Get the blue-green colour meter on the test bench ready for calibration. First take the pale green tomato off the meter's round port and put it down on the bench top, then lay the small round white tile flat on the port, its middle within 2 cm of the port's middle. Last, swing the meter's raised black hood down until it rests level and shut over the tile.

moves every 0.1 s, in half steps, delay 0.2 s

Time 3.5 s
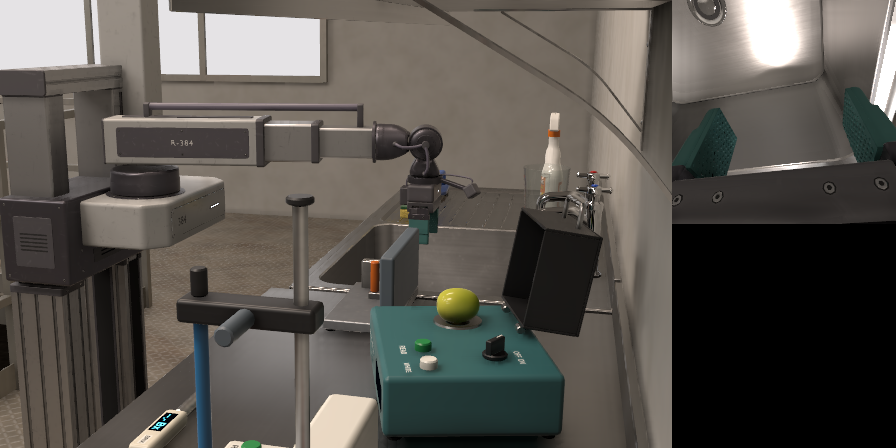C513 R548601671500600500472500404094e523552674

hold
R500494500
R500482500e500482500
R500466500e500466500
R500450500e500458500
R500440500e500452500
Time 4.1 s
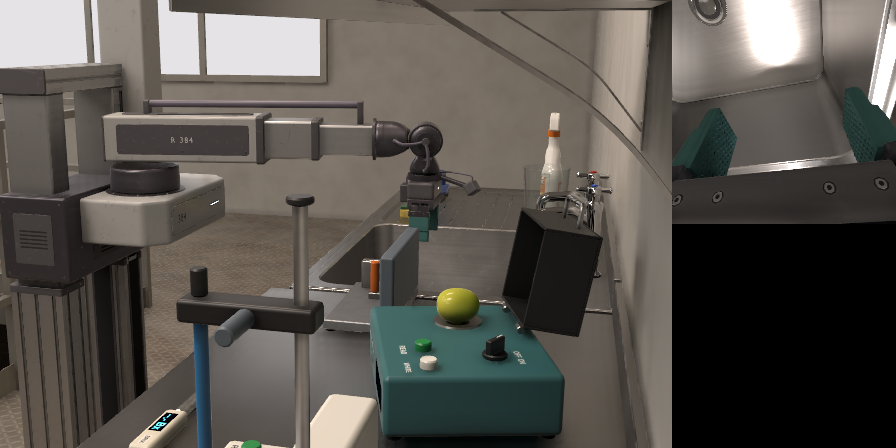C513 R548597671500600500472500404094e523549674

R500438500e500452500
R500440500e500454500
R500442500e500454500
R500454500e500454500
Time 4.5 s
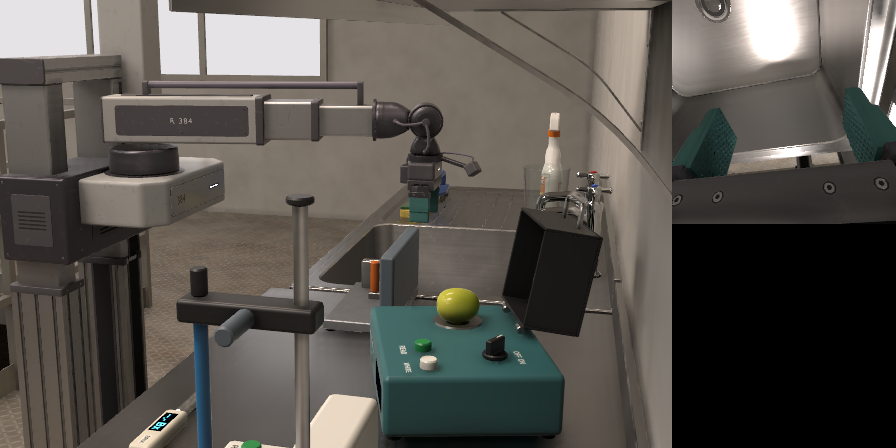C513 R548587671500600500472500404094e523539674

hold
R500492500
hold
hold
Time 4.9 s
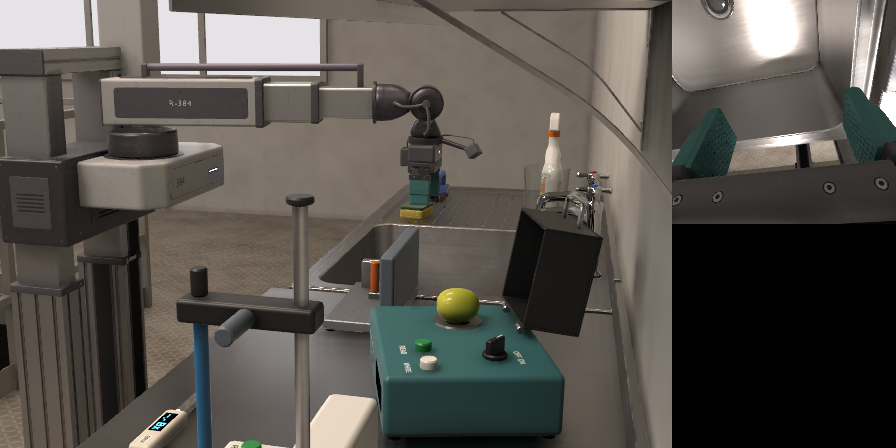C513 R548581671500600500472500404094e523533674

R499500469500508500492
R499500436500518500500
R499500407500524500500
R498500396500528500500
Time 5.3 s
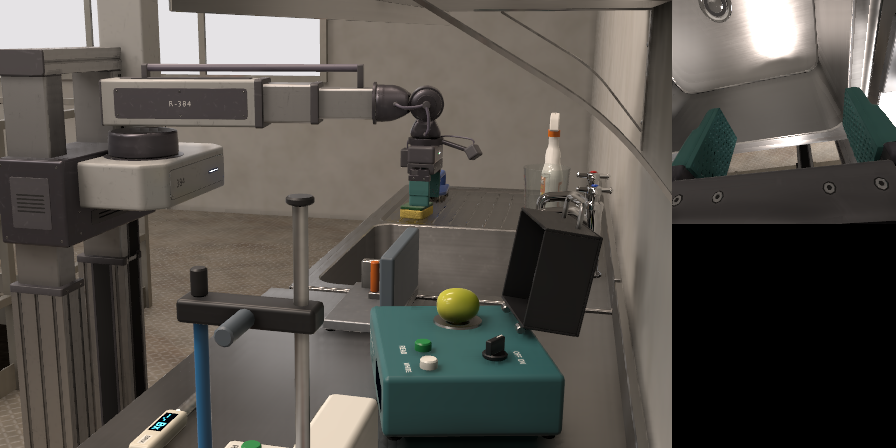C513 R548581665500600500466500406094e523533669

R498500388500530500500
R499500386498530501500
R499500386498530501500
R500500387497530499500
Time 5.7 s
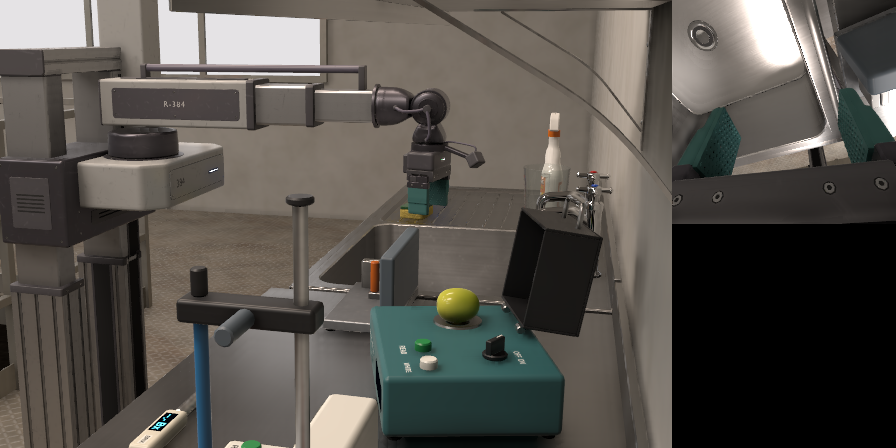C513 R547581643500600501448501415086e524533650

R499500386499530498500
R499500386500530500500
R499500386498532501500
R499500386498532501500
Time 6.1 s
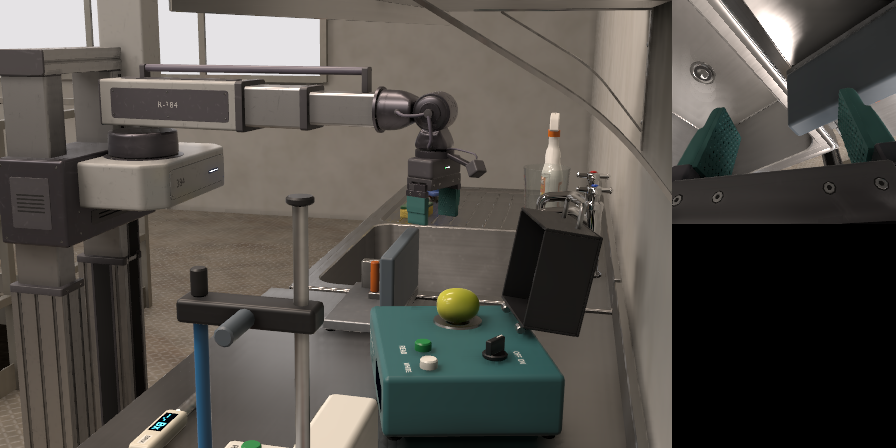C513 R547581620500600501431501428086e524533630

R499500386498530501500
R498500388500530500500
R499500386499530498500
R499500386497530499500
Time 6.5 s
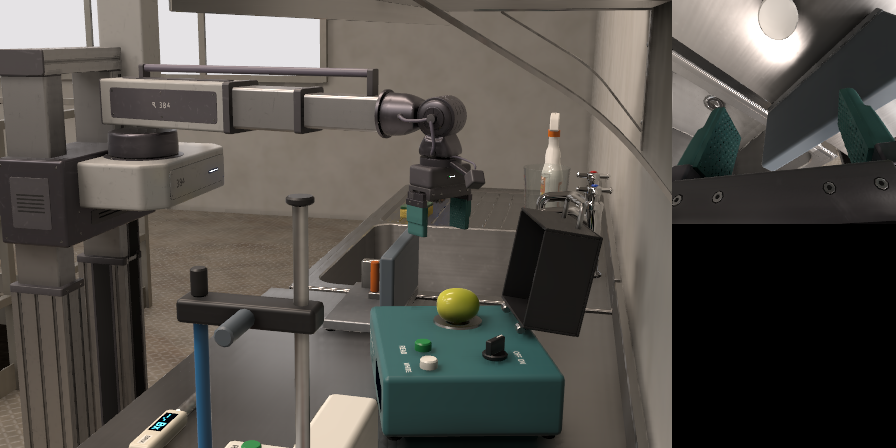C513 R547581597500600501417500444086e526533610

R499500386498530501500
R499500386500530500500
R499500386500532500500
R499500386498532501500
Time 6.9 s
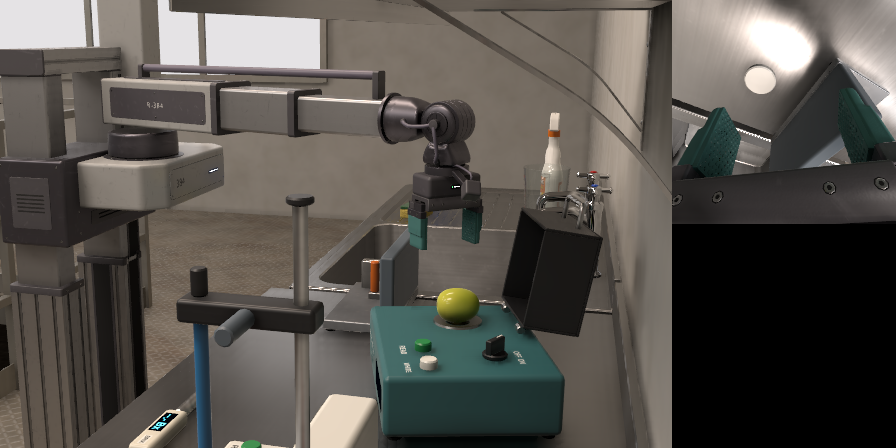C513 R546581573500600501407500463086e527533588

R498500388498530501500
R498500391497528499500
R499500405499526498500
R499500419500522500500
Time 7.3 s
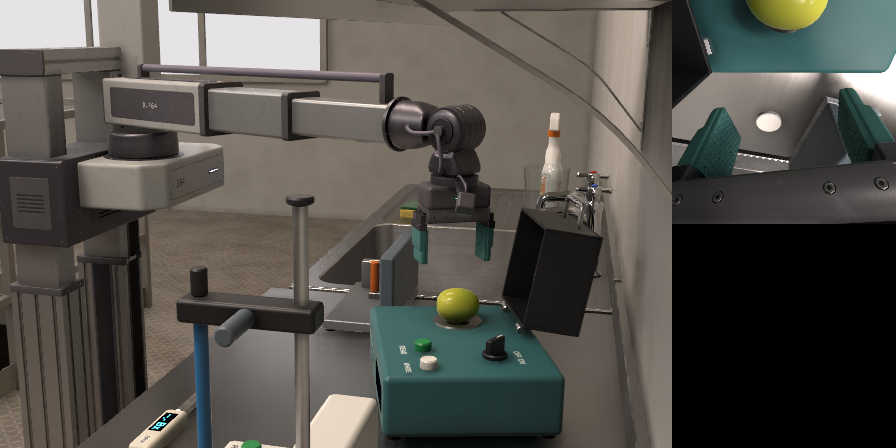C513 R546581550500600500401500484086e528533567

R499500436500516500500
R500500452498512501500
R500500471497508499500
hold
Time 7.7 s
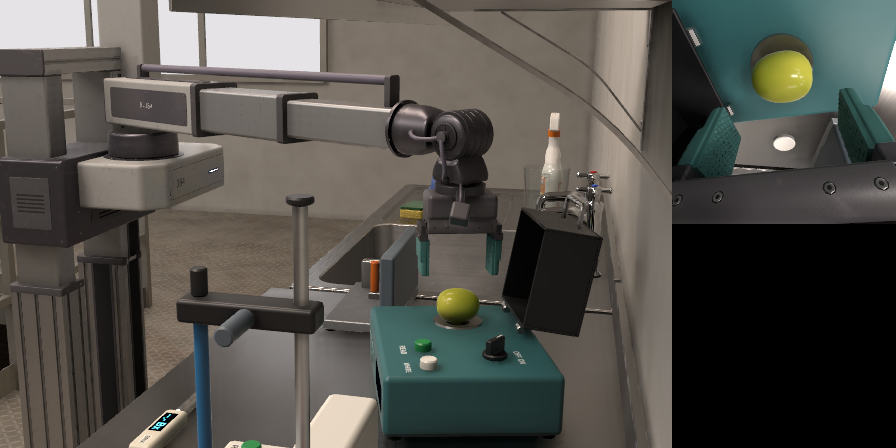C513 R546581536500600500400500497086e529533554

R500500500500500500500
hold
hold
R500504500
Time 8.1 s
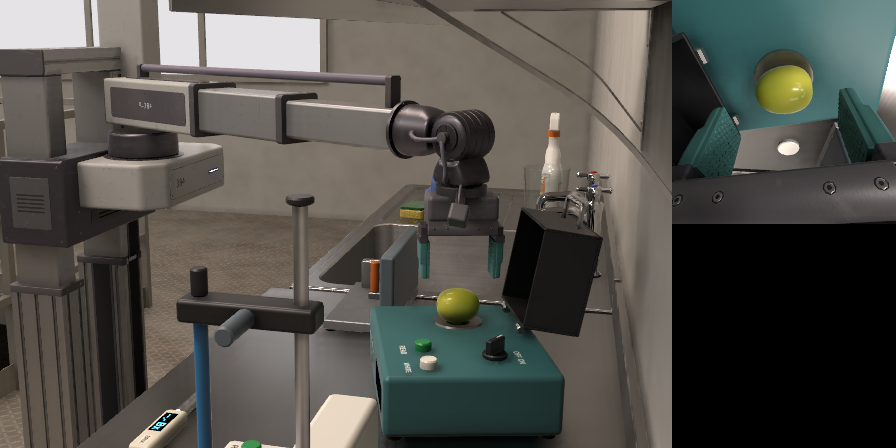C513 R546581535500600500400500499086e529533553

R500518500e500518500
R500536500e500534500
R500550500e500546500
R500556500e500548500
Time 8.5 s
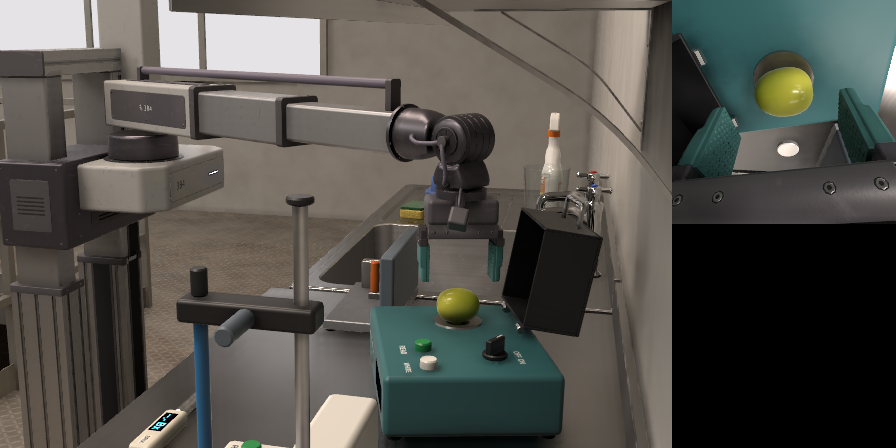C513 R546585535500600500400500499086e529536553

R500556500e500548500
R500552500e500546500
R500540500e500540500
hold
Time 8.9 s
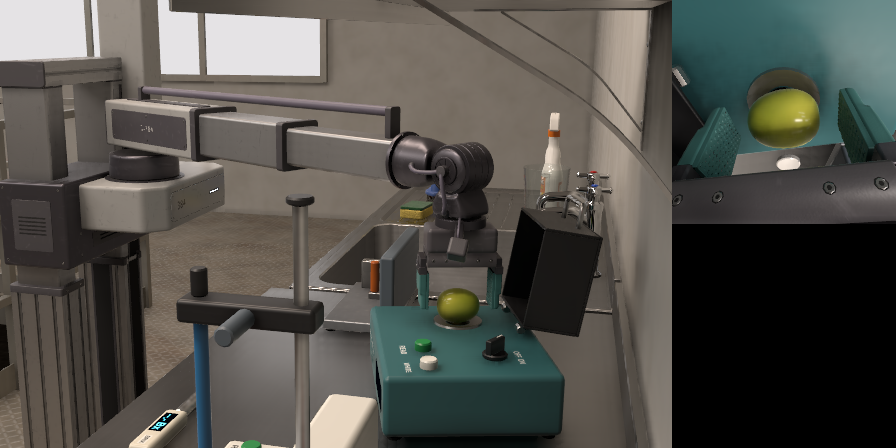C513 R546595535500600500400500499086e529546553

R500504500
hold
hold
hold
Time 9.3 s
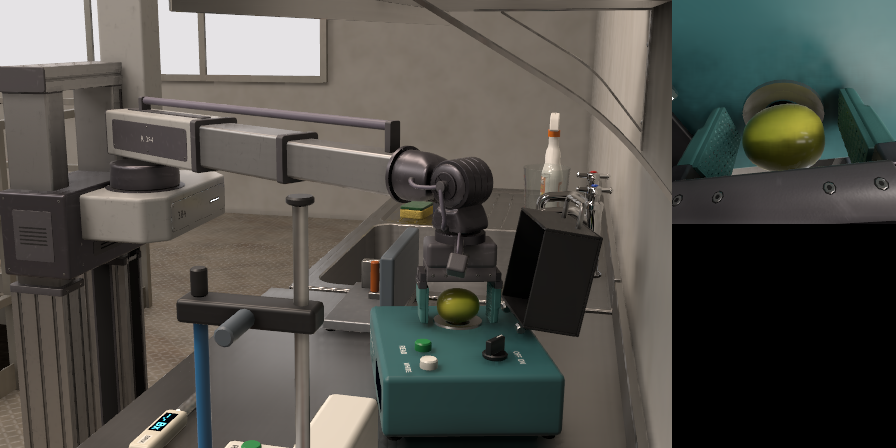C513 R546597535500600500400500499086e529549553

R500500500500500500482
hold
hold
hold
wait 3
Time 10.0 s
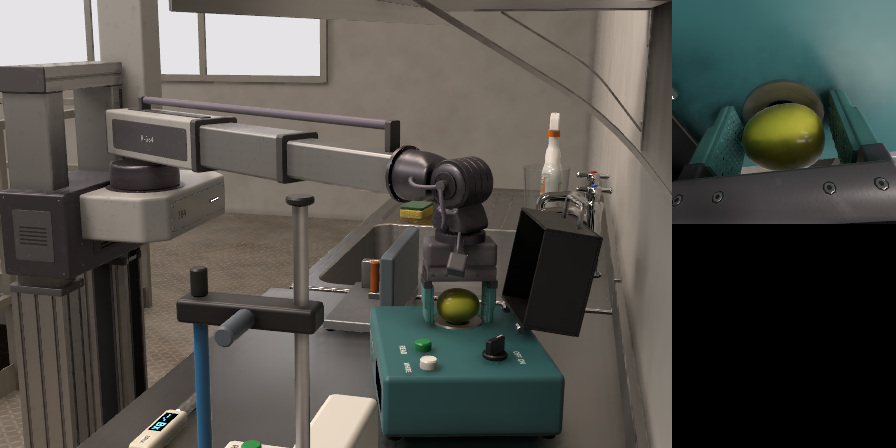C513 R546597535500600500400500499068e529549553

hold
R500500500500500500497
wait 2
R500500500500500500497
hold
R500500500500500500497
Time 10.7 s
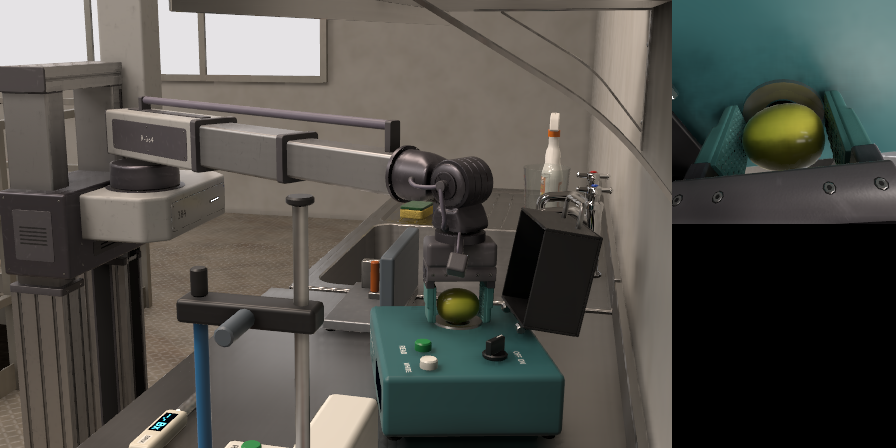C513 R546597535500600500400500499062e529549553

hold
R500500500500500500497
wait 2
R500500500500500500496
R500500500500500500509
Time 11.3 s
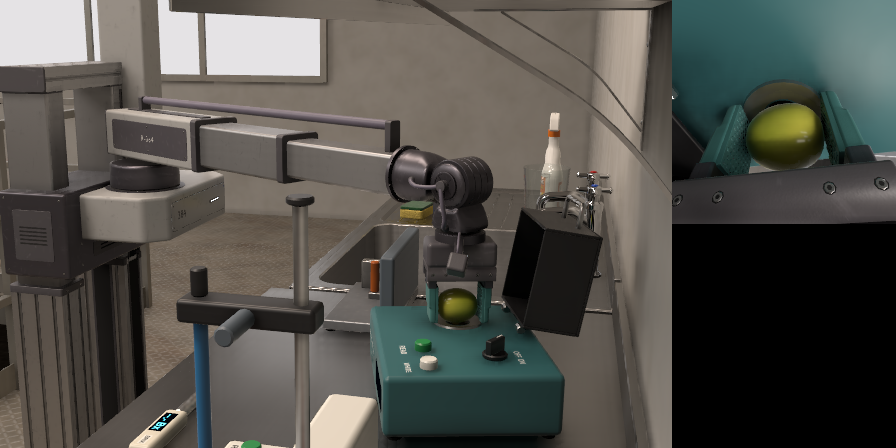C513 R546597535500600500400500499059e529549553

hold
R500500500500500500509
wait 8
R500490500e500490500
R500476500e500476500
R500466500e500468500
R500472500e500474500
hold
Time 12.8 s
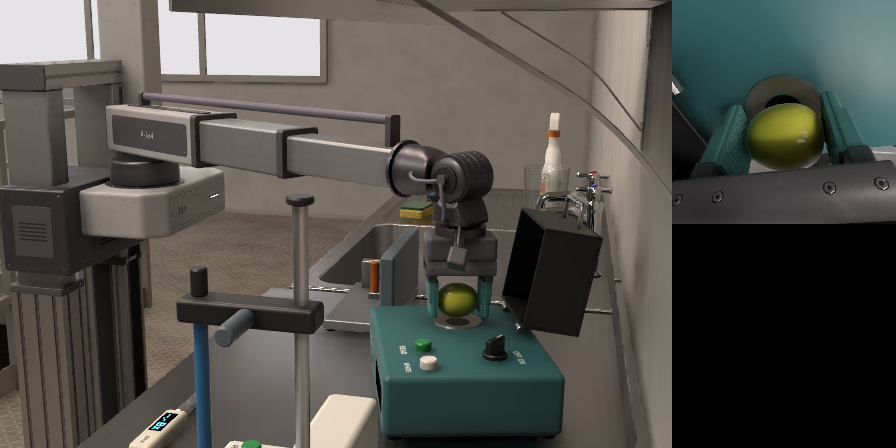C513 R546594535500600500400500499059e529545553

hold
hold
hold
R471500507
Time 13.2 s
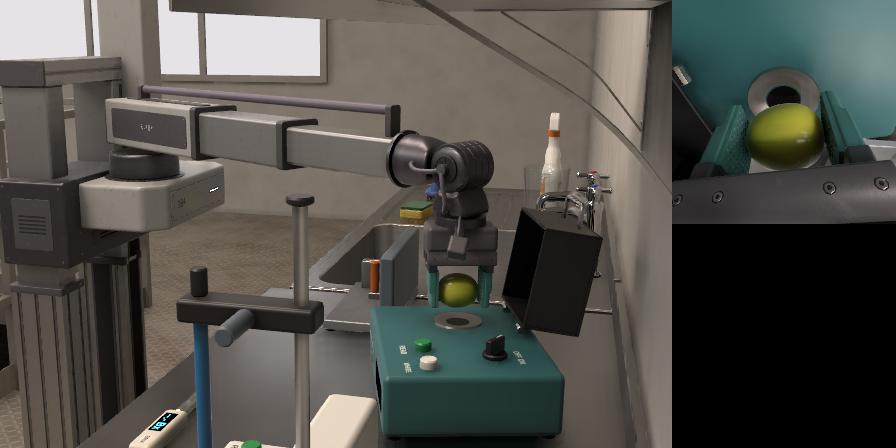C513 R546592535500600500400500499059e529543553

R438500515
R409498522
R398500524
R391500524
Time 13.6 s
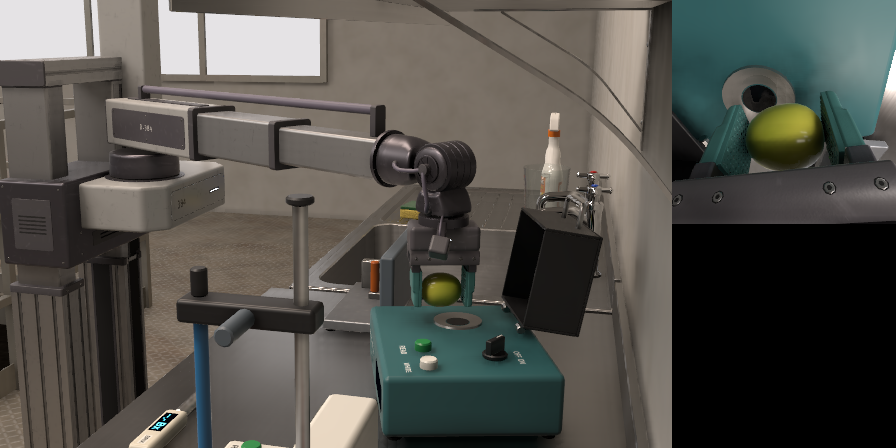C513 R535592537500600500400500498059e519543556

R389500525
R391500524
R396500523
R406500521
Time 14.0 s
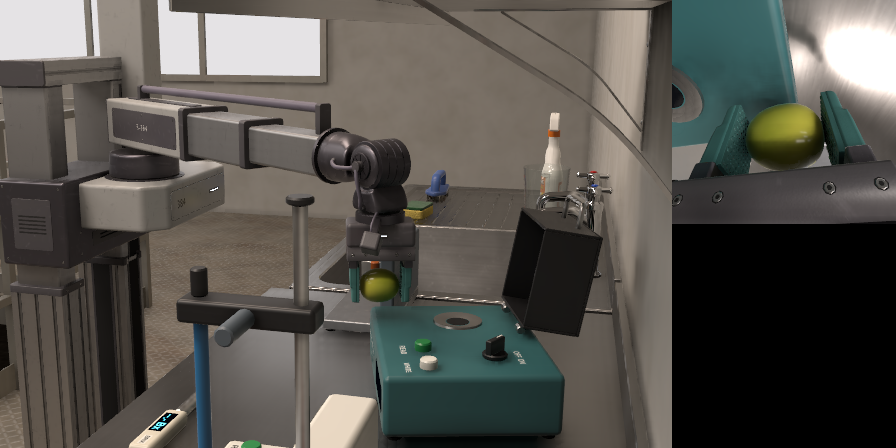C513 R513592542500600500400500499059e498543562

R421500518
R439500514
R456500510
R476500507
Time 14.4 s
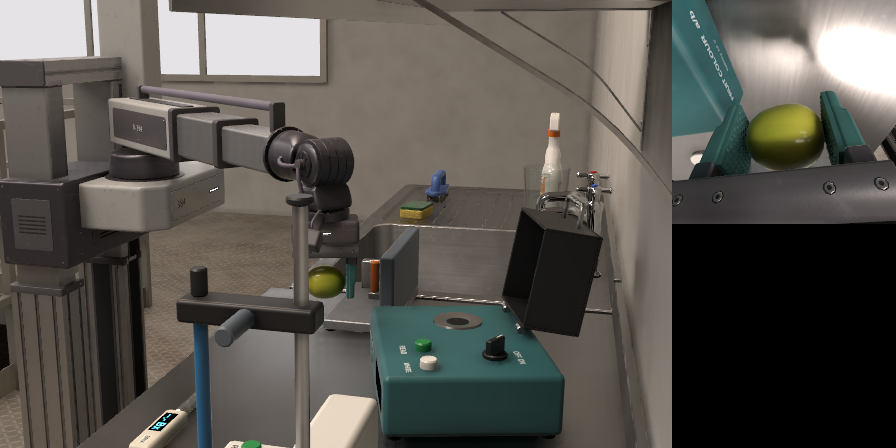C513 R496592546500600500400500499059e483543567

hold
hold
hold
R500504500
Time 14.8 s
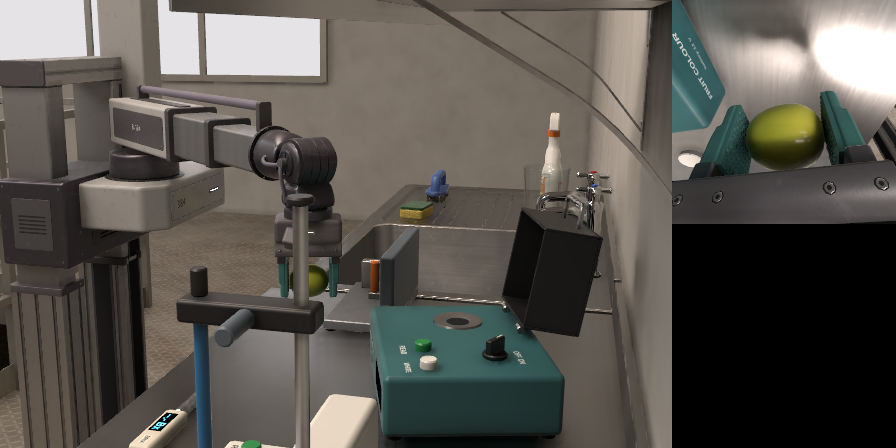C513 R493592547500600500400500498059e480543568

R500516500e499516498
R500530500e499532498
R502546499e499540498
R500558500e499546498
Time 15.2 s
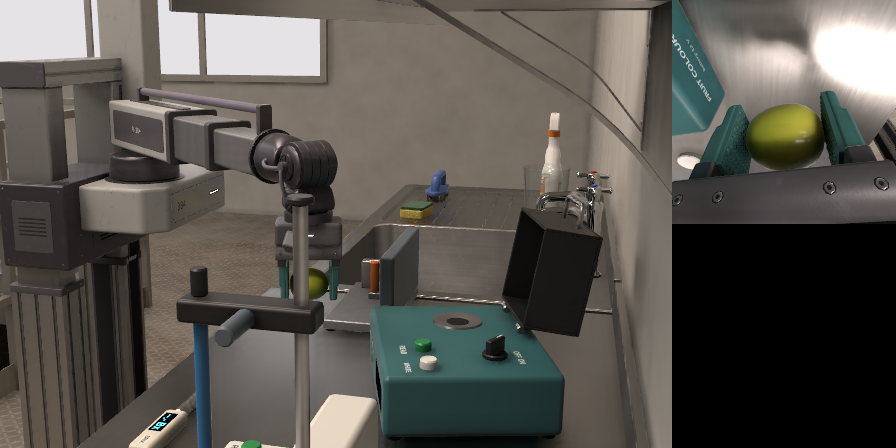C513 R493595547500600500400500498059e480546568

R500562500e500548500
R500560500e500548500
R500560500e499546498
R500560500e500546500
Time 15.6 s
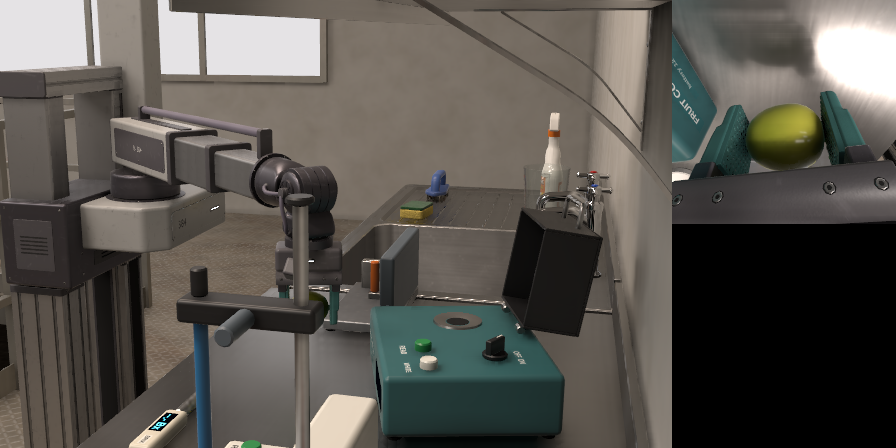C513 R493605547500600500400500499059e480556568

R500560500e499546498
R500558500e499546498
R500548500e500546500
R500532500e500532500
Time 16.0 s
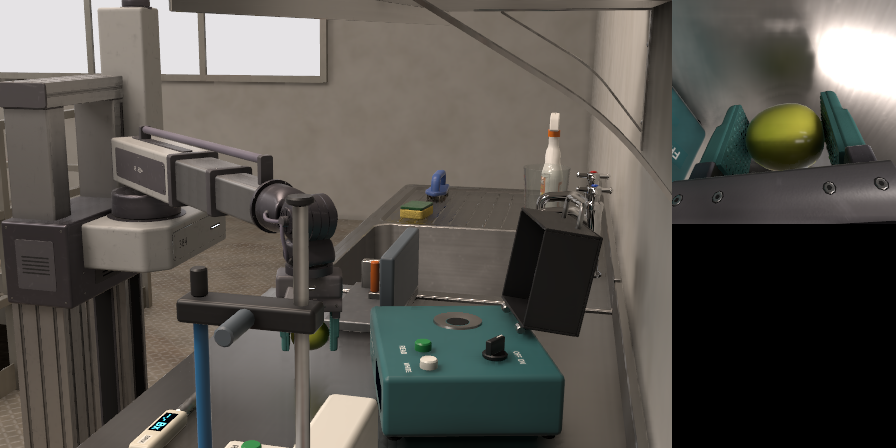C513 R493615547500600500400500499059e480566568

R500512500
hold
hold
R500498500500500500521
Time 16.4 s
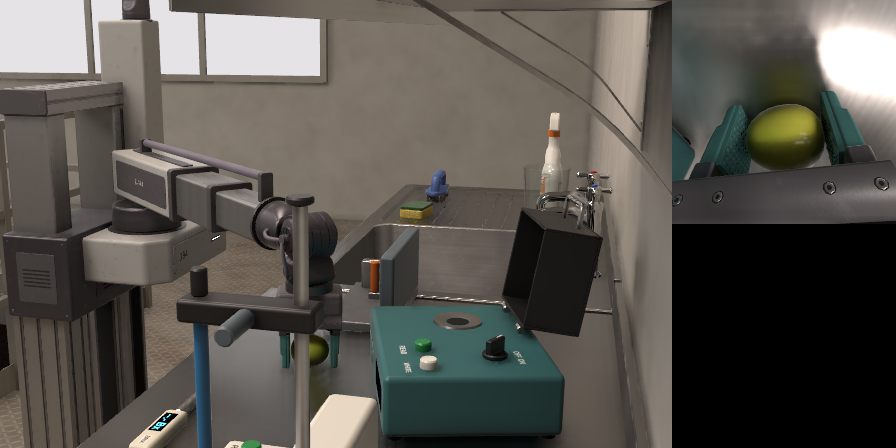C513 R493619547500600500400500499059e480570568

hold
hold
hold
hold
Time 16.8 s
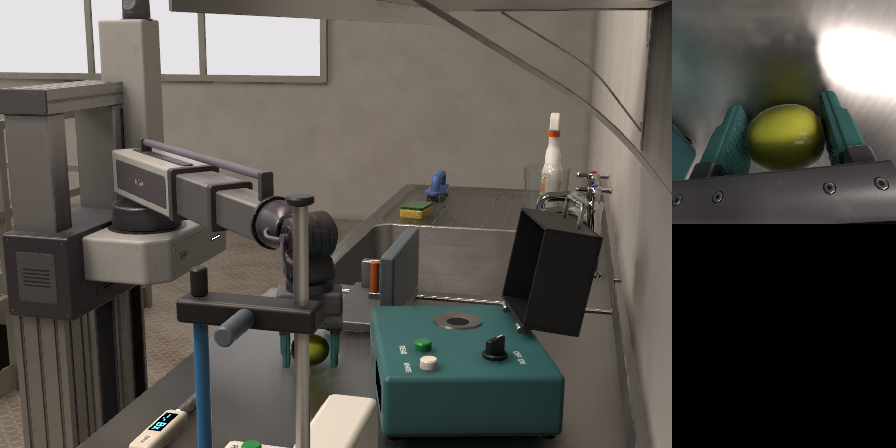C513 R493619547500600500400500499063e480570568

hold
hold
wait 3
R500496500
R500486500e498486501
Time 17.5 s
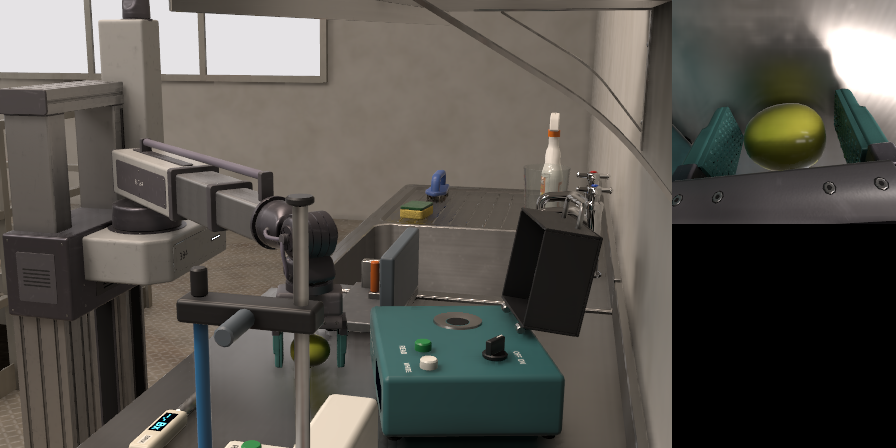C513 R493619547500600500400500499080e480570568

R500470500e500470500
R500454500e500458500
R500440500e498452501
R500438500e498452501
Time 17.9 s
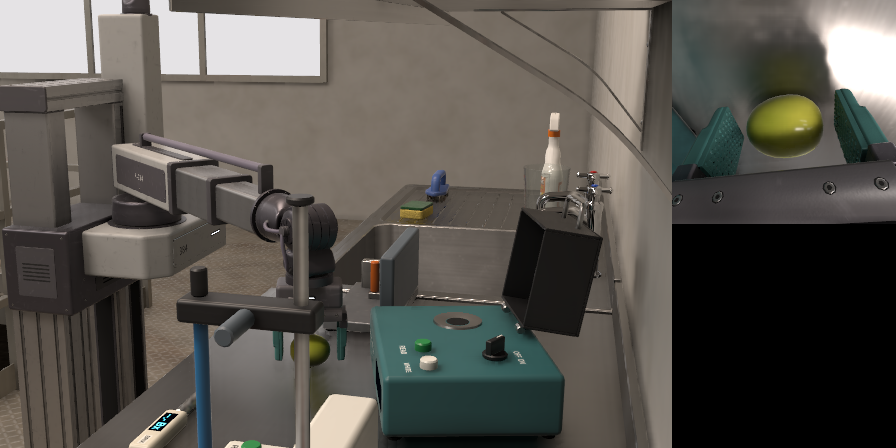C513 R493613547500600500400500499080e480565568

R500440500e498452501
R500440500e498454501
R500440500e498454501
R500442500e498454501
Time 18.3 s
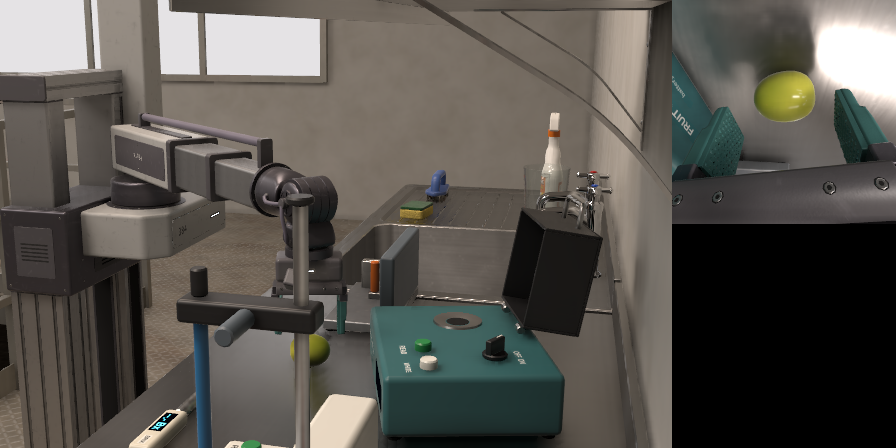C513 R493603547500600500400500499080e480555568

R500450500e498454501
R500464500e500464500
hold
R500498500
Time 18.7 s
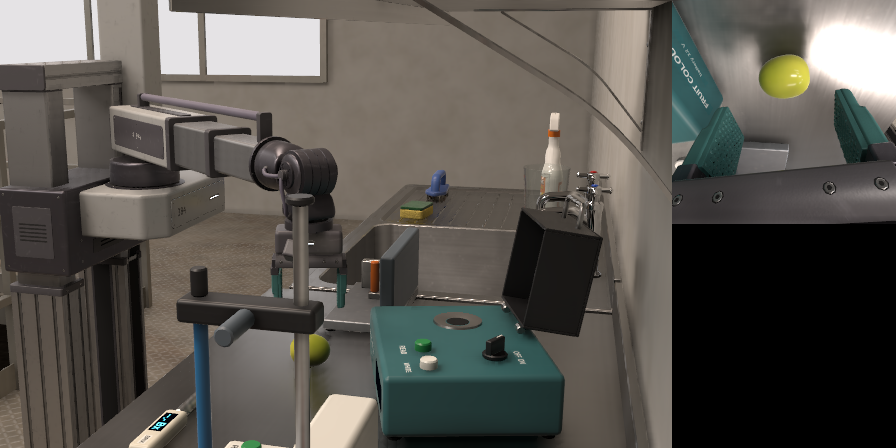C513 R493594547500600500400500499080e480545568

hold
hold
R529500505500504500500
R562500507500508500500
R589500511500510500500
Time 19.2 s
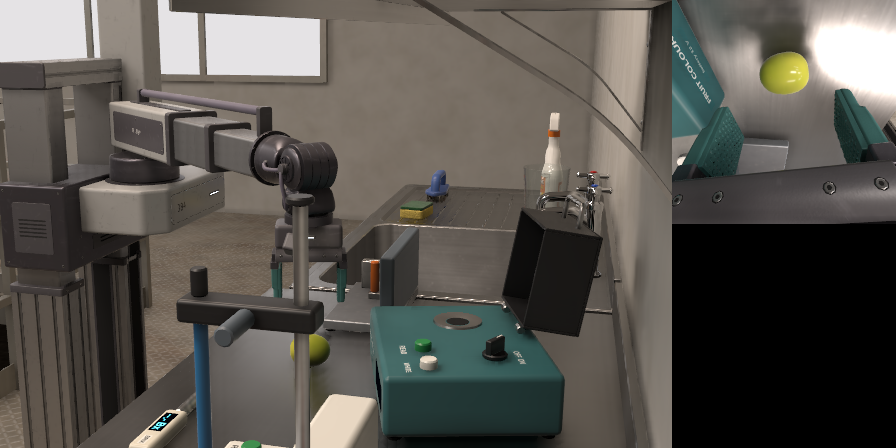C513 R494594547500600500400500499080e482545568

R601500512500510500500
R610500514500512500500
R611500516500512500500
R606500523499512498500
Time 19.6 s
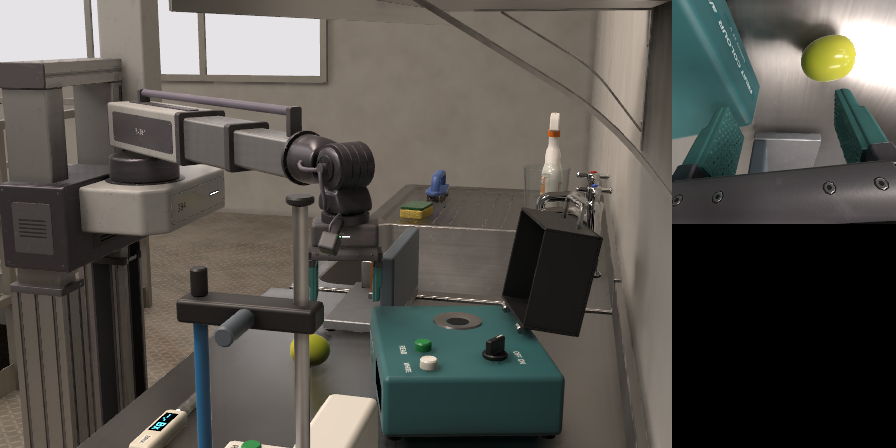C513 R512594549499600500400499506080e500545569

R603500533501512497500
R595500550501512497500
R586500565500512500500
R569500584500512500500
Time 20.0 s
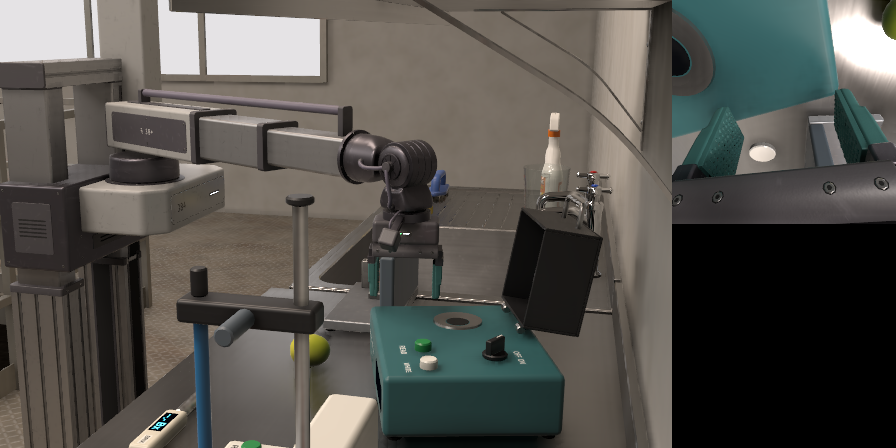C513 R534594555500600500401500515080e518545574

R553500595500510500500
R540500601502508499500
R532500599502506499500
R526500591500506500500
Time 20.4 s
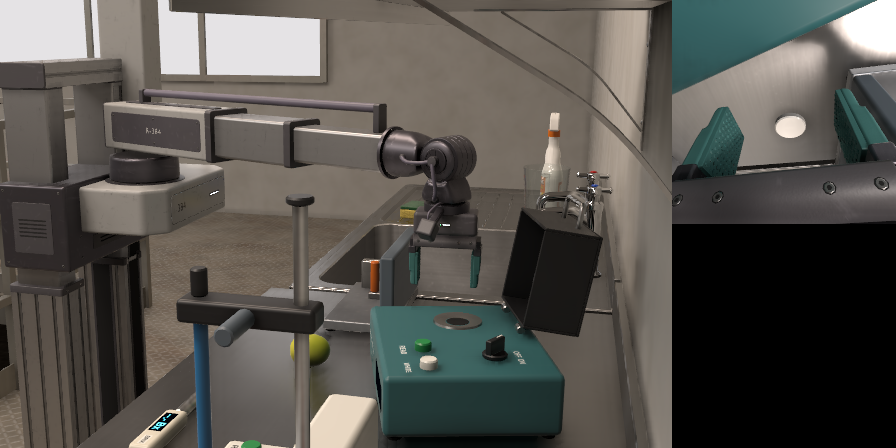C513 R547594572499600500403499523080e529545590

R520500578500506500500
R516500561
R511500543502504499500
R507500522
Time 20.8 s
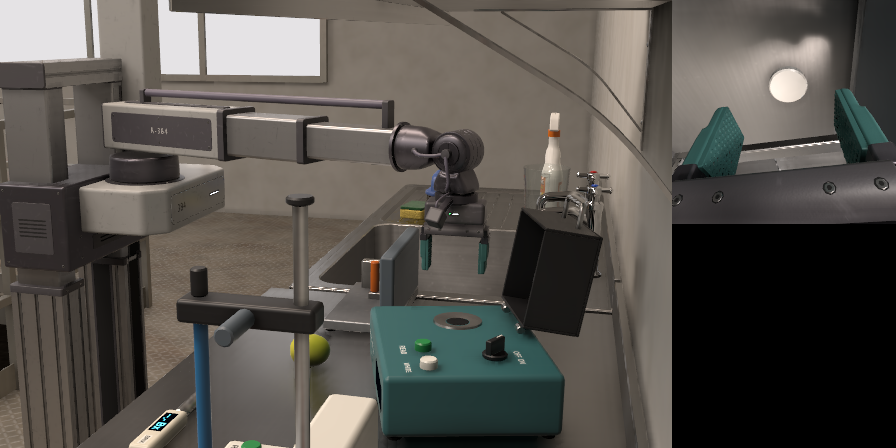C513 R552594590499600500404500527080e532545605

R503500508
hold
hold
hold
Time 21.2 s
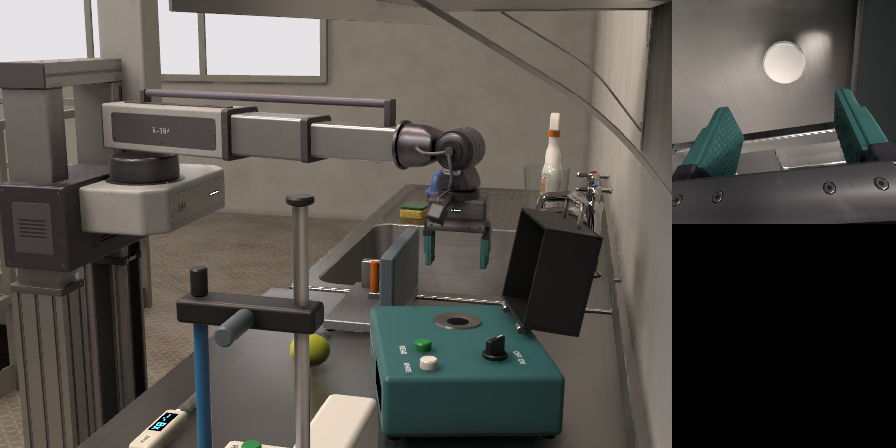C513 R554594594500600500404500528080e533545607

R499504498
R499516498e500516500
R500532500e500532500
R500546500e500542500
R500558500e500548500
R500560500e500548500
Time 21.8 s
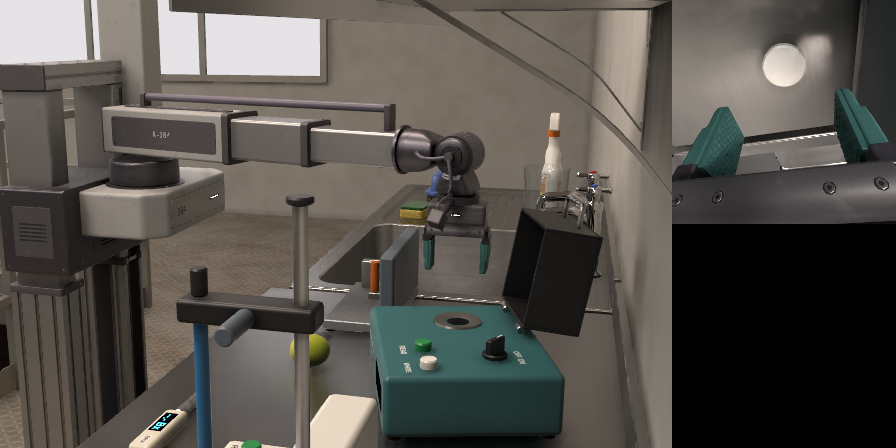C513 R554598594500600500404500528080e532551607

R500558500e500546500
R500560500e500546500
R500562500e500548500
R500558500e500546500
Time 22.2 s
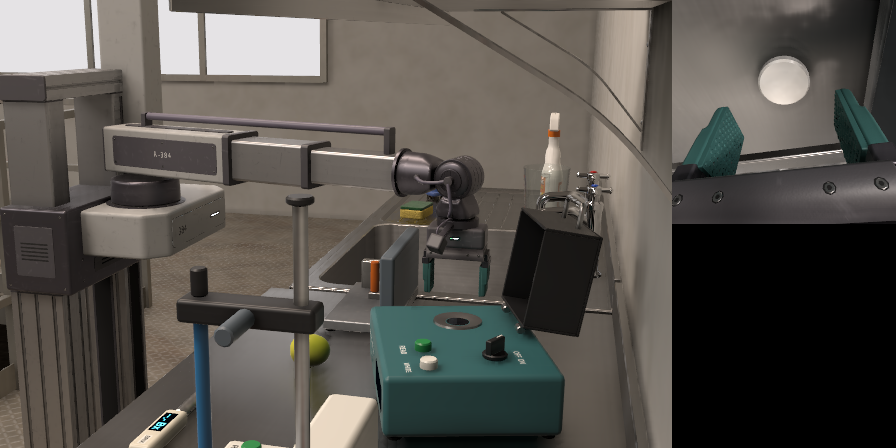C513 R554608594500600500404500528080e532561607

R500552500e500546500
R500536500e500536500
hold
hold
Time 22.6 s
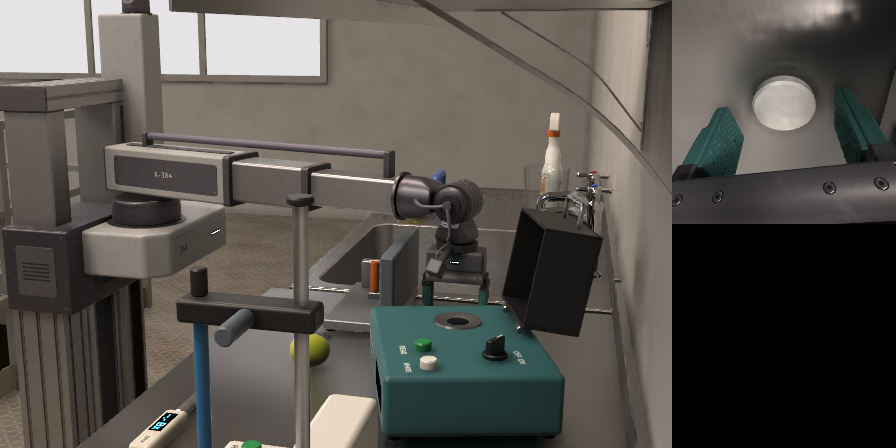C513 R554618594500600500404500528080e532570607

hold
hold
hold
R500500500500500500468
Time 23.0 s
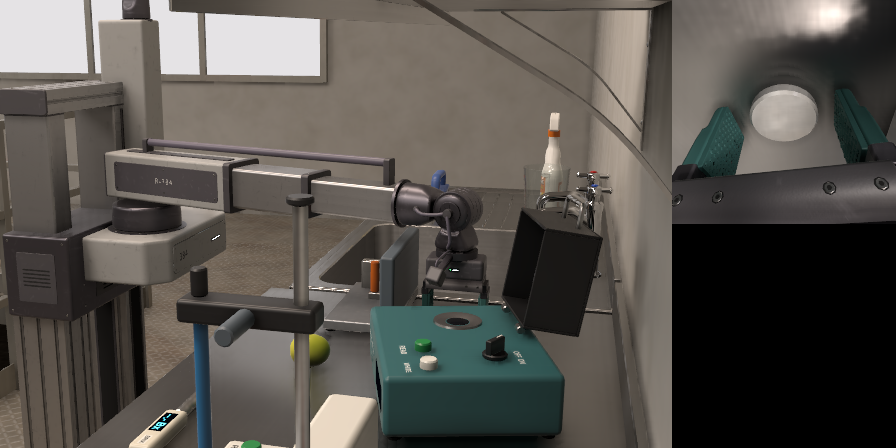C513 R554619594500600500404500528080e532570607

hold
hold
hold
hold
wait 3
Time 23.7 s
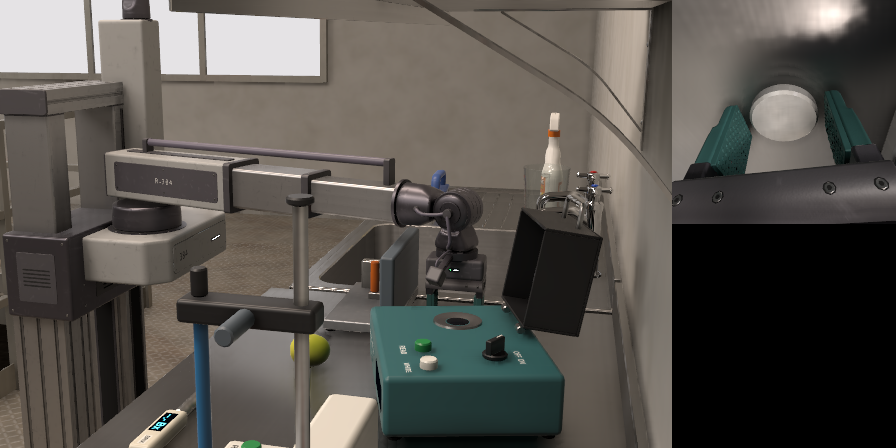C513 R554619594500600500404500528056e532570607

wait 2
R500496500
R500486500e498486501
R500470500e500470500
R500456500e500458500
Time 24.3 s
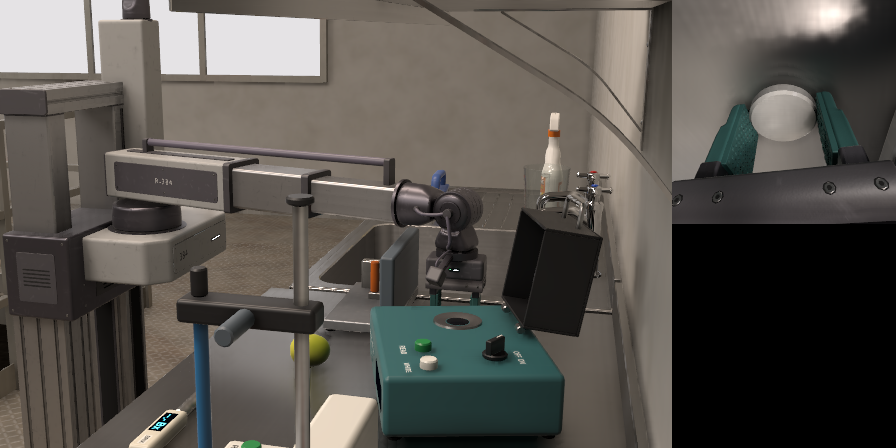C513 R554618594500600500404500528053e532569607

R500442500e500452500
R500438500e500452500
R500438500e500454500
R500440500e500454500
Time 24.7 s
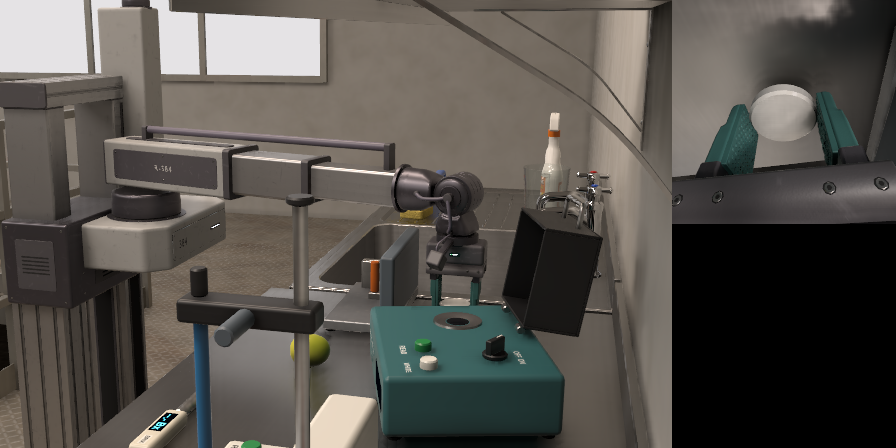C513 R554610594500600500404500528053e532560607

R500440500e498454501
R500440500e498454501
R500444500e498454501
R500454500e498454501
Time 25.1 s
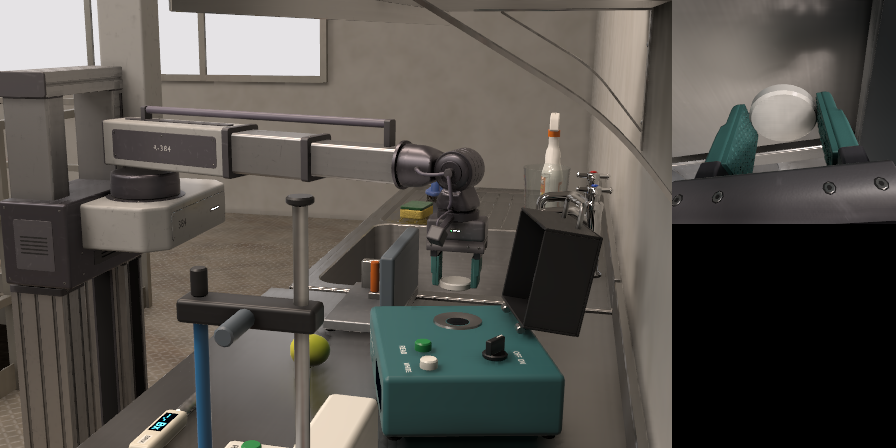C513 R554600594500600500404500528053e532550607

R500472500e498472501
hold
hold
hold
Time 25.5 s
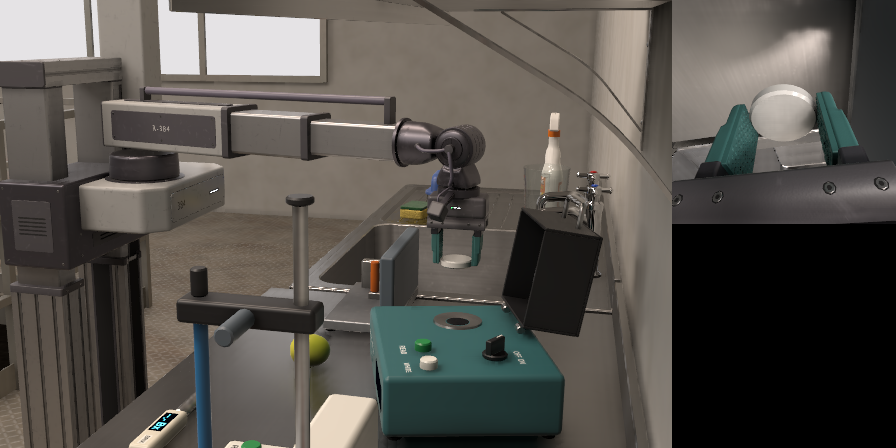C513 R554592594500600500404500528053e532544607

hold
R494500473500496500500
R490500444500492500500
R483500420500488500500
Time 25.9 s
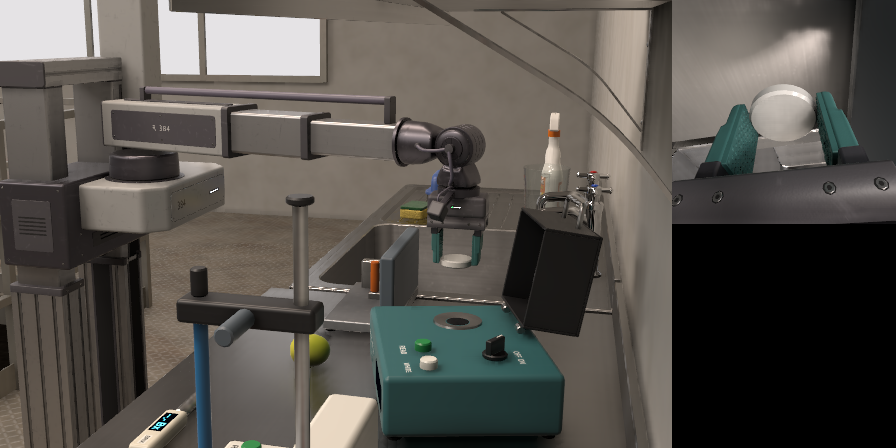C513 R554593594500600500404500528053e532544606

R483500408500486500500
R481500402500486500500
R481500398497486499500
R483500398497484499500
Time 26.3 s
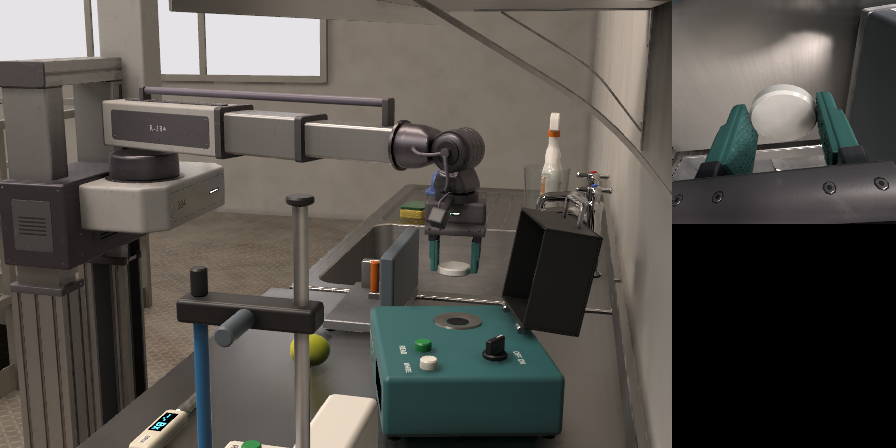C513 R550593577500600501402500520053e530544589

R487500401500484500500
R490500401500486500500
R492500405500488500500
R494500415498488501500
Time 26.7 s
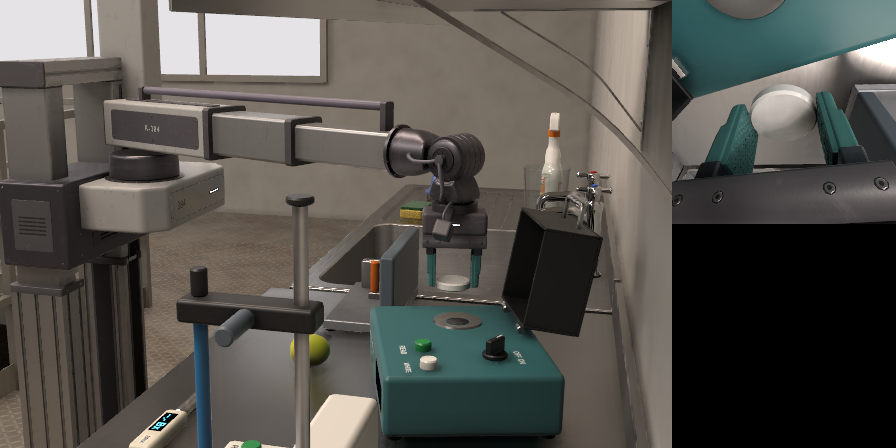C513 R547593556500600501400500509053e529544571

R497500430498490501500
R498500446500492500500
R499500462500494500500
R500500478
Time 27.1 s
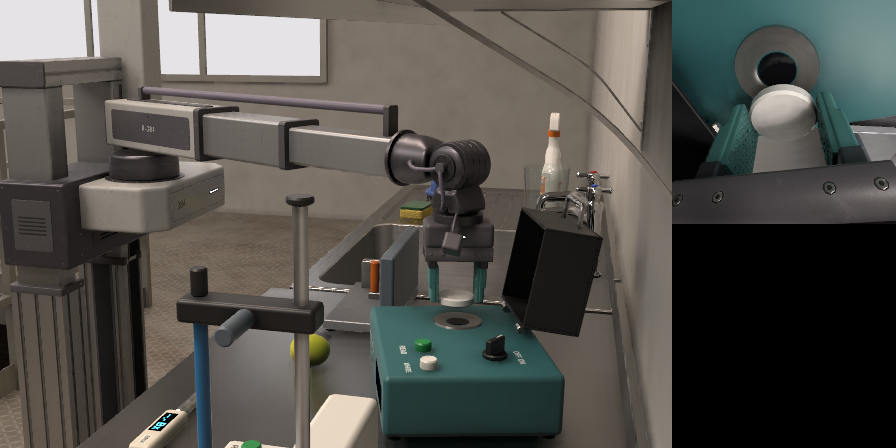C513 R546593540500600500400500501053e529544557

hold
hold
hold
R500504500
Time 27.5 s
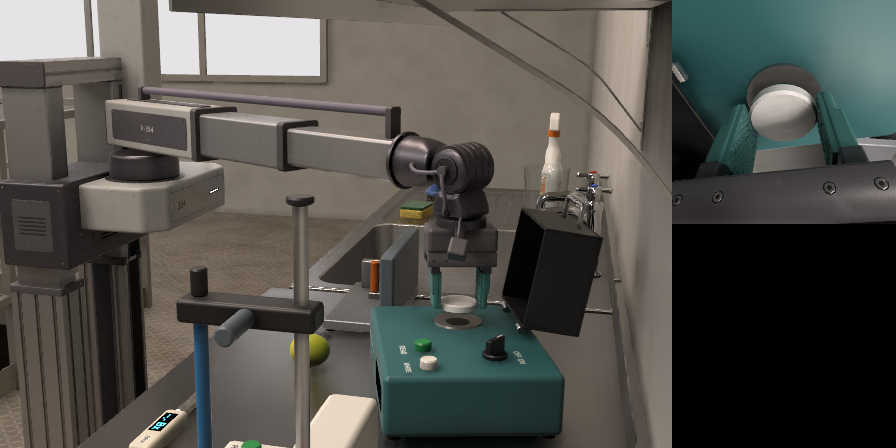C513 R546593536500600500400500499053e529544554

R500516500e498516501
R500526500e498528501
R500528500e498530501
R500518500e498518501
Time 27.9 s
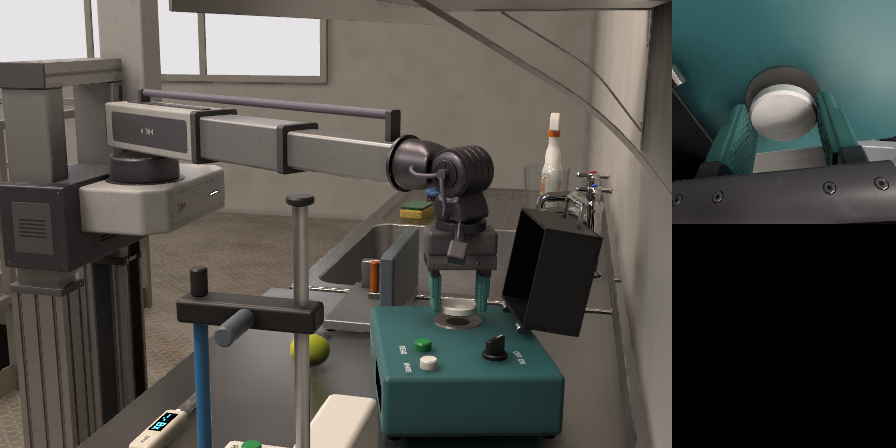C513 R546595536500600500400500499053e529547554

hold
hold
hold
R500500500500500500515
hold
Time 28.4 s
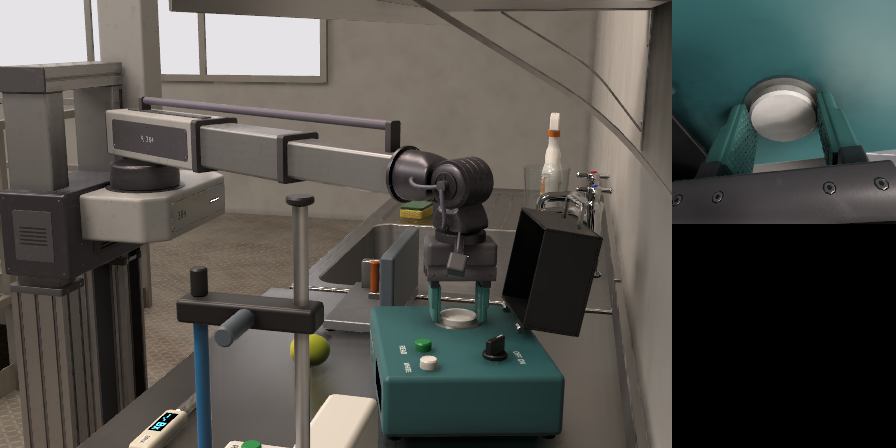C513 R546598536500600500400500499053e529549554

hold
hold
hold
hold
hold
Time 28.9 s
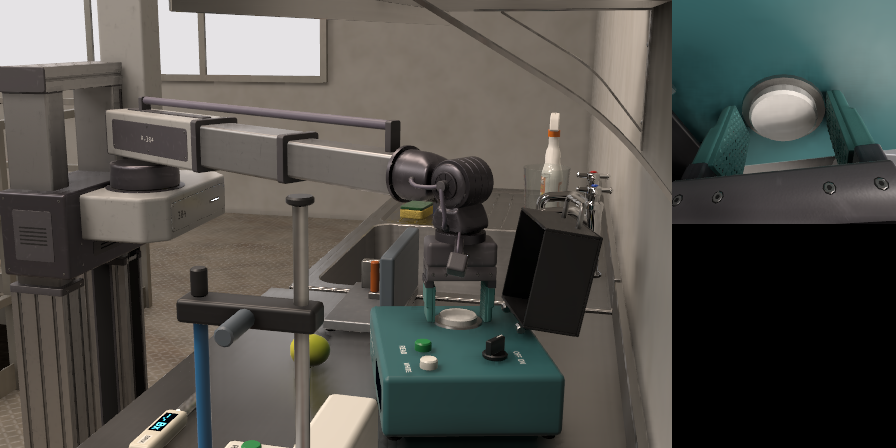C513 R546598536500600500400500499068e529549554

hold
R500498500
R500486500e498486501
R500470500e498470501
R500458500e498458501
R500458500e498458501
R500470500e498470501
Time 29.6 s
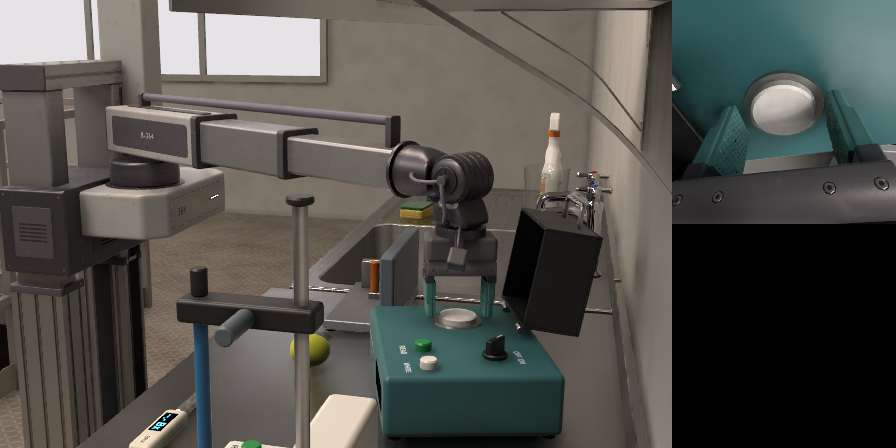C513 R546594536500600500400500499068e529544554

hold
hold
hold
hold
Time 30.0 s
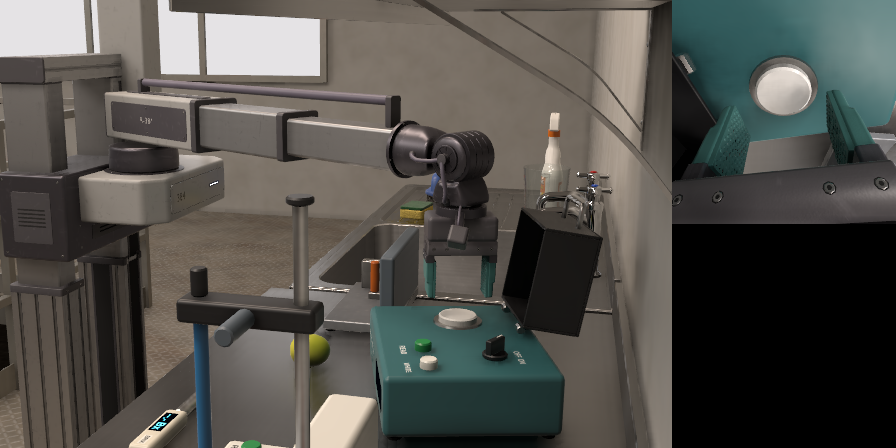C513 R546589536500600500400500499068e529540554

R503500501500500488460
R507498500499500477500
R510494501500500467500
R512490500501500461500
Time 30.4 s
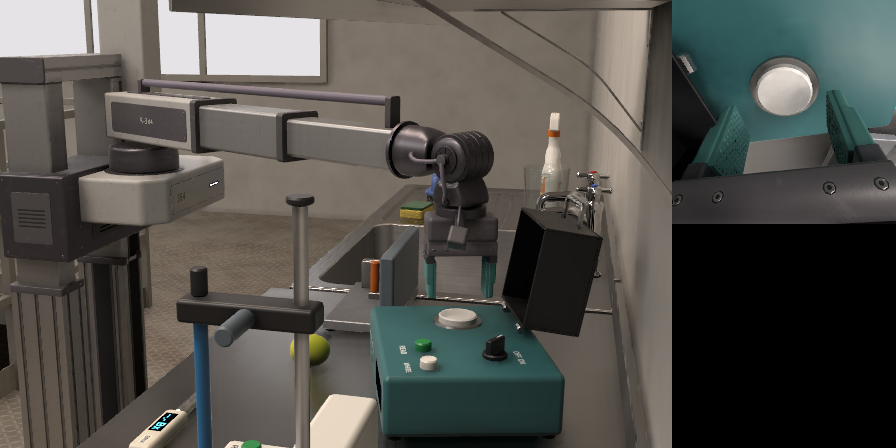C513 R547589536505600500400505499068e526540554

R512484500501500458500
R512480500501500458500
R512474500500500460500
R513470498500500460500
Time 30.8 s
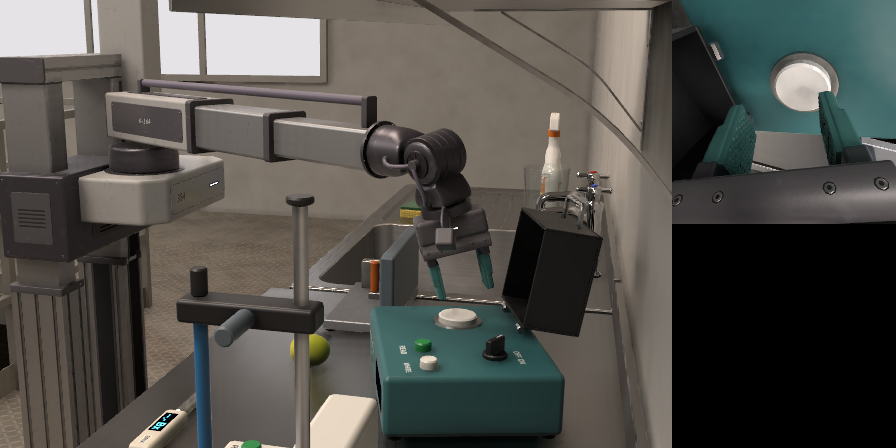C513 R549586536531595500405531499047e516540555

R512466500501500458500
R512462500501500458500
R512458500500500460500
R512454500500500460500
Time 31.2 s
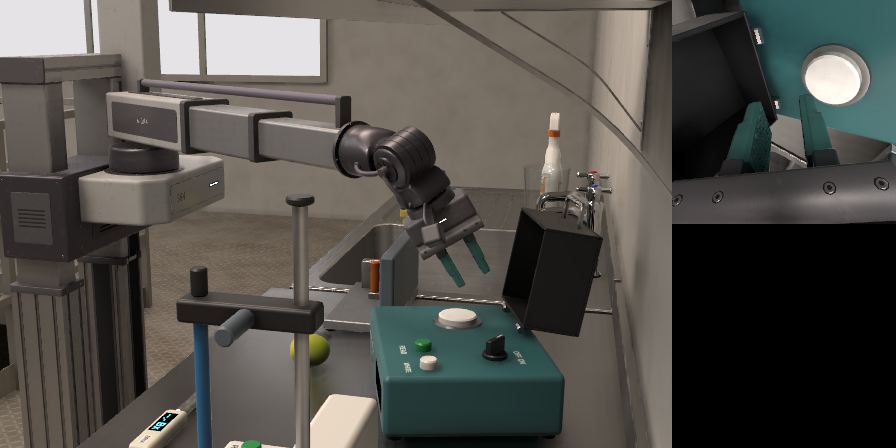C513 R552580536557582501418557499028e507540555

R510450501501500458500
R510446501501500458500
R512442500501500458500
R513440498500500460500
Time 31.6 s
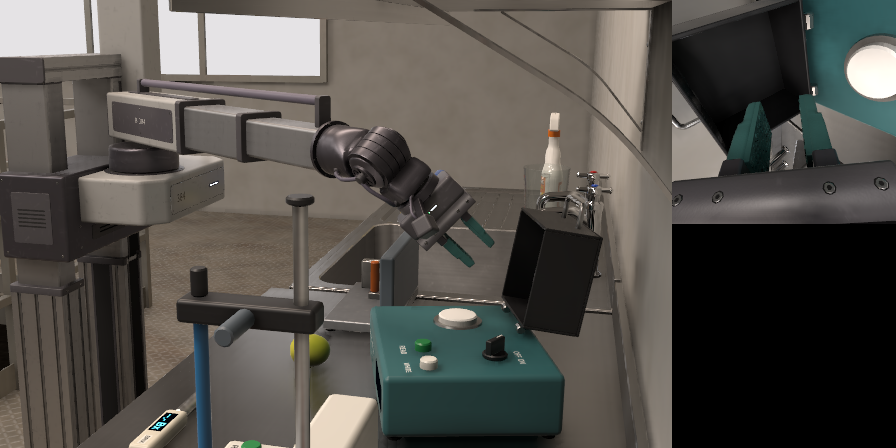C513 R554571536578563501437578500028e500540555

R518438498499500458500
R526436500500500460500
R549446501501498466500
R573460502501498476500
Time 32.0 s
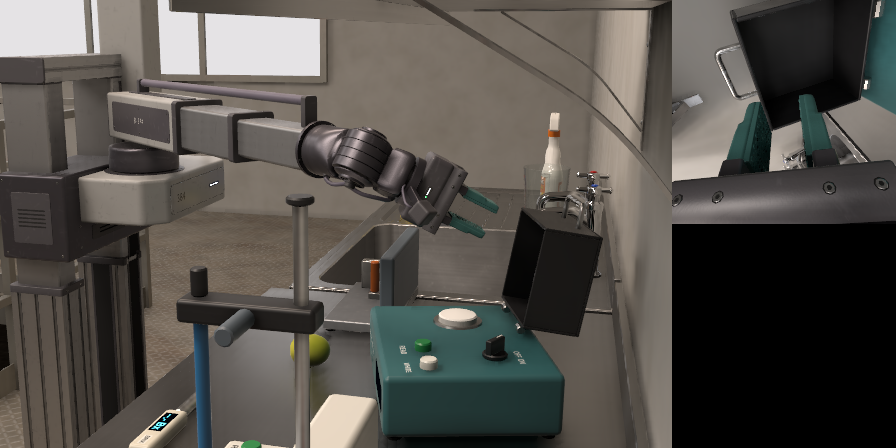C513 R557559535592539501461592499028e497540555

R590480503
R593496503499500498500
R586508503501500504500
R570514502501500509500
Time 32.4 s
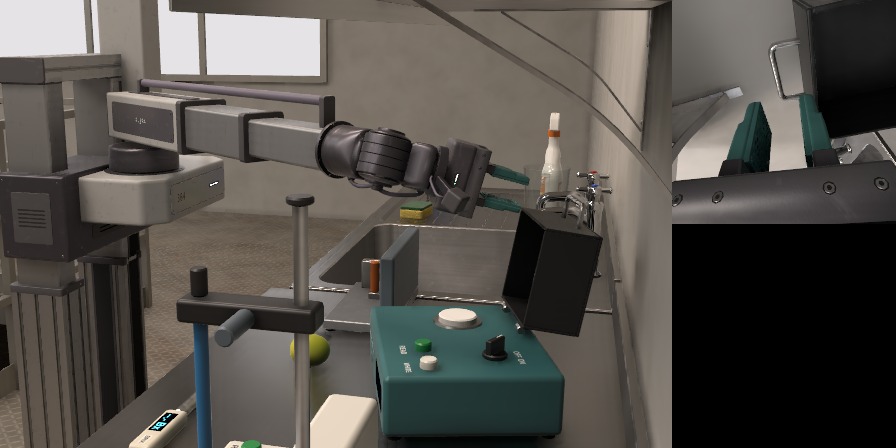C513 R572552536597525502475597500028e511540554

R558516500499500510500
R543514500498500508500
R524508501
hold
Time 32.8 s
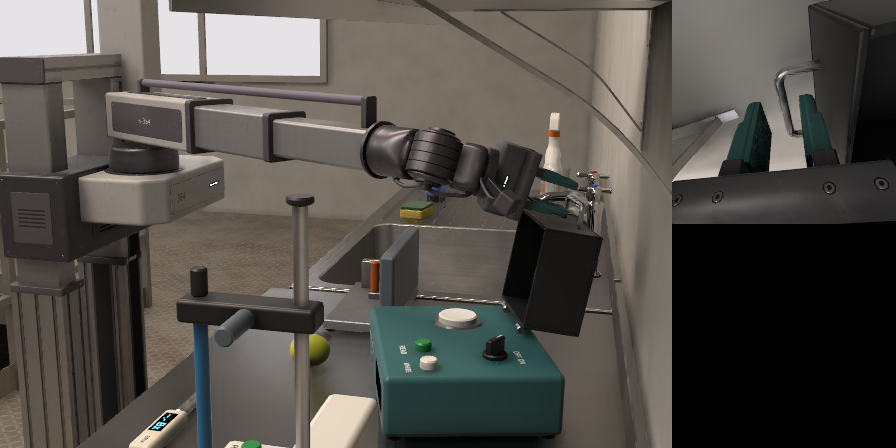C513 R586555536595531502469595499028e524540554

hold
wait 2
R500500500500500500480
hold
hold
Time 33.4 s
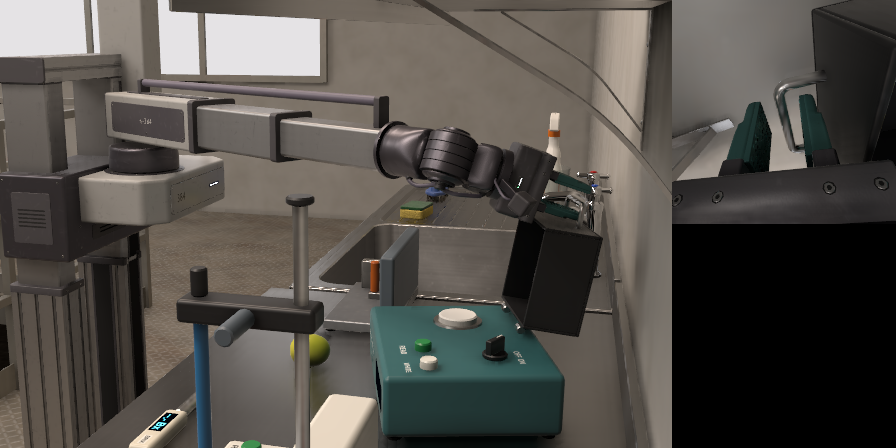C513 R588556536595532501468595499028e525540554

hold
hold
hold
hold
hold
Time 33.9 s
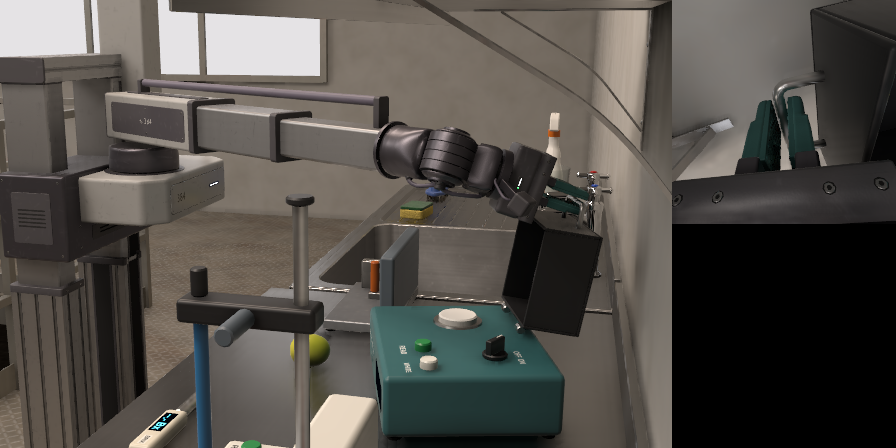C513 R588556536595532501468595500008e524540554

R488492500498500497500
R464482500499500491500
R432476499498500487500
R406476499498500487500
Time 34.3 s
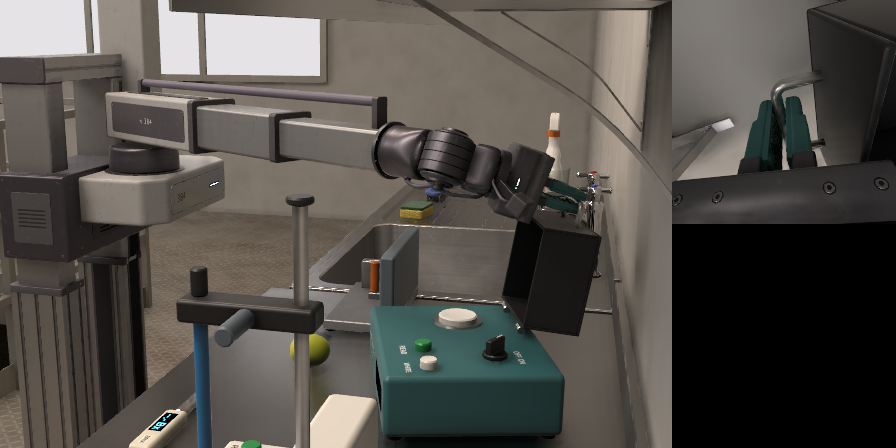C513 R585555536595530502470595501008e521540554

R394486498497500492500
R387498500
R386514498497502509500
R387530500498502518500
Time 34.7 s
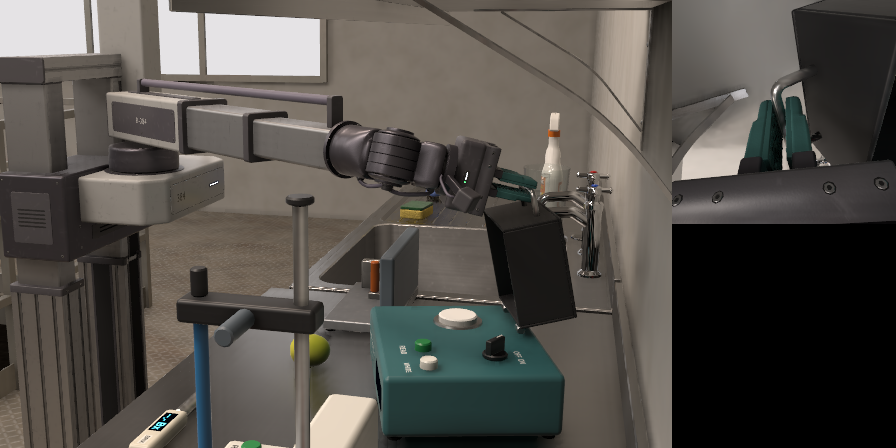C513 R564551536597524502476597501008e502540555

R395546500496500527500
R403558499497500535500
R420562498498500540500
R432564499499500542500
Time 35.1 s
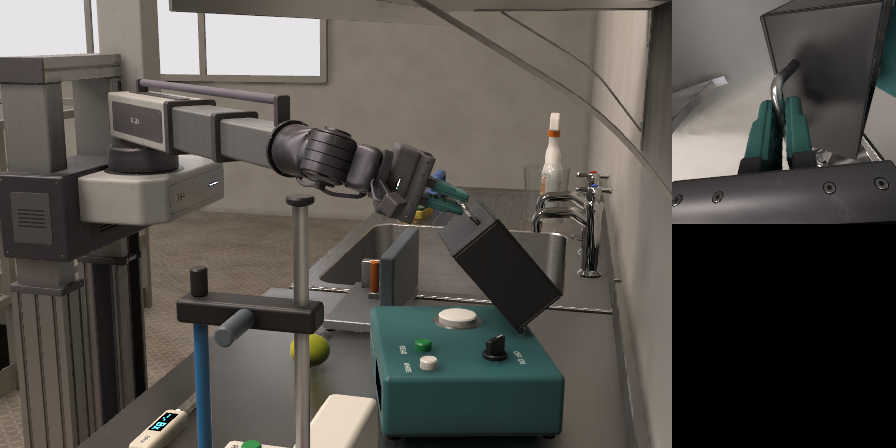C513 R542559535592539502461592500008e484540556

R447562499499500542500
R456560498500500543500
R464556500500500543500
R468552499500500543500
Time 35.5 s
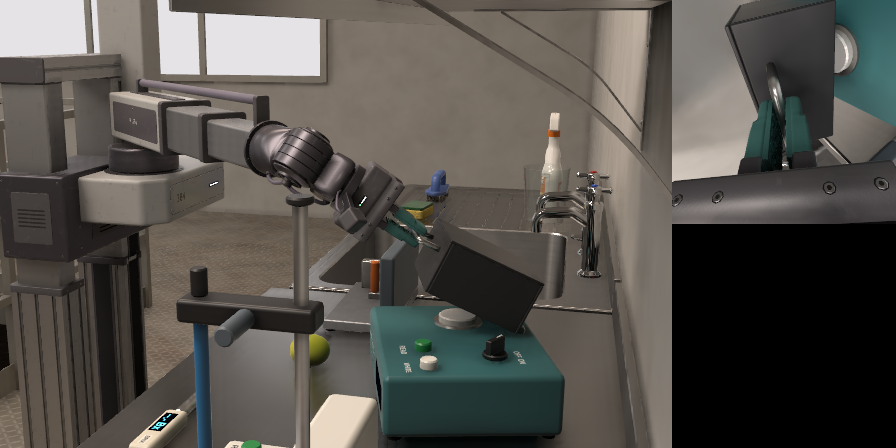C513 R530571535578563501437578499008e480540556

R474548500501500542500
R478544500501500542500
R483540499501502542500
R486536500501502542500
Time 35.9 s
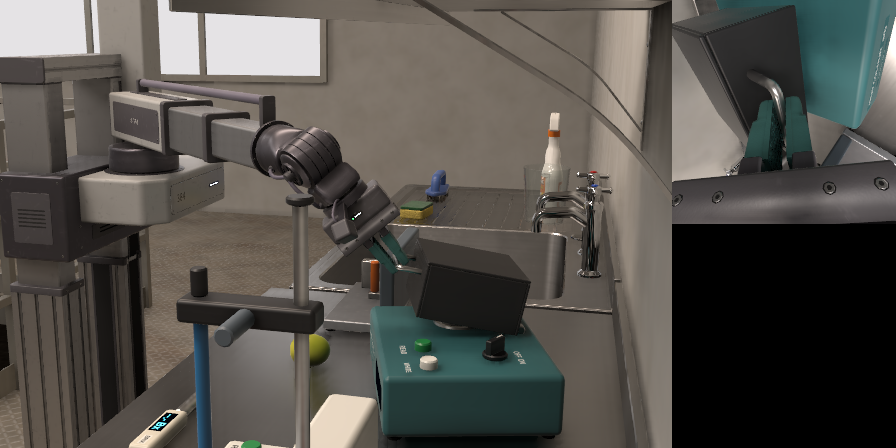C513 R524580535557582500418557498008e483540556

R488530500502502539500
R491524501503502537500
R493518500502502532500
R497512499502502528500
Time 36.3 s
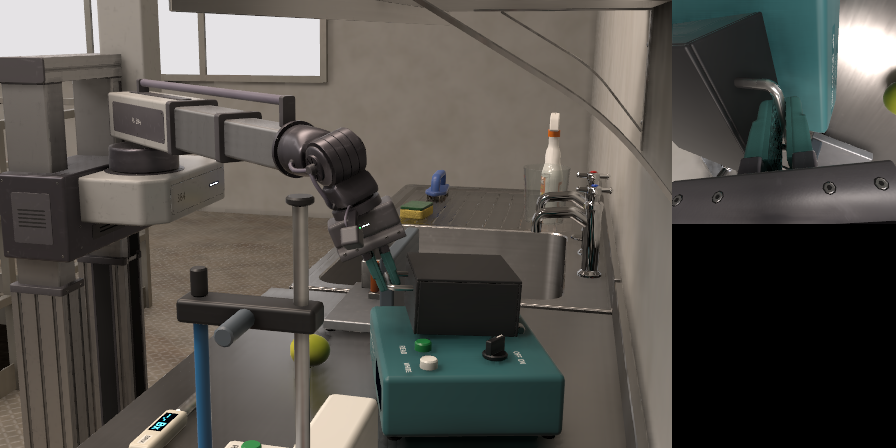C513 R522586535533595500406533498008e492540556

R497508499503502519500
hold
hold
hold
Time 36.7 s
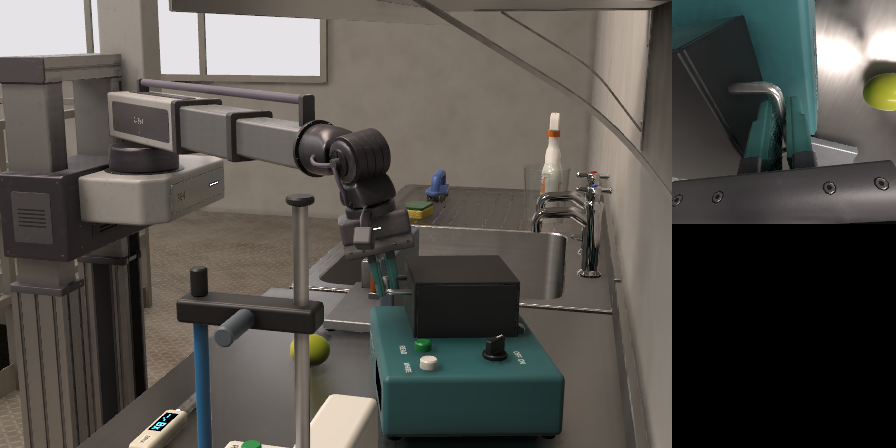C513 R521588535520598500402520497008e497540555

R499502498501502502516
hold
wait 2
R500500500
R501498502500502500500
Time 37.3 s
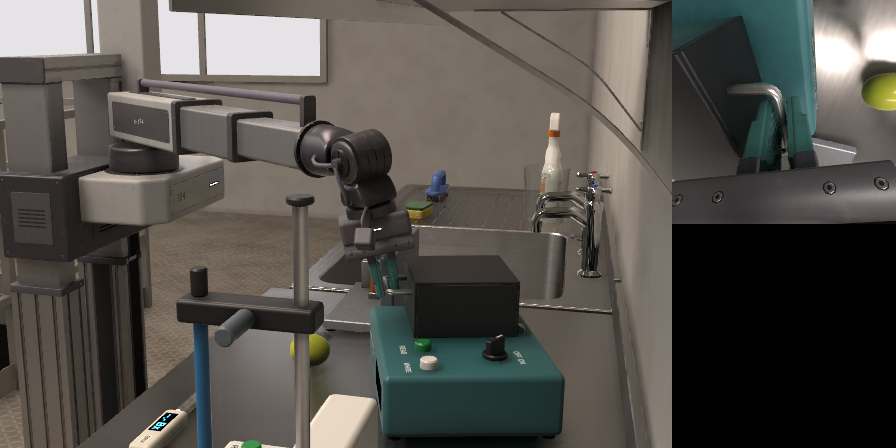C513 R521588535519598500402519498019e497540555

hold
R500496500501500490500
R500492500501500480500
R496486501500500471500
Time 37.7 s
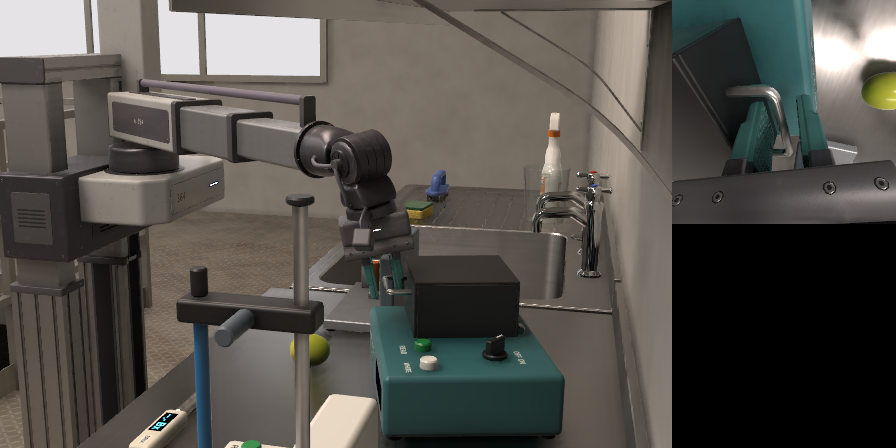C513 R521588535520598500402520499024e496540555

R493480500500500467500
R488476500499500462500
R483472499501500461500
R476470499502500463500
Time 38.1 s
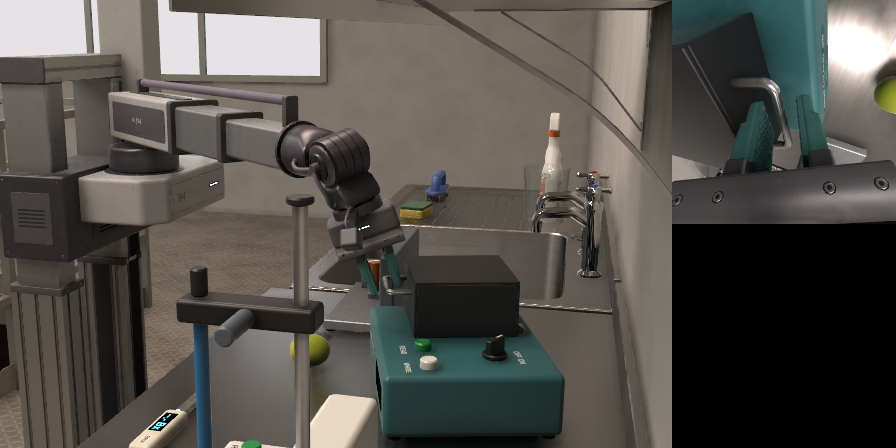C513 R520585535540592500408540499024e486540556

R470466498501500466540
R467468500501500468540
R466470499500500474540
R470476498500500478540
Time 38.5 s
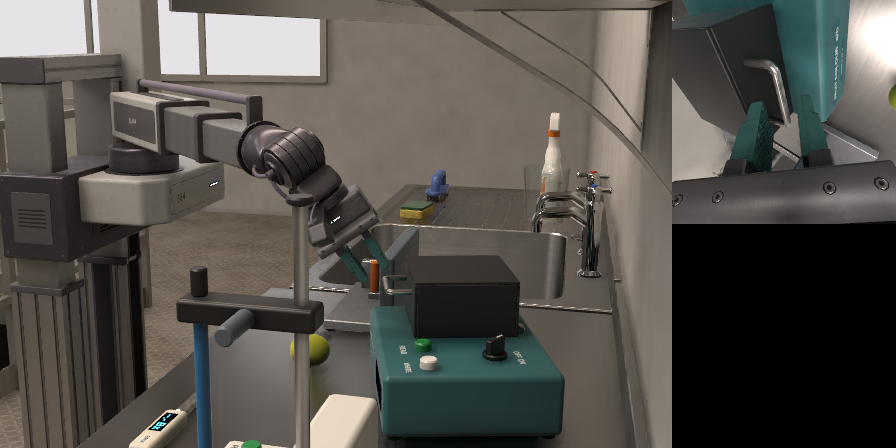C513 R515578535561579501421561499024e472540557

R476482499499500484540
R486490500499500491540
R496496501501500497539
hold
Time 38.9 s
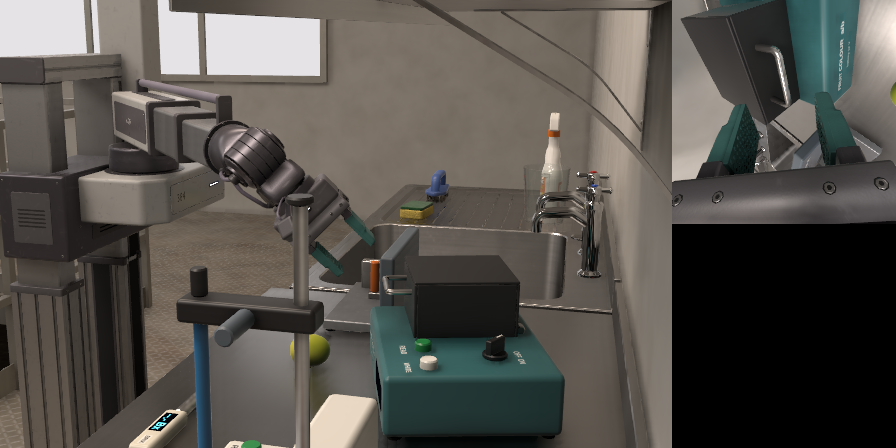C513 R509574535572570501430572499060e463540557

hold
hold
hold
hold
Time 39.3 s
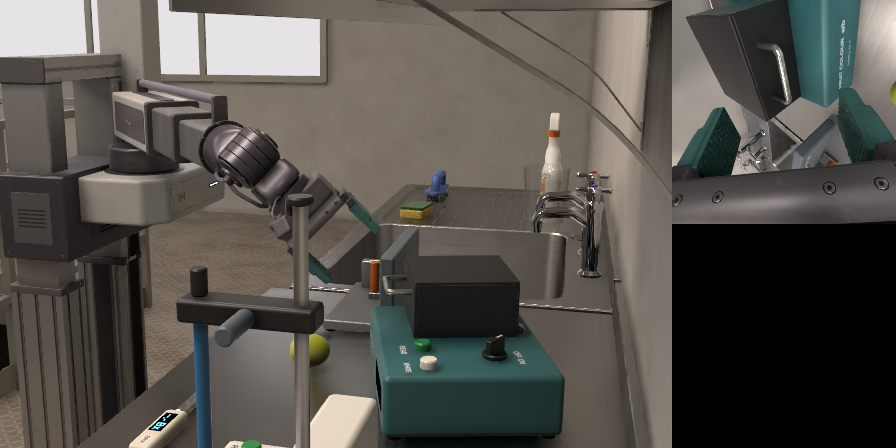C513 R509574535572569501431572499094e463540557

hold
hold
hold
hold
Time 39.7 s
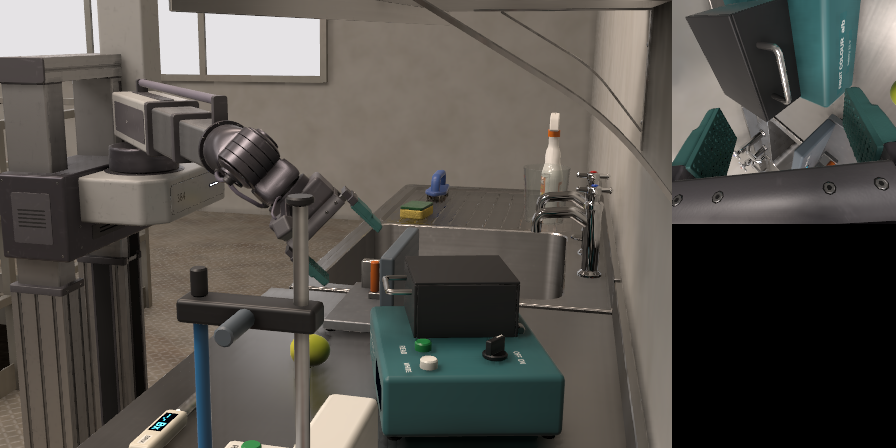C513 R509574535572569501431572499094e463540557

hold
hold
hold
hold
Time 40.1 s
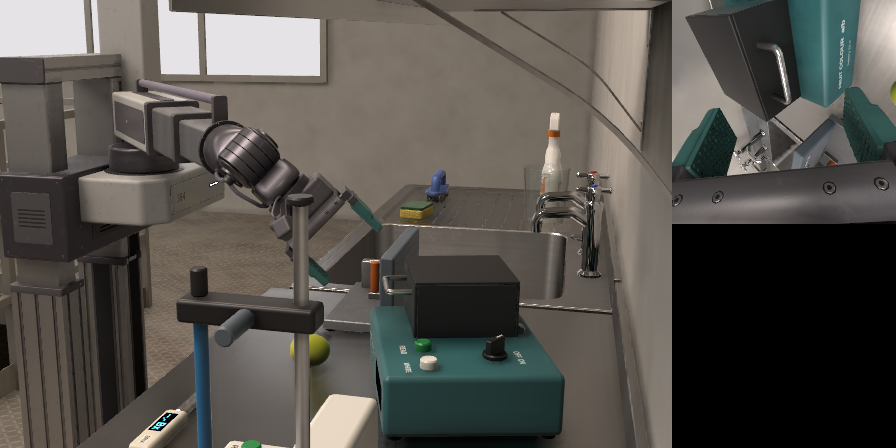C513 R509574535572569501431572499094e463540557

done
